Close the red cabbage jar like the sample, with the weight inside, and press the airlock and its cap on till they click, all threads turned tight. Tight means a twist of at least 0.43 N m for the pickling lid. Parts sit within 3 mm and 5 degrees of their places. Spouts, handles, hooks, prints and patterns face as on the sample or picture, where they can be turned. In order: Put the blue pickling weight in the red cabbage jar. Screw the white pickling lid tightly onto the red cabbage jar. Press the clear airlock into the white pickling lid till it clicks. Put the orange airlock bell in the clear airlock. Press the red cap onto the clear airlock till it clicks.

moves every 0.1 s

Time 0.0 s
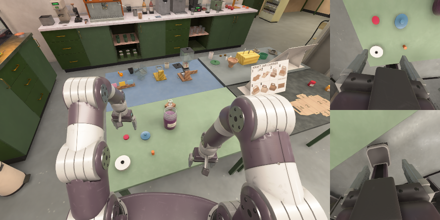C547 R543677323500600501600500494094e544554296 L444666372500600500600500494094e447561322

R500499499 L500499499
B503498502
B512494506
R501500500 B525489511
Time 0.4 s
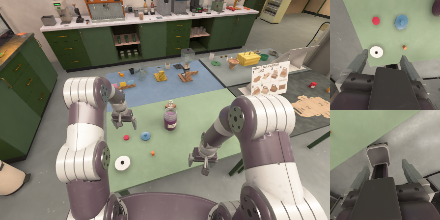C546 R543676324500600501600500494094e545554296 L444666373500600501600500494094e448561323

B537484517
B546480522
B553477525
B558475527
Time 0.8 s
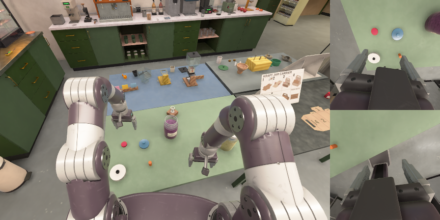C547 R543676323500600501600500494094e543554293 L444666373500600500600500494094e447561320

B557475527
B555475526
B552477524
B544481521
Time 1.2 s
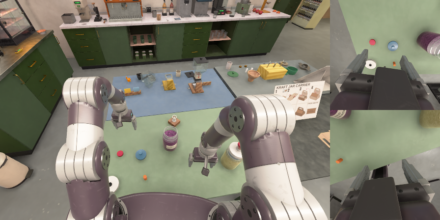C547 R542677322500600500600500494094e542554292 L443666372500600500600500494094e446561319

B534485516
B522490510
B510495505
hold
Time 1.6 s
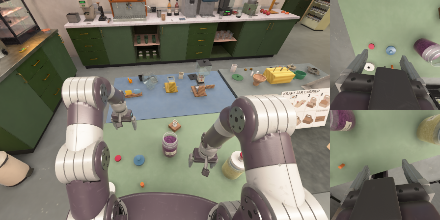C547 R542677321500600500600500494094e543554293 L443666371500600500600500494094e447561319

hold
hold
hold
hold
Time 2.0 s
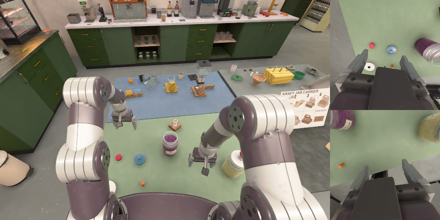C547 R543677323500600501600500494094e544554296 L444666373500600500600500494094e448561322

hold
hold
hold
R494501500 L498502493500497500500
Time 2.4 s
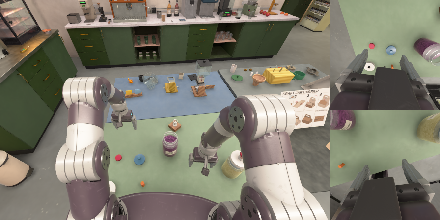C547 R542677323500600501600500494094e544554296 L444666372500600500600500494094e447561322

R487503504 L496506488500491500500
R476507507 L491512479500481500500
R464510510500499500500 L487517469500471500497
R452514512 L485521461500460500500
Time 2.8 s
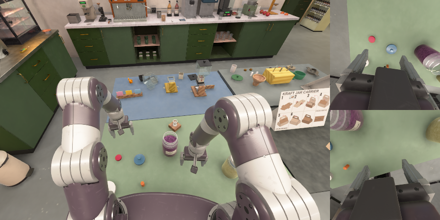C547 R530680327501600500600499495094e537557299 L439672362500600500596500527091e445560320

R444516515500499500485 L484522458500452500486
R441517516500499501500 L484522459500448500500
R440517517500499501473 L485521461500447500486
R440517516500498501500 L487520463500447500500
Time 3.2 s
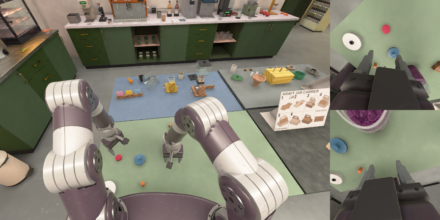C547 R506688334502600500600498496062e522567306 L433682345501600501551499586065e440561318

R441517516501498501485 L488519464499448500488
R440517516 L488518464499447500500
R440517517500499502500 L487518464500446501492
R440518517500499502500 L487519465500447501500
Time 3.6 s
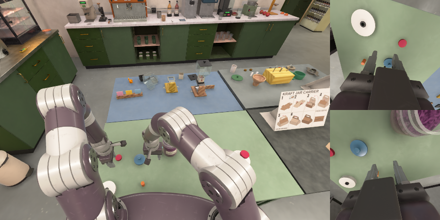C547 R480696342501600499600499498047e507579309 L427691331500600500474500597045e433564317

R441520516501498502500 L487520464500447500500
R448519514 L486521463500448500500
R455518512500499501497 L486523460500448500500
R470517508 L487525459500452500500
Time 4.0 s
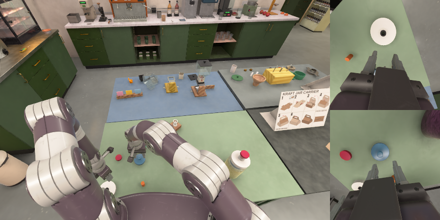C547 R460704348501600499600499500044e495596311 L420701315501600500414500552045e424572312

R484516505 L488526462500458500500
R494514502 L491524471500470501500
R499511500 L495520481500482501500
R501506500501500501500 L498516491499492501500
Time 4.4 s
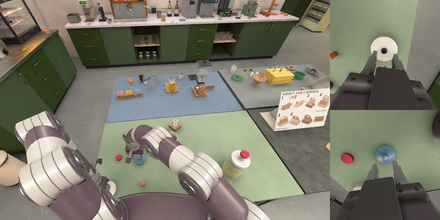C547 R457710349501600499600499500044e493605312 L417711304501600500401501514045e413583309

R501502500 L500513497
L501508500500500501500
Le533502462
L500499499
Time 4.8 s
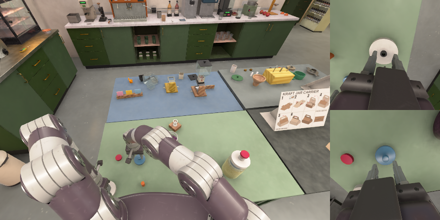C547 R457710349500600500600500500044e493605312 L417714304500600500401500513045e411587310

Le545500449
Le545500449
Le545500449
Le545500449
Le545500449
Le545500449
Le545500449
Le545500449
R501499498 L502498499
R502498498 L502498498
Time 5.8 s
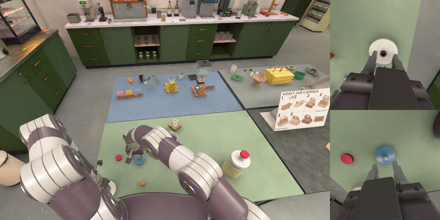C547 R457710349500600500600500500044e493605312 L416714304500600500401500514045e411587310

Le533499460
Le545500448
Le546500449
Le546500449
Le546500449
Le546500449
Le546500449
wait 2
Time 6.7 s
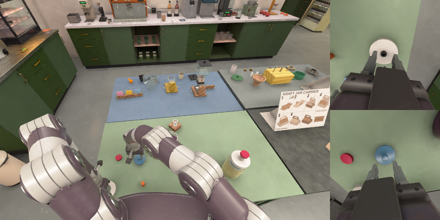C547 R457710349500600500600500500044e493605312 L417714304500600500401500514045e411587310

R501505502
R502512505
R502518506
R502521504500500500493
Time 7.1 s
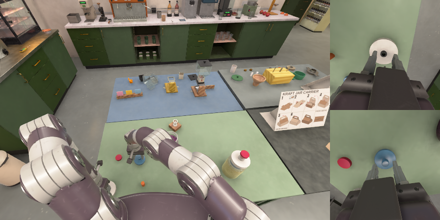C547 R458716351501600500600499500041e493610313 L417714304500600500401500514045e411587310

R501518502
R501511501
R501505499
hold
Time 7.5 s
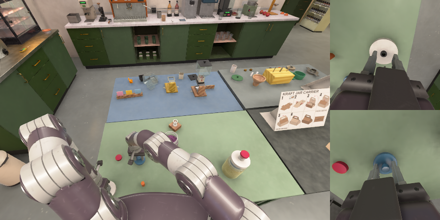C547 R458721351501600500600499500037e493616314 L417714304500600500401500514045e411587310

hold
hold
hold
R501499497
hold
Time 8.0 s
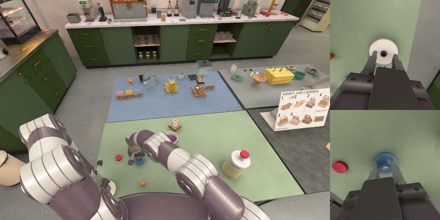C547 R458721351500600500600500500037e493616313 L417714304500600500401500514045e411587310

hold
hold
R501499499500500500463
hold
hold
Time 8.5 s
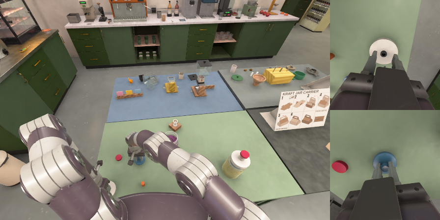C547 R458721351500600500600500500021e493615313 L417714304500600500401500514045e411587310

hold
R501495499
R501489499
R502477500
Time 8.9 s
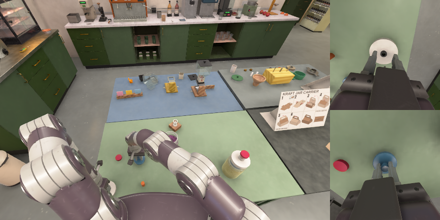C547 R458718350500600500600500500021e493614313 L417714304500600500401500514045e411587310

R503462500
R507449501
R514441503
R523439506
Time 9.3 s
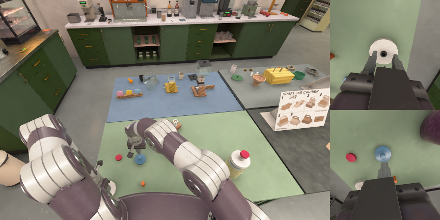C547 R462696352500600501600500500000e496596312 L417714304500600500401500514045e411587310

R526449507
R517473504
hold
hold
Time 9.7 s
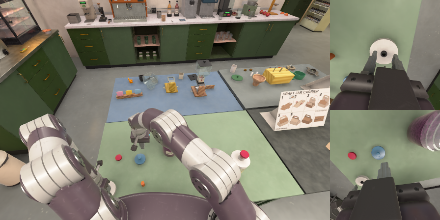C547 R467687354500600500600500500000e501585312 L416714304500600500401500514045e411587310

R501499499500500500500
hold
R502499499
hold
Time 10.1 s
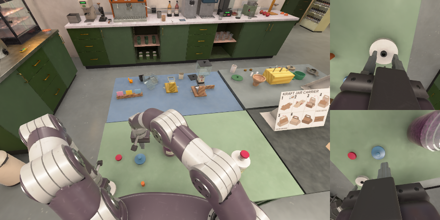C547 R467687354500600500600500500000e502585312 L417714304500600500401500514045e411587310

R501499499
hold
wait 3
R498503498
R493509497
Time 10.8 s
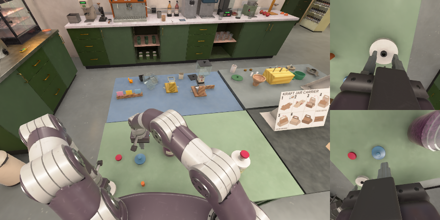C547 R466688353500600500600500500000e501585312 L416714304500600500401500514045e411587310

R488518497500501500500
R484526497500501500528
R484533496500501501500
R487537496501502501534
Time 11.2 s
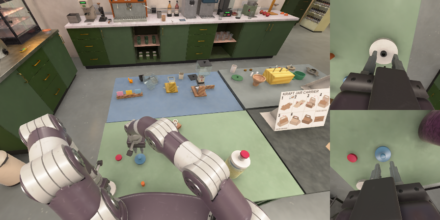C547 R460700352500600499600500498041e497596313 L417714304500600500401500514045e411587310

R492532497
R497524498
R500517499
R501511499
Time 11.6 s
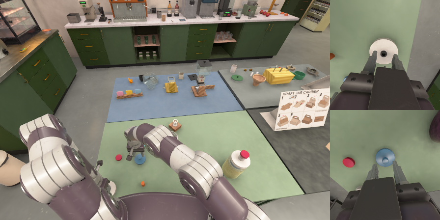C547 R458710352500600500600500497044e494606313 L417714304500600500401500514045e411587310

R501505499
hold
hold
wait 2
R501505500
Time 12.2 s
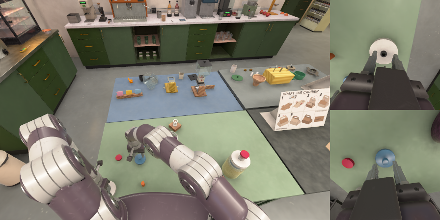C547 R458711352500600500600500498044e494607314 L417714304500600500401500514045e411587310

R501512500
R501518499
R501520499500500500493
R500515499
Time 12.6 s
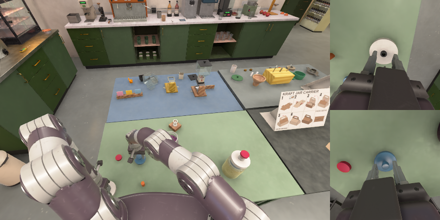C547 R458718352500600500600500497037e494614314 L417714304500600500401500514045e411587310

R500509499
R501504499
hold
R501499499
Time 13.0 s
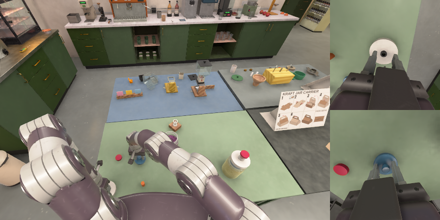C547 R458721352500600500600500498037e494616314 L417714304500600500401500514045e411587310

hold
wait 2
R501499499500500500463
hold
hold
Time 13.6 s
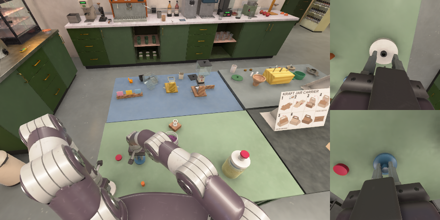C547 R458721352500600500600500498021e494616314 L417714304500600500401500514045e411587310

hold
R501495499
R501489499
R501477500
R504464499
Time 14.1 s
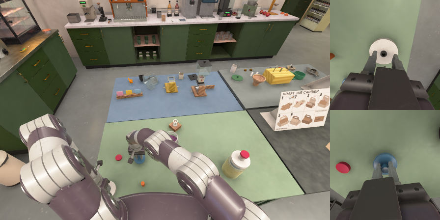C547 R458717352500600500600500498021e494612314 L417714304500600500401500514045e411587310

R508449501
R514440503
R522437506
R531440509
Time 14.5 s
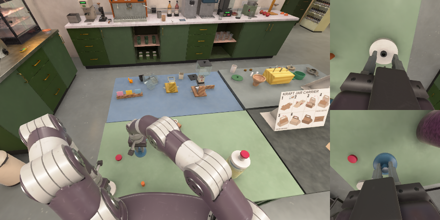C547 R464694354499600501600501498021e499591313 L417714304500600500401500514045e411587310

R540446512
R548454515
R553462516
R557467517
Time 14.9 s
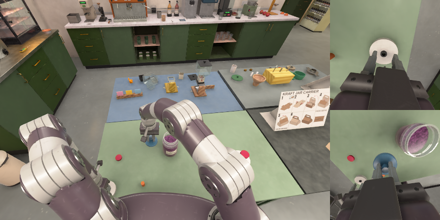C547 R482674360499600500600501498021e512574313 L416714304500600500401500514045e411587310

R556473517
R552478516
R542485514
R529494509500500500500
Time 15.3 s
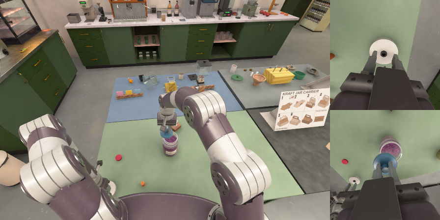C547 R503665367500600500600500497021e524567314 L416714304500600500401500514045e411587310

R517503504
R508508501
R503508500
hold
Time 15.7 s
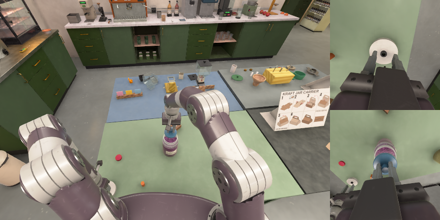C547 R507668368500600500600500498021e526569315 L416714304500600500401500514045e411587310

hold
hold
hold
hold
R501505499
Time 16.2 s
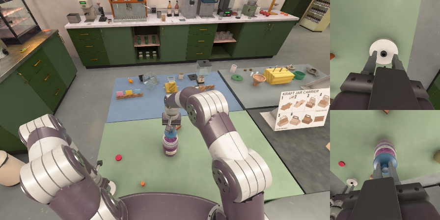C547 R507668368500600500600500497021e526569315 L416714304500600500401500514045e411587310

R501511499
R501518499
R502524499
R502526499
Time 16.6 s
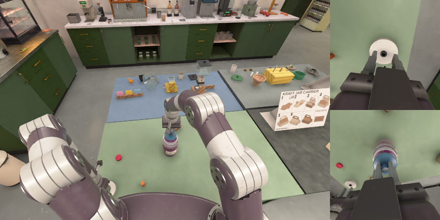C547 R508676368500600500600500498021e525573318 L416714304500600500401500514045e411587310

R501525499
R501524499
R501523498
R501518499
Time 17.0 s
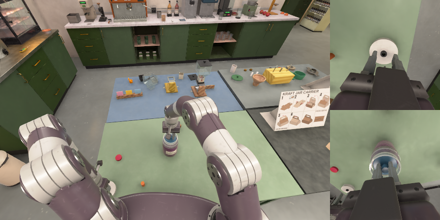C547 R508687368500600500600500498021e524580321 L416714304500600500401500514045e411587310

R501513499
R501509499
R501506498
R500502499
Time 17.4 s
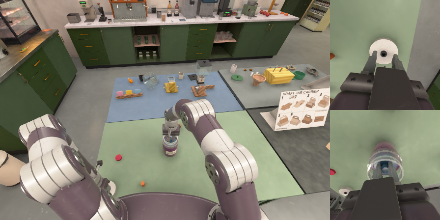C547 R508692368500600500600500497021e524583323 L416714304500600500401500514045e411587310

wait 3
R501500499
hold
hold
R501500499500500500514
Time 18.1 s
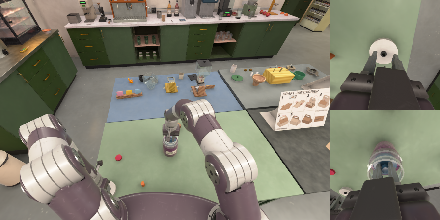C547 R508692368500600500600500498021e524584323 L416714304500600500401500514045e411587310

hold
hold
hold
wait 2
R501492499 L501503500
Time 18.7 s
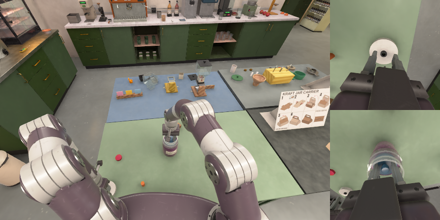C547 R508692368500600500600500498035e523584323 L416714304500600500401500514045e411587310

R501485499 L502508502
R501477498 L503512503
R501472498 L503513502500500500492
R501474499 L502510501
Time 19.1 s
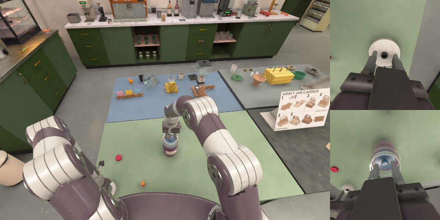C547 R508683368500600500600500498035e524578320 L417719305500600500401500514043e411592312

R501482499 L501506500
R501490499 L501503499
hold
hold
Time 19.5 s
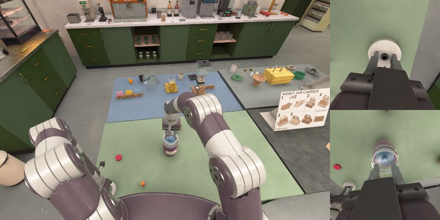C547 R508679368500600500600500498035e525575319 L417720305500600500401500514037e411594313

hold
L501500499500500500463
hold
hold
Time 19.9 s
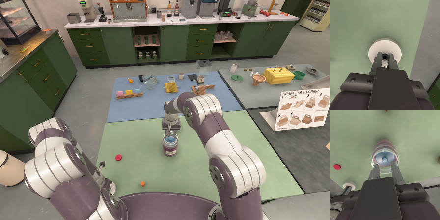C547 R508679368500600500600500498035e525575319 L417720305500600500401500514021e411594313

hold
R501496499500497500500 L501497499
R501492498500492500500 L501491499
R502488495502484501500 L506483503500501500500
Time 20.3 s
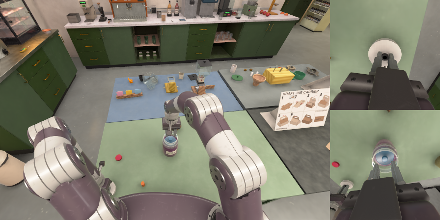C547 R508677368500600500600500506035e525574318 L418718305500600500401500514021e411592312

R505486490505475502500 L515476509500502500500
R508489483509476502503 L527471517500504500500
R511496475514486504500 L539468524500507500500
R512505469520494507517 L547467529500509500500
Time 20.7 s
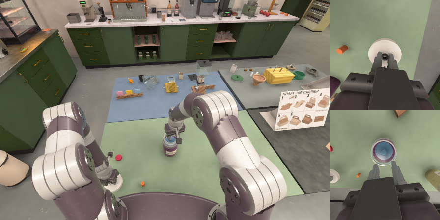C547 R511674360494598516594500533051e528565309 L430706314499600499402499521021e426581317

R513513467526498509500 L550468531500510499500
R512517470527500510526 L548470531500511499500
R508518478524500509500 L542473529500510499500
R504519485521500508500 L538476527500509499500
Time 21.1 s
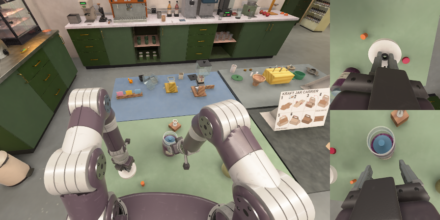C547 R514681349482585550594500534079e531564302 L449694327499600500406499535021e448569320

R503513492514500505500e497520508 L525484519500506499500e517488500
L510493509
R500500499502500501500
hold
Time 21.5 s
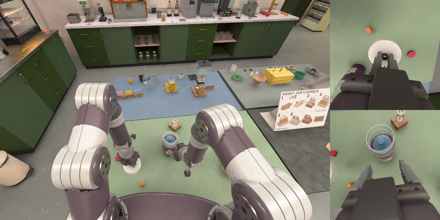C547 R515684347479579557594500534079e530569303 L454692330500600500408500539021e453565321

Le502498512
Le502498515
R500501500501500500515 L503499500500501500500
R500506499504500502500 L509494505500502500500
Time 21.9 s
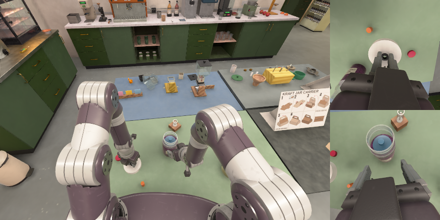C547 R515685348479578558594500534094e530570303 L454691330500600500408500540021e454565322

R500511498508500503500 L515490509500504500500
R501514499510500504500 L519489511500505500500
R501513499511500504500 L519489512500505501500
R501514498511500504500 L519488513500504501500
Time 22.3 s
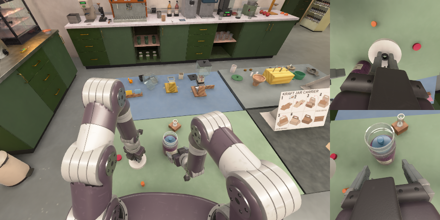C547 R515690347475568569594500534094e529580307 L462687335499600500411499546021e459562321

R499519501513500504500 L527483517500506500500
R498526505515500505500 L540476526500510499500
R498526507513500505500 L549471532500512499500
R498519507509500504500 L552470534500511500500
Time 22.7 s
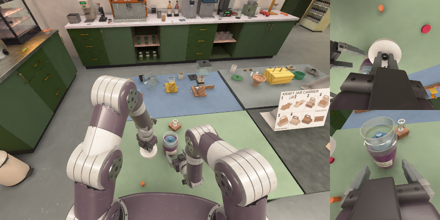C547 R514701350471553580594500534094e528600311 L479677346499600500418499558021e468558316

R497510508505500502500 L552471533500510499500
R496503509 L551473532500509499500
R496499508 L543479527500507499500
L534487522500505499500
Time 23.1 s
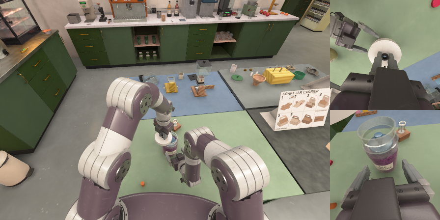C547 R512702353471550581594500534094e527605312 L498667359499600500426499567021e477559315

L522496514
L511505507
L503510501
L500510499
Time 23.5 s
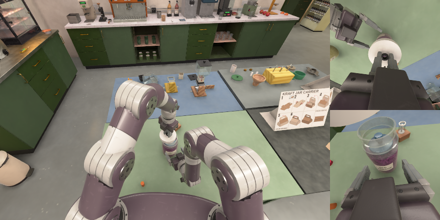C547 R512702353471550581594500534094e527604312 L503669362500600500426500568021e480563318

L499507499
hold
L500500499
hold
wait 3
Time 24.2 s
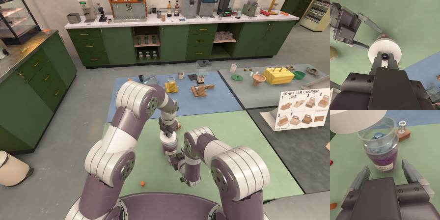C547 R512702353471550581594500534094e527604312 L503671362500600500426500568021e480564319

hold
R499500499 L499499499
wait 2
R499499500
R496499505 L502501502
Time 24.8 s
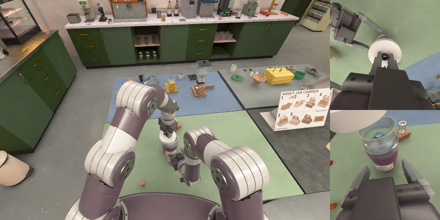C547 R512702354471550581594500534094e526605312 L503671362500600500426500568021e480564319

R494499510 L505504505
R493499513 L507508508
R494499512 L509510509
R496499507 L507509507501501500500
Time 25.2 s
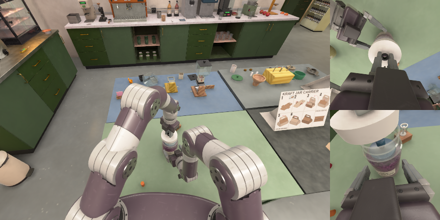C547 R510702359471550581594500534094e525604313 L505674365500600499426500568021e482568321

L504508503
R500499499 L501507500
L500505499
L500505499
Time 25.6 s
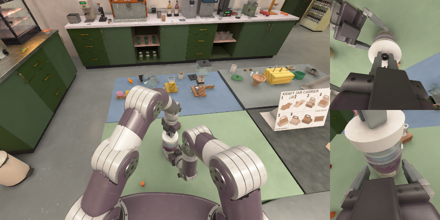C547 R509702359471550581594500534094e525604313 L506677366499600500427500568021e483571323

L500505499
hold
hold
hold
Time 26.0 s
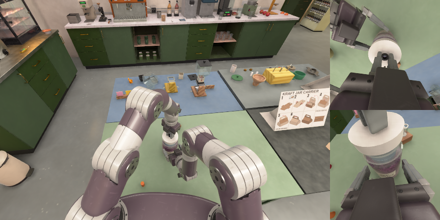C547 R509702359471550581594500534094e525604313 L507679366500600500427500568021e484572323

R499499501 L500501499
R498499504 L500503499
R498499506 L499504499
R498499505 L499503499
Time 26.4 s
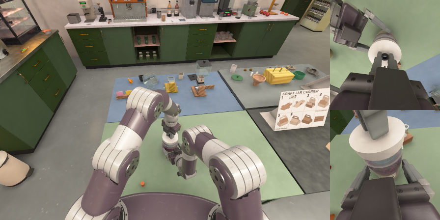C547 R509702362471550581594500534094e525604313 L507680366500600500427500568021e484573324

R499499503
hold
hold
R500499500500500500493
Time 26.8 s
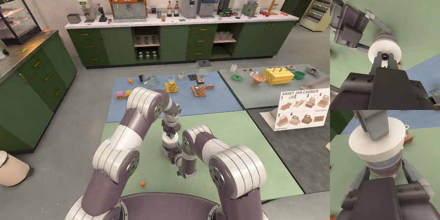C547 R509702362471550581594500534094e525604314 L507680367500600500427500568021e484573324

hold
hold
hold
L499503499500513500500
L499503499500528500500
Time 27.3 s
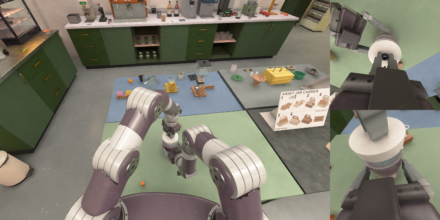C547 R509702362471550581594500534094e526604314 L507680367500600500436500577021e484573324

L499503499500542500500
L499503499500551500500
L499503499499555500500
L499503499499555500500
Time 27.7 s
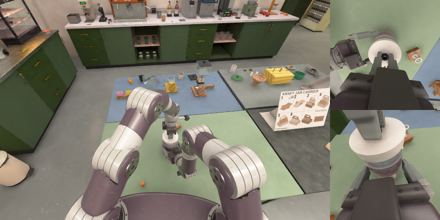C547 R509702362471550581594500534094e526604314 L507680367500600500503500600021e484573324

L499503499500555500500
L499503499500556500500
L499503499500556501500
L499503499500556501500
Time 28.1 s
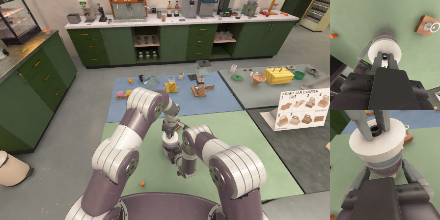C547 R509702362471550581594500534094e526604314 L507680367500600501575500566021e484573324

L499503499499555500500
L499503499499556500500
L499503499500555501500
L499503499500556501500
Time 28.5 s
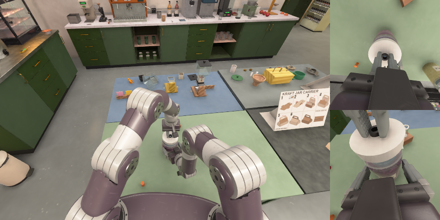C547 R509702362471550581594500534094e526604314 L507680367500600500600500492021e484573324

L499503499500556500500
L499503499500556500500
L499503499500555501500
L499503499500556501500
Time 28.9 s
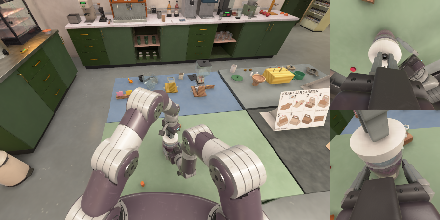C547 R509702362471550581594500534094e526604314 L507680367500600500563500422020e484573324

L499503499500556501500
L499503499500555501500
L499503499500556500500
L499503499500556500500
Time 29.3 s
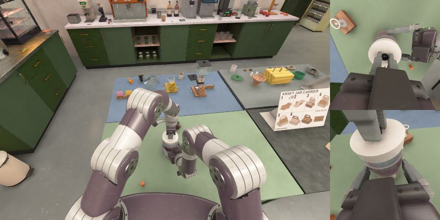C547 R509702362470550581594500534094e526604314 L507681367500600500487500401020e484574324

L499503499500557500500
L499503499500555501500
L499503499500556501500
L499503499500556500500
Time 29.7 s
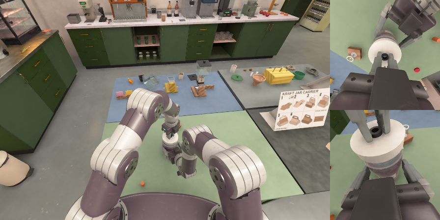C547 R509702362470550581594500534094e526604314 L507681367500600500419500442020e484574324

L499503499500555500500
L499503499500554500500
L499503499500549500500
L499503499500541500500
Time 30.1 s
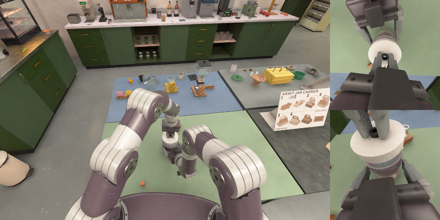C547 R509702362470550581594500534094e526604314 L507681367500600500401500511020e484574324

L499503499500524500500
L499503499500509501500
hold
hold
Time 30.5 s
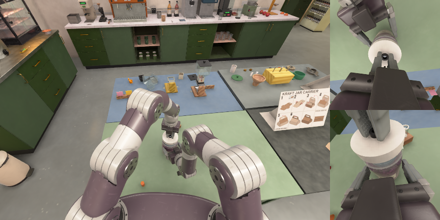C547 R509702362470550581594500534094e526604314 L507681367500600500403500525020e484574324

L499501499500500500508
L499499499500500500518
L499498499
L500498499500498500500
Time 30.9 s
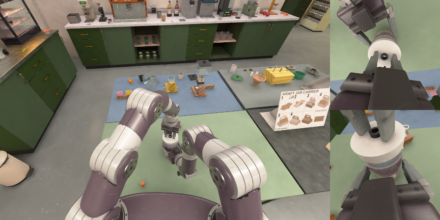C547 R509702362470550581594500534094e526604314 L507681366500600500403500525038e484574323

L500498499500486500500
L500499499500472500500
L500499499500459500500
L500499499500450500500
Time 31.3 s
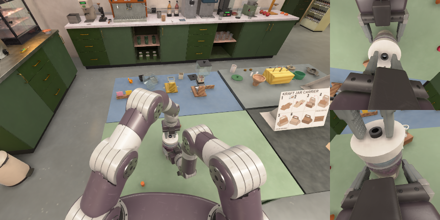C547 R509702362470550581594500534094e526604314 L507680366500600500402500479038e484574323

L500499499500446500500
L500499499500444500500
L500499499500444501500
L499500499500445501500
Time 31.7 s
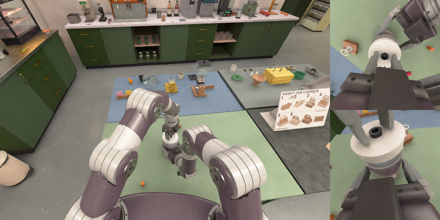C547 R509702362470550581594500534094e526604314 L507680366499600500448499414038e484574323

L499500499501444500500
L500499499501444500500
L500499499500444500500
L500499500500444500500
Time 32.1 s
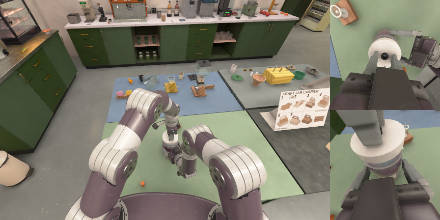C547 R509702362470550581594500534094e526604314 L507680367500600500527500404038e484574323

L499500499500444500500
L500499499500444500500
L500499499500445500500
L500499499500444500500
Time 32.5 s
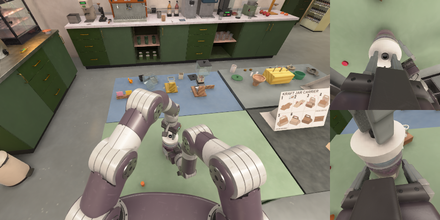C547 R509702362470550581594500534093e526604314 L507680366500600500589500454038e484574323

L500500499500444500500
L500500499501444500500
L500499499501445500500
L500499499500444500500
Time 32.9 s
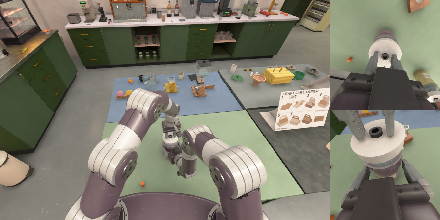C547 R509702362470550581594500534093e526604314 L507680366500600500594500533038e484574323

L499499499500444500500
L499499499500445500500
L500499499501451500500
L500499500501460500500
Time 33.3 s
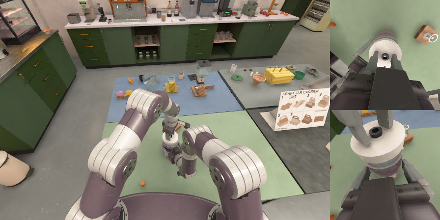C547 R509702362470550581594500534093e526604314 L507681366499600500546500589038e484574323

L500499499500477500500
L500499499500492500500
hold
L500499499500500500500
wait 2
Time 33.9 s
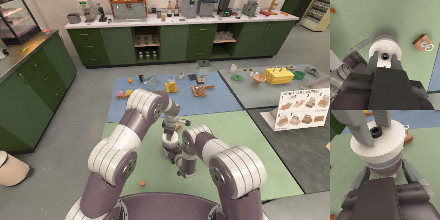C547 R509702362470550581594500534093e526604314 L507680366499600500533500594038e484574323

L500501500
L500502500500500500462
hold
L500501499
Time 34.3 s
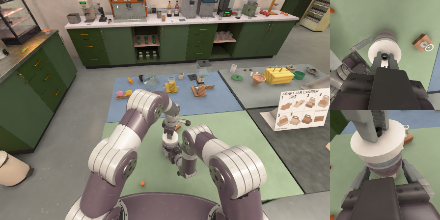C547 R509702362471550581594500534094e526604314 L507681367499600500533500594021e484574324

L500501499
hold
hold
L500501499500502500500
L500501499500514500500
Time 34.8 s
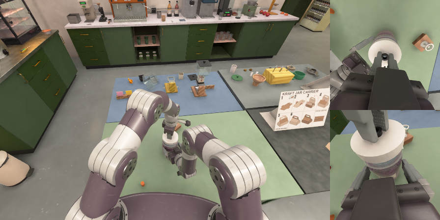C547 R509702362471550581594500534093e526604314 L507681367499600500536500593021e484574324

L500501499500528500500
L500501499500541500500
R499499501 L500502499500551500500
L500503499500555500500
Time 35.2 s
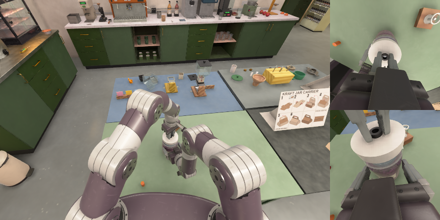C547 R509702362471550581594500534093e526604314 L507681367500600500584500554021e484574324

L500504499499556500500
R499500502 L500505499499555500500
L500507499499555500500
R498500503 L500508499500557500500
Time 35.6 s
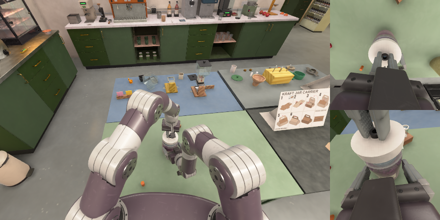C546 R509702363471550581594500534093e526604315 L507681368500600500597500477021e484575325

R498500503500500500490 L500509499500557500500
R498500504 L500511499499556500500
L500512499499555500500
R498500505 L500513499499557500500
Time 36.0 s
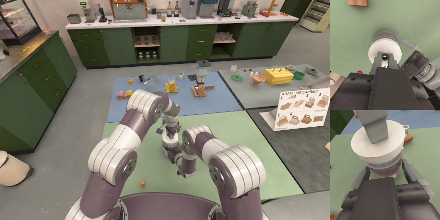C546 R509702363471550581594500534093e526604315 L507681368500600501549501413021e484575325

L499514499499556501500
L499514499499556501500
L499514499499556500500
L499514499499556500500
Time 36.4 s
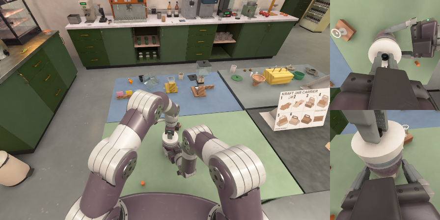C546 R509702364471550581594500534093e526604316 L507681368500600500471500404021e484576325

L499514499499555500500
L499514499499549500500
L499514499499541500500
L500514499499525500500
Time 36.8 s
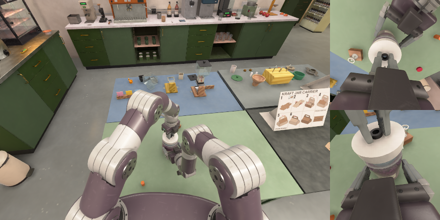C546 R509702364471550581594500533093e526604316 L507682368500600500420500440021e484576325

L499514499500511501500
L499514499
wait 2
L499515499499502500500
hold
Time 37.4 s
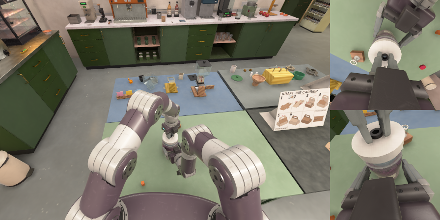C546 R509702364472550582594500533093e525604315 L507682368500600501417500444021e484576325

L499516499
L499517499499503500500
L499517499499510500500
L499517499499516500500
L499517499500514501500
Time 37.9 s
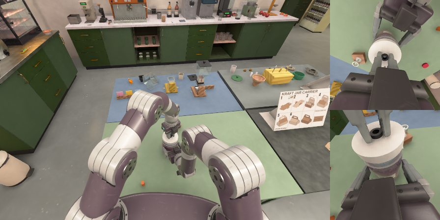C546 R509702364472550582595500533093e525604316 L507682368500600500413500451021e484576326

L499517499
hold
hold
R498500503 L499514499499502500500
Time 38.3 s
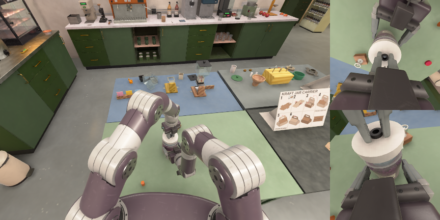C546 R509702364472550582595500533092e525604316 L507682368500600501411500455021e484576326

R499500502 L499510499499500500500
R500500500 L499507499499499500500
R500500500500499500510 L499504499499498500500
L499503499
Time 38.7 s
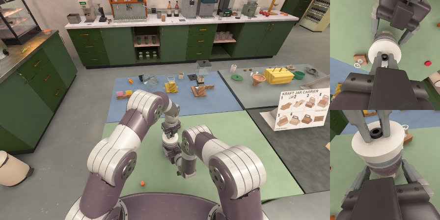C547 R509702362471550582594500533094e525604314 L507681367500600500411500455021e484575324

R500500499
R500500497 L499501499
R501500495 L499500499
R502500492 L499499499
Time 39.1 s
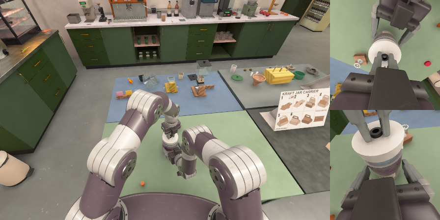C547 R509702361471550581594500533094e525604314 L507681367500600500411500454021e484575323

R503499490 L499498499500499501517
R503499489
R503500490
R502500493
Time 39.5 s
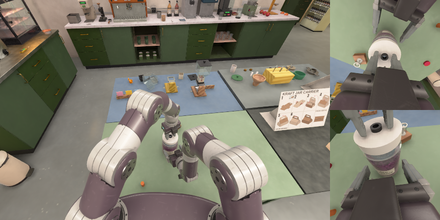C547 R510702357471550581594500534094e526604312 L507681367499600500412499453038e484575323

hold
hold
R500500499
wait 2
R501498496 L500493499500499500500
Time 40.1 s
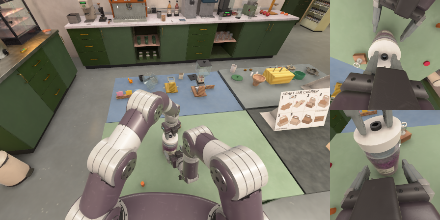C547 R511702357471550581594500534094e526604312 L507681366499600500412499453038e484575323

R502496493499500499500 L498486499500497500500
R503491491495500498500 L491480496500490500500
R504486489491500497500 L482478493500480500500
R509480486484501494500 L469485490500468500500
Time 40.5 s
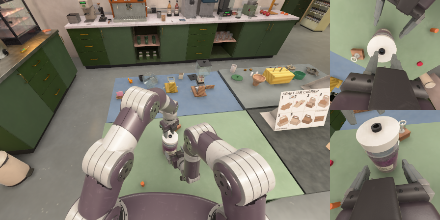C547 R512699353472557578594500534094e526597311 L503674365499600500420500440038e480569320

R514477483477502492500 L458494487500458500500
R519480483474503491500 L453503485500451500500
R522485486474505491500 L451509485500449500500
R525492491476507493500 L454512486500454501500
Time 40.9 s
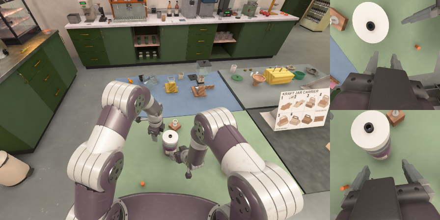C547 R520691347483582554596500529094e531574307 L484674360500600500475500403038e470563319

R524498495478507494500 L461511488500464501500
R519500499483506495500 L475508492500478501500
R513500502488504497500 L488504495500490501500
R509500503491503498500 L495501497500497501500
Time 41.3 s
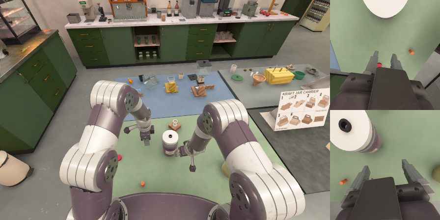C547 R528691346492594533598501521094e536569308 L473678357500600500511500401038e465563319

R509499504492503498500 L497500498500498500500
R509499504492503498500e502497516 L497500498500498500500e499501500
R508499505492503498500 L496501498
R508500504491503498500 L496501498500499500500
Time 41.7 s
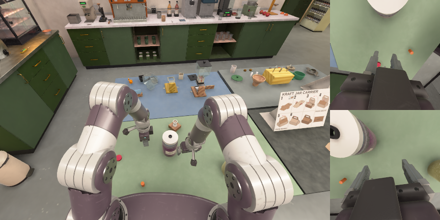C547 R531692349496598521599500517094e537569313 L471679357500600500514500401038e464564319

R516501514488505498500 L497501498500499500500
R526500529484509498500
R533499544485510499500
R535499554492508499500 L501499500
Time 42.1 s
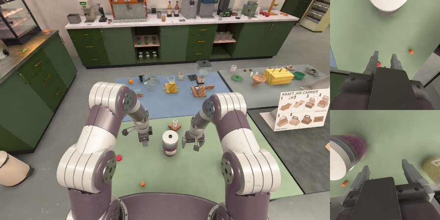C547 R541692360499600501600501506094e543575322 L471680356500600500515500401038e463564319

R530500553499496499500
R524499547501479500500
R517498535501474500500
R512499523502482500500
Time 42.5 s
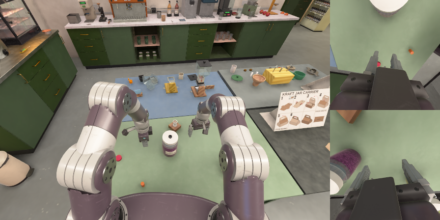C547 R552692379499600499597501526094e549586329 L471679356500600500515500401038e463564318

R506500512502491499500
R502499504501496499500
hold
hold
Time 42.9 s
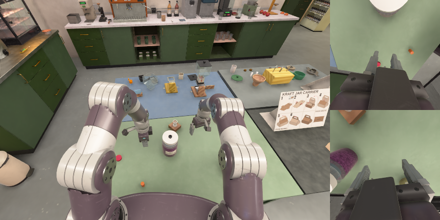C547 R554692383500600500594500534094e550588331 L471679356500600500515500401038e463564318

hold
B502498505
B506494518
B511488536
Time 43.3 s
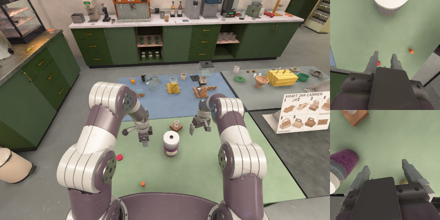C547 R554692383500600500594500534094e551588330 L471679357500600500515500401038e464564320

B516484551
B520480561
B521479565
B521479566
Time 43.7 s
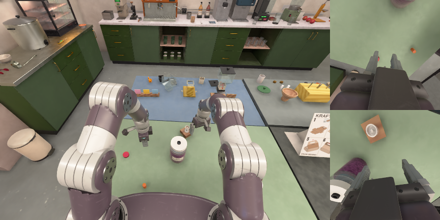C547 R553692383500600500594500534094e550588328 L470680356500600500515500401038e463564318

B519481559
B515485547
B510490532
hold
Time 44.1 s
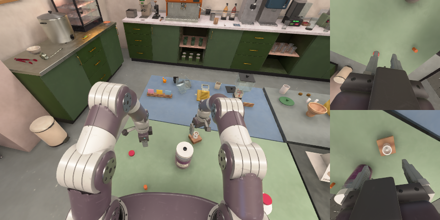C547 R553692382500600500594500534094e550588329 L470679355500600500515500401038e463564318

hold
hold
hold
hold
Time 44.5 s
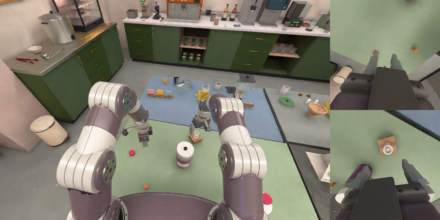C547 R554692383500600500594500534094e550588331 L471679356500600500515500401038e463564319

hold
R501502503500504500500
R502504505500510500495
R502509508500520500500
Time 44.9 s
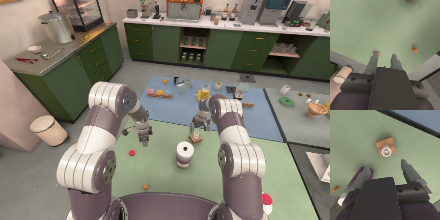C547 R554693385500600500597500524089e550590331 L471679356500600500515500401038e463564319

R503513511500526500467
R502517508500523500500
R501517504500516500500
R500514500501508500500
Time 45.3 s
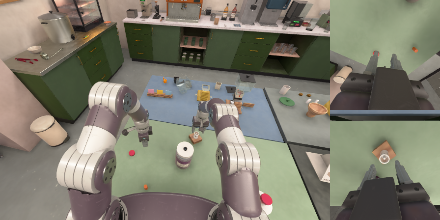C547 R555701388499600499600500494056e551598334 L471679356500600500515500401038e463564318

R500510499
R500505498
R500501499500500499500
hold
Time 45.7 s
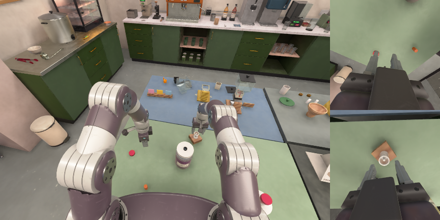C547 R555703388500600500600500494056e551600335 L471679356500600500515500401038e463564319

R499499499500500500500
hold
hold
R500504502
R499510505
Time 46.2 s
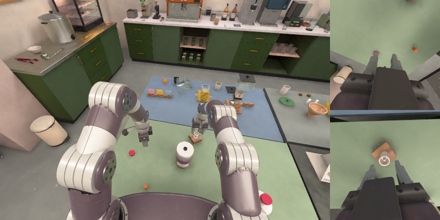C547 R555704388500600500600500494056e551601335 L471679356500600500515500401038e463564319

R499516505
R500519503500500500493
R500515500
R500509499501500500500
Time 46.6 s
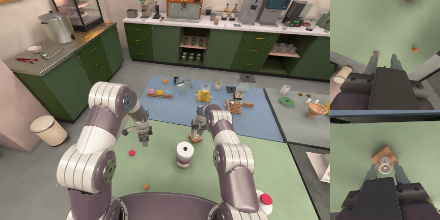C547 R555711390500600499600500494049e551609336 L471679356500600500515500401038e463564318

R500504499
hold
hold
hold
R499499499500500500477
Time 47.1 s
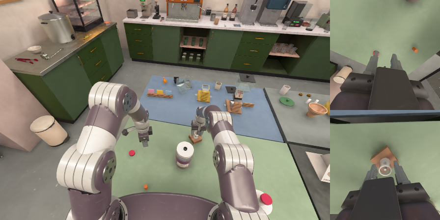C547 R555712390500600500600500494049e551610336 L471679356500600500515500401038e463564318

R499498498 L500500498
R500493498 L500502493500499500500
R500486499 L500505486
R500474499 L499512475500497500500
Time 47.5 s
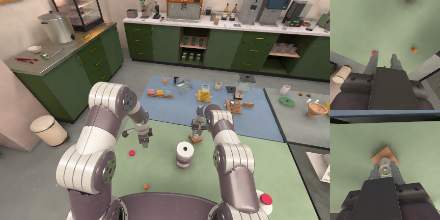C547 R555710390500600500600500494033e551608336 L471681353500600500516500401038e463564318

R499464497 L499518464500494500500
R495453491500500500490 L500524453500490500500
R491446485 L500528446500488500503
R486445476 L500530443500487500500
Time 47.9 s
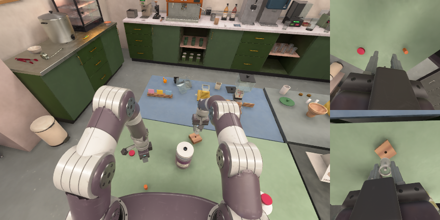C547 R553692387500600501600500494033e549590332 L470691335499600500529500404041e466567317

R482449468 L499531443500487500500
R477454460 L499531447500488500500
R474461456 L498528455500491500500
R472466452 L500524467500494499500
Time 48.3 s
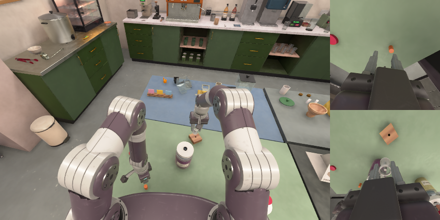C547 R544672372500600501600500494033e544568319 L470704314499600500544500410041e472578319

R472470451 L500520480500496499500
R473473453 L500517491
R474478456 L499514496
R479486465 L500508499
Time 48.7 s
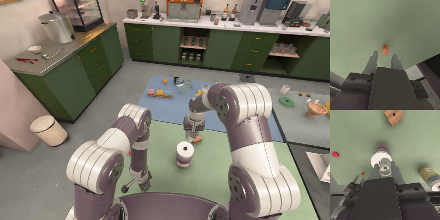C547 R532661353500600501600500494033e539554304 L470712309500600500548500412041e475587321

R486494475
R492502486
R497508494
R499510498
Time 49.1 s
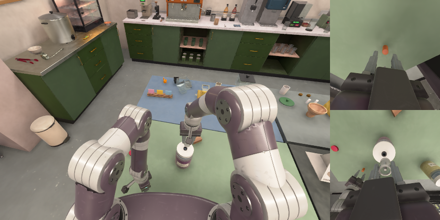C547 R528662347500600500600500494033e537553301 L470713309500600500548500412041e475588321

R500508499
R500504498
hold
R500499499
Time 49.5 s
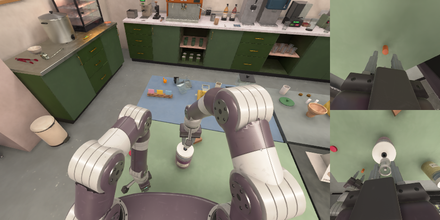C547 R528664347500600500600500494033e537554302 L470713309500600500547500412041e475587321

hold
hold
R499503502
R498507504
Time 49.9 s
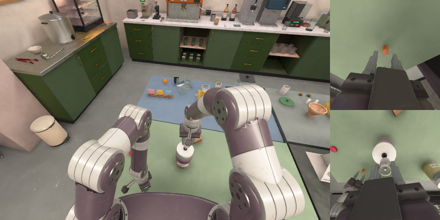C547 R528665348500600500600500494033e537554303 L470713309500600500547500412041e475587321

R498509504
R499509502
R500507500
R500506499
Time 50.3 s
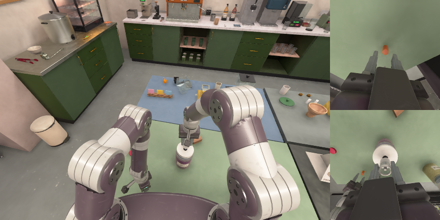C547 R527669349500600500600500494033e536557305 L470713309500600500547500412041e475587321

R500506499
R500506499
hold
hold
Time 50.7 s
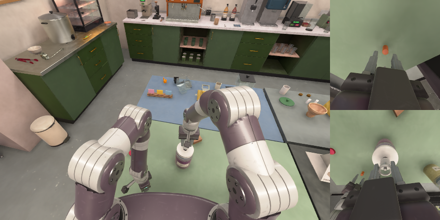C547 R527671349500600500600500494033e536558307 L470713309500600500547500412041e475587321

hold
R500504499
R500510499
R500513499
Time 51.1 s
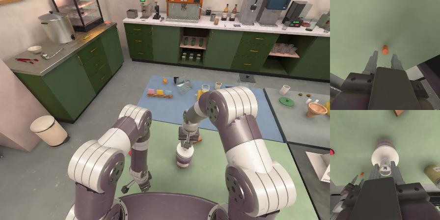C547 R527674349500600500600500494033e536559308 L470713309500600500547500412041e475587321

R500512499
R500510499
R500513500
hold
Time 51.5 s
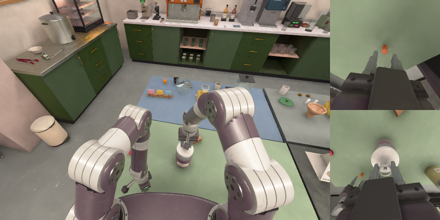C546 R528676350500600500600500494034e536561311 L470713309500600500547500412041e475588323

hold
R500511499
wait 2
R500507499
R500503499
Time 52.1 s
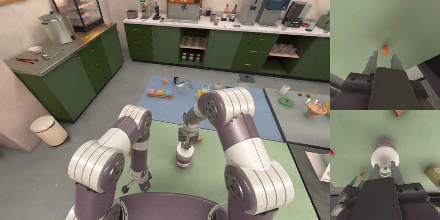C546 R528675349500600500600500494033e536561310 L470713309500600500547500412041e475588322

R500500499
R500498499
hold
hold
R500498499500500500517
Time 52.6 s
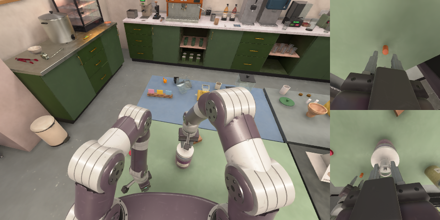C547 R528675349500600500600500494033e536561309 L470713309500600500547500412041e475587321

hold
R500498499
hold
hold
hold
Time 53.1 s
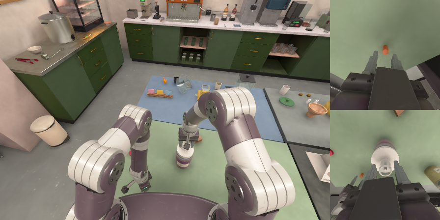C547 R528675349500600500600500494050e536560309 L470713309500600500547500412041e475587321

R500492499 L502506500
R500484499 L503512500500500500494
R500480499 L503513499
R500481498 L501510499
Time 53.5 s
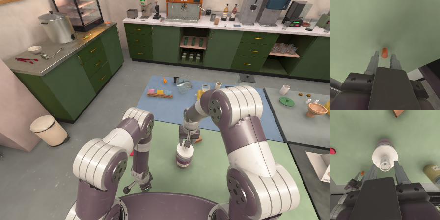C547 R528669349500600500600500494050e536557306 L471718309500600499547499412035e476592322

R500488499 L500505500
L500501499
hold
hold
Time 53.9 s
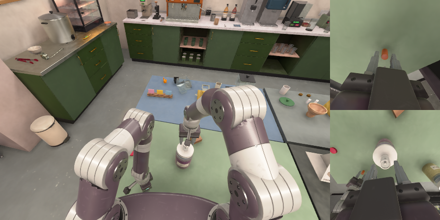C547 R528667349500600500600500494050e537556304 L471719309500600500547499412035e477593322

hold
L500499499500500500481
hold
hold
L500500499501500500495
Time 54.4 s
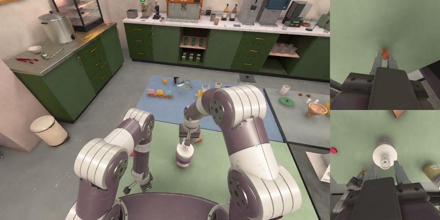C547 R528667349500600500600500494050e537556304 L471718309500600499547499412019e477593322

R500498499 L500499499
R501494499 L500493499500500500494
R505489500 L501485500
R518487503 L506471504
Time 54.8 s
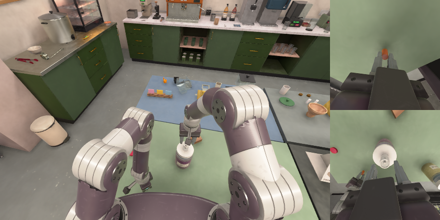C547 R528665349500600500600500494050e537555303 L471715309500600500547500412019e476590321

R533488507 L513459509
R547495512 L523452515
R556503514e514504506 L531449521e508449476
R561510515e515507506 L537449526e510453480
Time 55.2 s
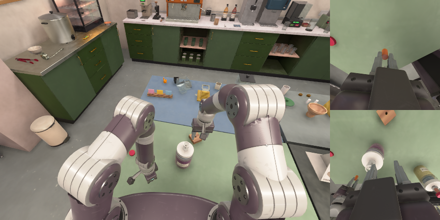C547 R547663354499600500600501494050e546555305 L480696315500600500547500412019e479570312

R560513515e516510507 L540452529e508462481
R553513514 L541455529
R544512511 L543455530
R530508507 L542456530
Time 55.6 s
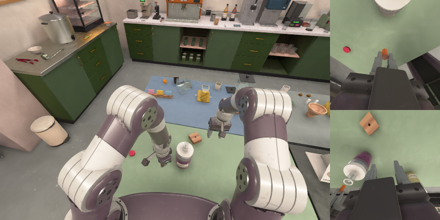C547 R569669359499600500600501494050e557563310 L497677327500600500547500412019e480557304

R518504504 L543456530
R508501501e505499507 L543458531500500500500e504497497
L544460531
L540468529
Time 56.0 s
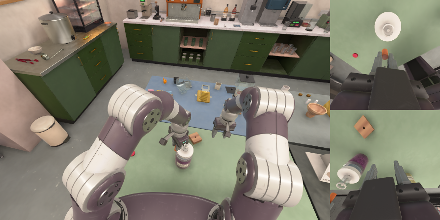C547 R574670360500600500600500494050e561563312 L516660340499600500547500412019e483555302

L535478525
L525495517
L514508510
L505512504
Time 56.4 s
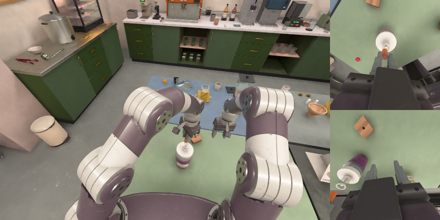C547 R574670360500600500600500494050e560563312 L527657348499600499547500412019e489560305

L500510501
L499506499
hold
hold
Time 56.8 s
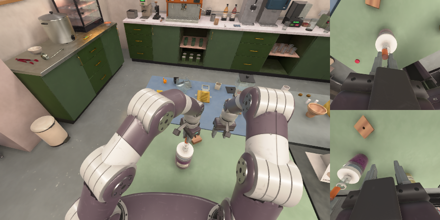C547 R574670360500600500600500494050e560563312 L527660349500600500547500412019e490561307

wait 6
R498499499 L498499499
hold
hold
hold
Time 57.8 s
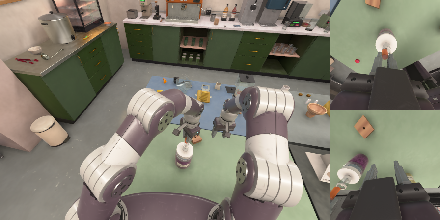C547 R574670360500600500600500494050e560563312 L527659349500600500547500412019e490561307

Re499504498 L498503495e498504497
L497507492
L497511493
L498512496
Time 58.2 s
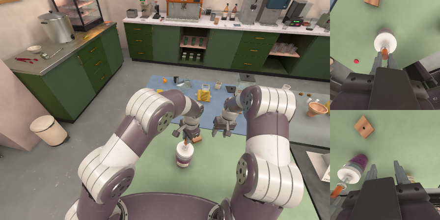C547 R574668360500600500600500494050e560562311 L527660347500600500548500412019e490561306

L498516498
L499516499
L499512499
L499507498
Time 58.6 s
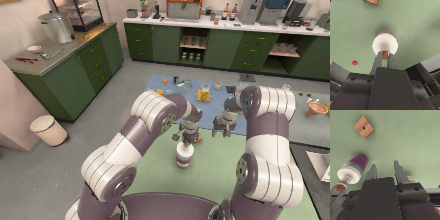C547 R574669360500600500600500494050e560562311 L526667346500600500548500412019e491564307

L499504498
L499501499
hold
hold
hold
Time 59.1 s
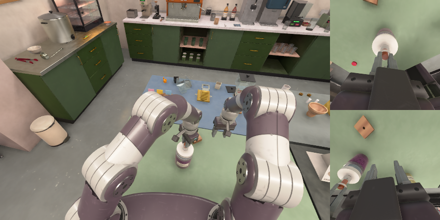C547 R574669360500600500600500494050e560562311 L526668346500600500547500412019e492565308

L500499499
hold
L500499499500500500511
hold
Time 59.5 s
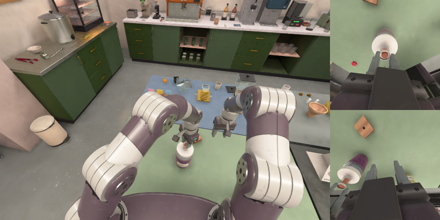C547 R574668360500600500600500494050e560562311 L527668346499600500548500412030e492565308

hold
hold
hold
hold
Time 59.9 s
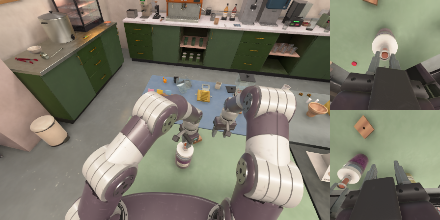C547 R574669360500600500600500494050e560562311 L527668346500600500547500412030e492565308

L498492499
L497486499500499500500
L489482498500497500500
L479483497500495500500
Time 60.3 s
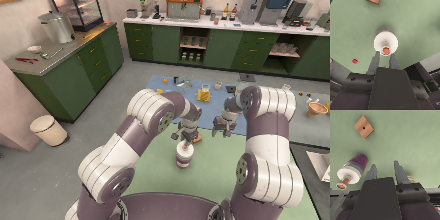C547 R574669360500600500600500494050e560562311 L524663346500600500550500413030e490562306

L464495495500492500500
L452510494500488500504
L446523494500485500500
L443530494500482500510
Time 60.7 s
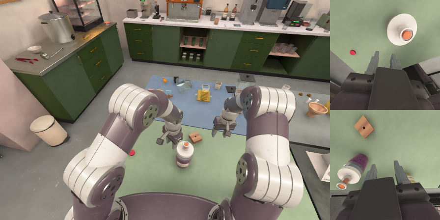C547 R574668360500600500600500494050e560562312 L505668345500600500565500424044e481558307

L442534497500480501500
L442536500500479501510
L444536504500478501500
L444536509500478501508
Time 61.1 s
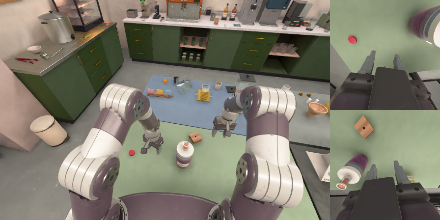C547 R574668360500600500600500494050e560562312 L481684346500600499585499448062e471563315

L444536514501478501500
L446535517501479501500
L447536521501480501500
L448536523501482501500
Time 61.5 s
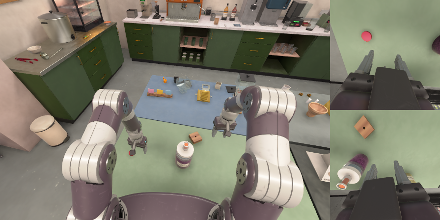C547 R574668360500600500600500494050e560562311 L458699354500600499597499476062e458575327

L452536522501484501500
L459534520501487501500
L470530514501491501500
L482525508501495501500
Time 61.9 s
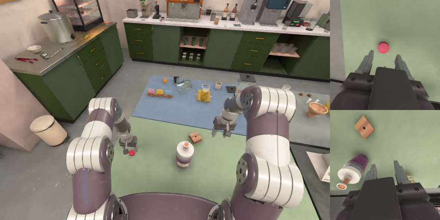C547 R574668360500600500600500494050e561562311 L443713361500600499600500492062e446590334

L492519503
L498513501
L500507500
hold
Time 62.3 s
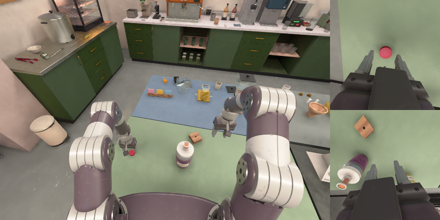C547 R574668360500600500600500494050e560562311 L442718362500600500600500493062e445596336

hold
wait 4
L501499499
hold
hold
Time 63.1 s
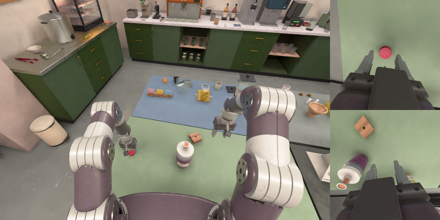C547 R574668360500600500600500494050e560562311 L442718362500600500600500493062e445596336

hold
L500503499
L501507499
L501511499
L501513499500500500494
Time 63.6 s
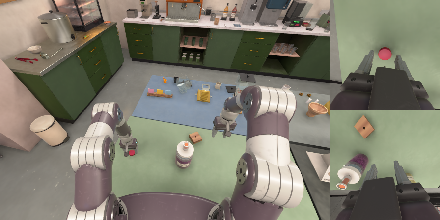C547 R574668360500600500600500494050e560562311 L443721362500600500600500493062e445599336

L501510498
L500506499
hold
L500500499
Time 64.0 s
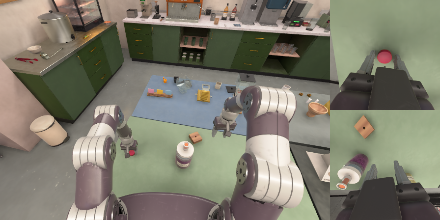C547 R574668360500600500600500494050e560562311 L443724362500600500600500493056e445602337

hold
hold
hold
L500499499500500500477
hold
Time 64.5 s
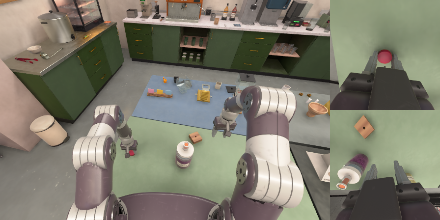C547 R574668360500600500600500494050e560562311 L443724362500600500600500493040e445602337

hold
hold
L500496499
L500490499
L502479499500503500490
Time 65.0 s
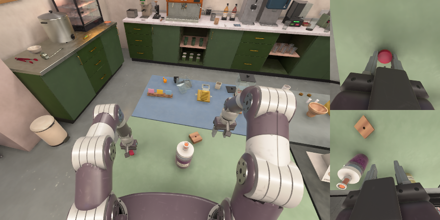C547 R574668360500600500600500494050e560562311 L443722362500600500600500493040e445600336

L505466498500507500500
L513454497500512500500
L523447495500517499500
L534446494499522499500
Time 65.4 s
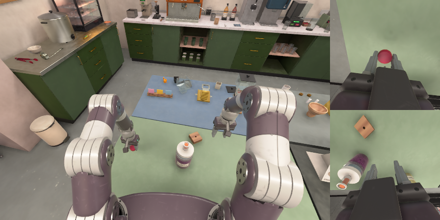C547 R574668360500600500600500494050e561562311 L450702361500600501596500473040e449584332

L543450492499524500500
L549456491499524500500
L554461490499524500500
L556465490499520499500
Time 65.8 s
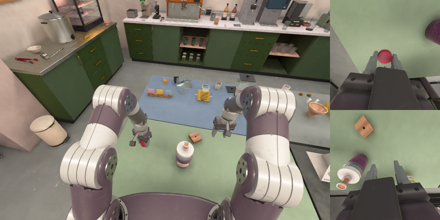C547 R574668360500600500600500494050e560562311 L471684357499600500581501442040e462569323

L558467489499516499500
L557468489499510499500
L558468489
L559469489
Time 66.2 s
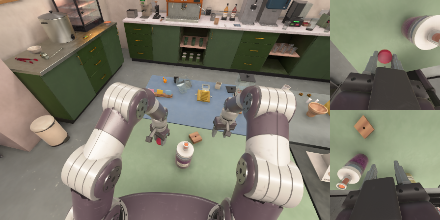C547 R574668360500600500600500494050e560562311 L495671353499600500574501433040e474561313

L559469489
L558470489
L555473490
L548479491
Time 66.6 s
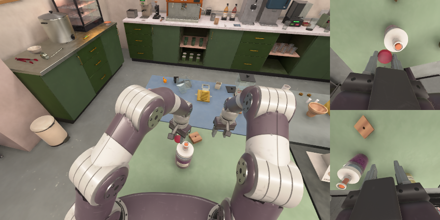C547 R574668360500600500600500494050e560562312 L518659349499600500574501433040e484559306

L538487493
L525495495
L512504497
L503509499
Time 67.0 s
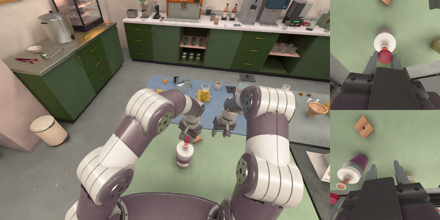C547 R574669360500600500600500494050e560562312 L527659347499600499574500433040e489561305

L499510499
L499507499
hold
hold
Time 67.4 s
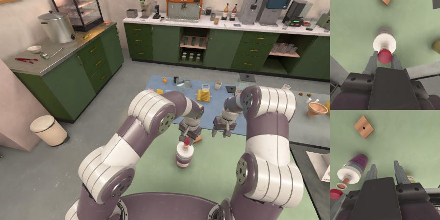C547 R574669360500600500600500494050e560562311 L527662347500600500574500433040e490562306

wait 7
L498499498
hold
L498499499
hold
hold
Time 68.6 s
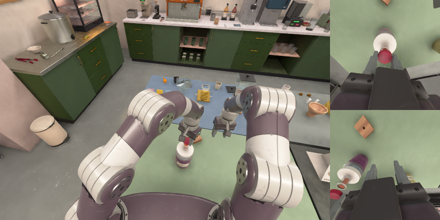C547 R574668360500600500600500494050e560562311 L527662347500600499574500433040e490562306

L497503498504500497500
L496506497508500493500
L496509496509500492500
L497509497509500492500
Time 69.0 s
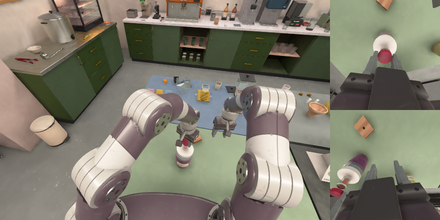C547 R574668360500600500600500494050e560562311 L526664346507599508574500433040e488560304

L498509498507500494500
L499506499505500495500
L500503500
L500500501
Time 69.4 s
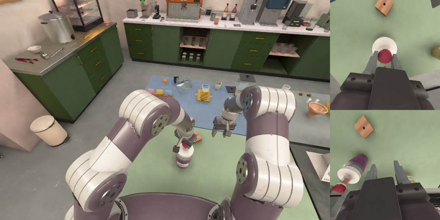C547 R574669360500600500600500494050e560562312 L526667346514598516574500433040e487559303

L501499501
L501499501499500502500
L500500501496500504500
L500501501494500506500
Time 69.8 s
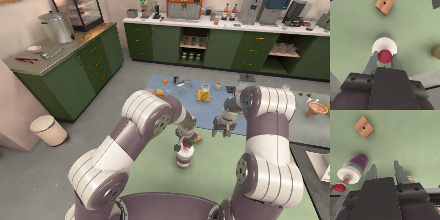C547 R574668360500600500600500494050e560562312 L527667347511599513574500433040e488561304

L501501501493500506500
L501502501493500506500
L500502502494500505500
L500502501495500504500
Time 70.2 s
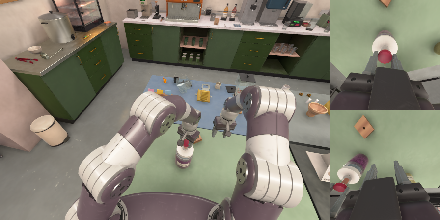C547 R574668360500600500600500494050e560562312 L527668347502600502574500433040e491565308

hold
L500501500500500501500
hold
hold
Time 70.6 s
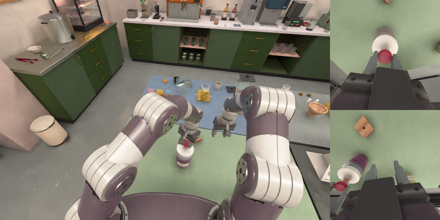C547 R574668360500600500600500494050e560562312 L527669347499600499574500433040e492566309

L500501500
L500502500501500499513
hold
L499500500
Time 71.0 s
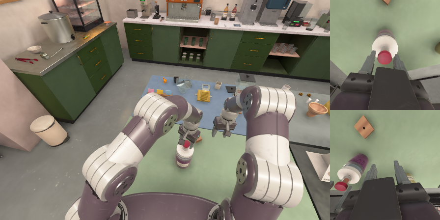C547 R574669360500600500600500494050e560562312 L528669348500600500574500433053e492566309

L499499499500500500500
hold
L499496499
L498492499
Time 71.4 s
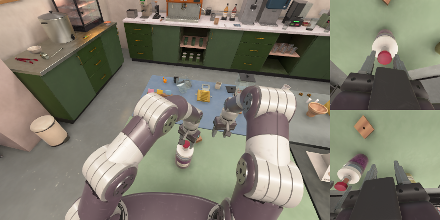C547 R574668360500600500600500494050e560562311 L527669348500600500574500433053e492566308

L498490499
L499491499
hold
L499497499
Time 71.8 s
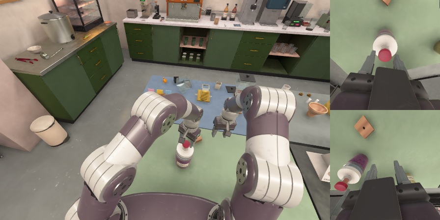C547 R574668360500600500600500494050e560562312 L527666348500600500574500433053e491565308

hold
L499499499500500500460
hold
hold
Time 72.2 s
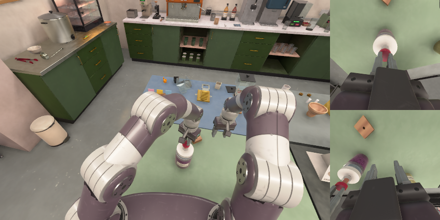C547 R574669360500600500600500494050e560562311 L527666347500600500574500433013e491564308

hold
L499502499
L499507499
L499512499
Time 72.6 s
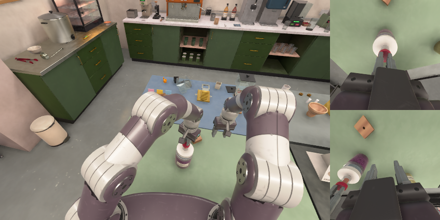C547 R574668360500600500600500494050e560562312 L527667348500600500574500433013e492565308

L499514499
R499499500 L498518499
L498522499
L498523499
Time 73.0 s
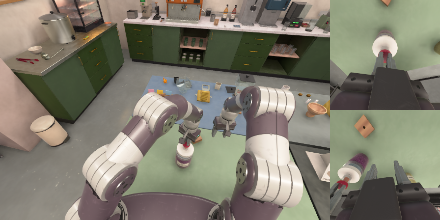C546 R574668361500600500600500494050e561563314 L528668349500600501574500433013e493566311

hold
hold
hold
R501501503 L501501503500500500500
hold
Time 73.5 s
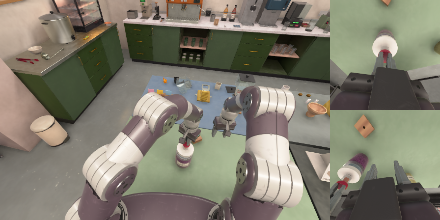C546 R574668361500600500600500494050e561563313 L528667349500600500574500433013e493566310

R500500501
hold
hold
L499501499
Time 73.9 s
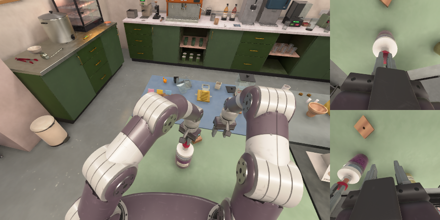C547 R574668360500600500600500494050e560562312 L528667349500600501574500433013e492566309

hold
hold
hold
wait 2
L498496498
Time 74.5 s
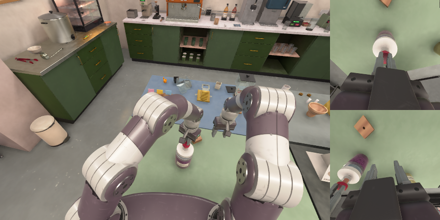C547 R574669360500600500600500494050e560562312 L528667349500600501574500433013e492566309

L495490497
L487485492
L477484487500500500522
L469486482
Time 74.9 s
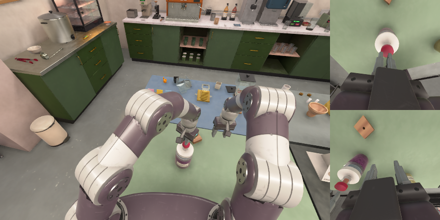C547 R574669360500600500600500494050e560562311 L523662346500600501574500433018e488560305

L465489481499500500540
L463491480499500500540
L463493480500500500522
L472495484
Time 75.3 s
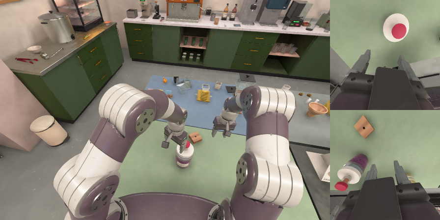C547 R574669360500600500600500494050e560562312 L509659338501600501574500433080e478552299

L482497489
L491498494499500501500
hold
hold
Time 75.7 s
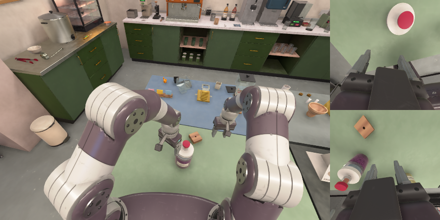C547 R574669360500600500600500494050e560562312 L504658336501600500574500433080e476550297

L499500499
hold
hold
L504500501
L511501505
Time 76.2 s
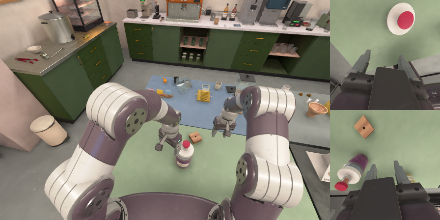C547 R574669360500600500600500494050e560562312 L505658336500600500574500433080e476550297

L522503510
L531505515500500500487
L538508518
L540511519500500500479
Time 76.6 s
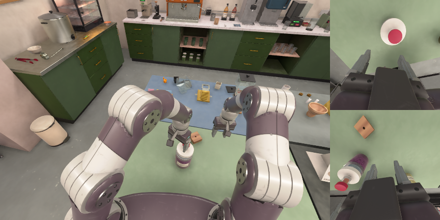C547 R574669360500600500600500494050e560562312 L517661342500600500574500433080e484557303

L531512515
L520513509
L509512503
L502512500
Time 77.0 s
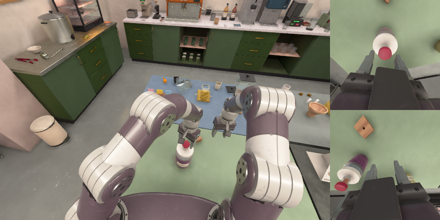C547 R574669360500600500600500494050e560562311 L527666346499600499574500433059e491564307

L499511499
L499509499
L499505499
hold
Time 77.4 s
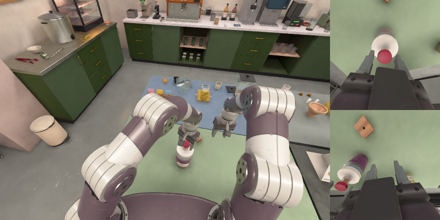C547 R574669360500600500600500494050e560562312 L527670346500600500574500433059e492566308

hold
hold
hold
L499499499500500500473
hold
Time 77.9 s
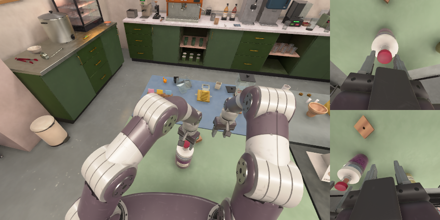C547 R574669360500600500600500494050e560562312 L527670346500600500574500433041e492566308

hold
L499499499
L499501499
L499504499
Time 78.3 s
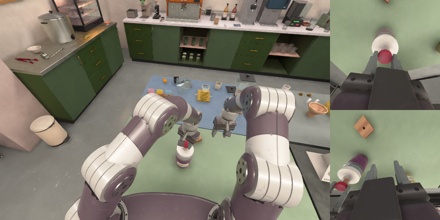C547 R574669360500600500600500494050e560562312 L527670347500600500574500433040e492566308

L499508499500500500490
L499511499
L499514499
L499516499
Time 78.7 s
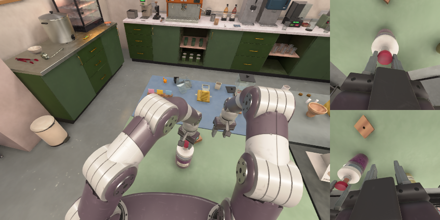C546 R574669361500600500600500494050e560563313 L527672348500600500574500433041e493567310

L499514499
hold
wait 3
L499506498
L498502498
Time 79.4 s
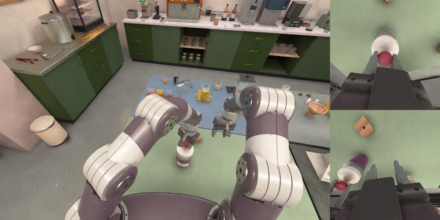C547 R574669361500600500600500494050e560563313 L527672347500600500574500433040e493568310

L499500498
L499497498500500500500
hold
hold
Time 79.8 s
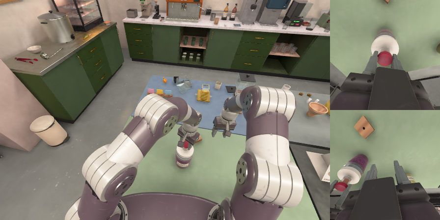C547 R574669360500600500600500494050e560562311 L527672346500600500574500433040e493567308

hold
hold
L499497498500500500517
hold
hold
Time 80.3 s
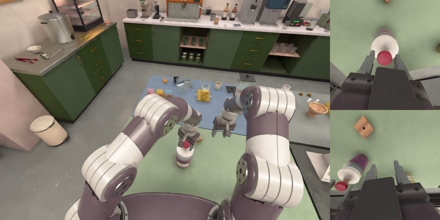C547 R574669360500600500600500494050e560562311 L527671346500600500574500433057e492567308

hold
hold
hold
hold
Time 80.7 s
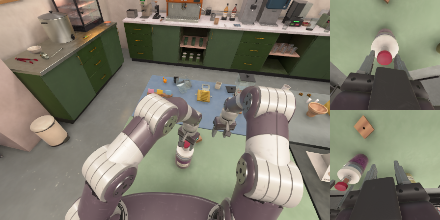C547 R574669360500600500600500494050e560562312 L527672346500600500574500433057e493567308

hold
L499493499
L498485499
L497473495
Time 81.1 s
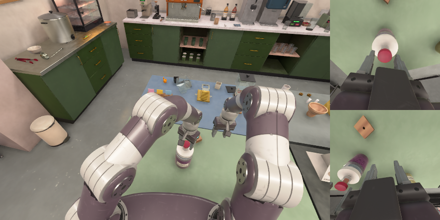C547 R574669360500600500600500494050e560562312 L526668346500600500574500433057e492566308

L496465490500500500505
L492470478
L486481469500500500512
L476492469
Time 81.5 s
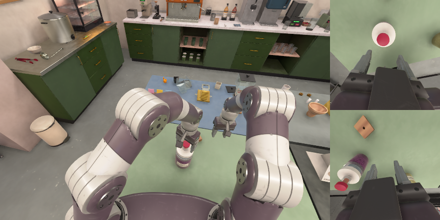C547 R574669360500600500600500494050e560562312 L523657337500600501574500433074e486556300

L467499476499500500506
L459502487
L456502497
L465501502
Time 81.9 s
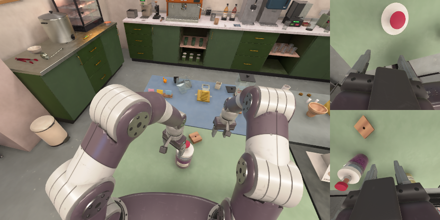C547 R574669360500600500600500494050e560562312 L506658333501600500574499433080e478550296

L478501502
L490500501
L496499500
hold
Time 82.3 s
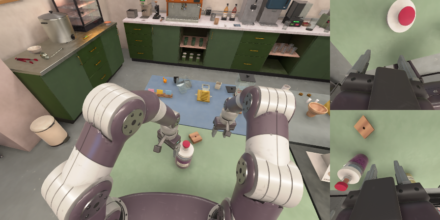C547 R574669360500600500600500494050e560562312 L503658334500600500574500433080e475550296

hold
hold
hold
hold
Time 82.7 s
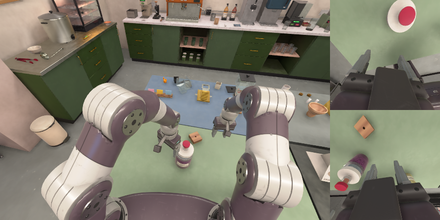C547 R574669360500600500600500494050e560562312 L503658334500600500574500433080e475550296

hold
hold
hold
hold
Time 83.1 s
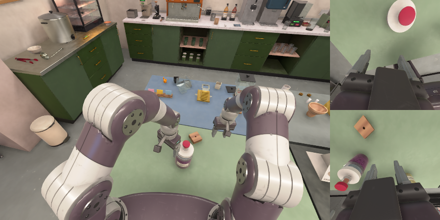C547 R574669360500600500600500494050e560562312 L503658334500600500574500433080e475550296

done
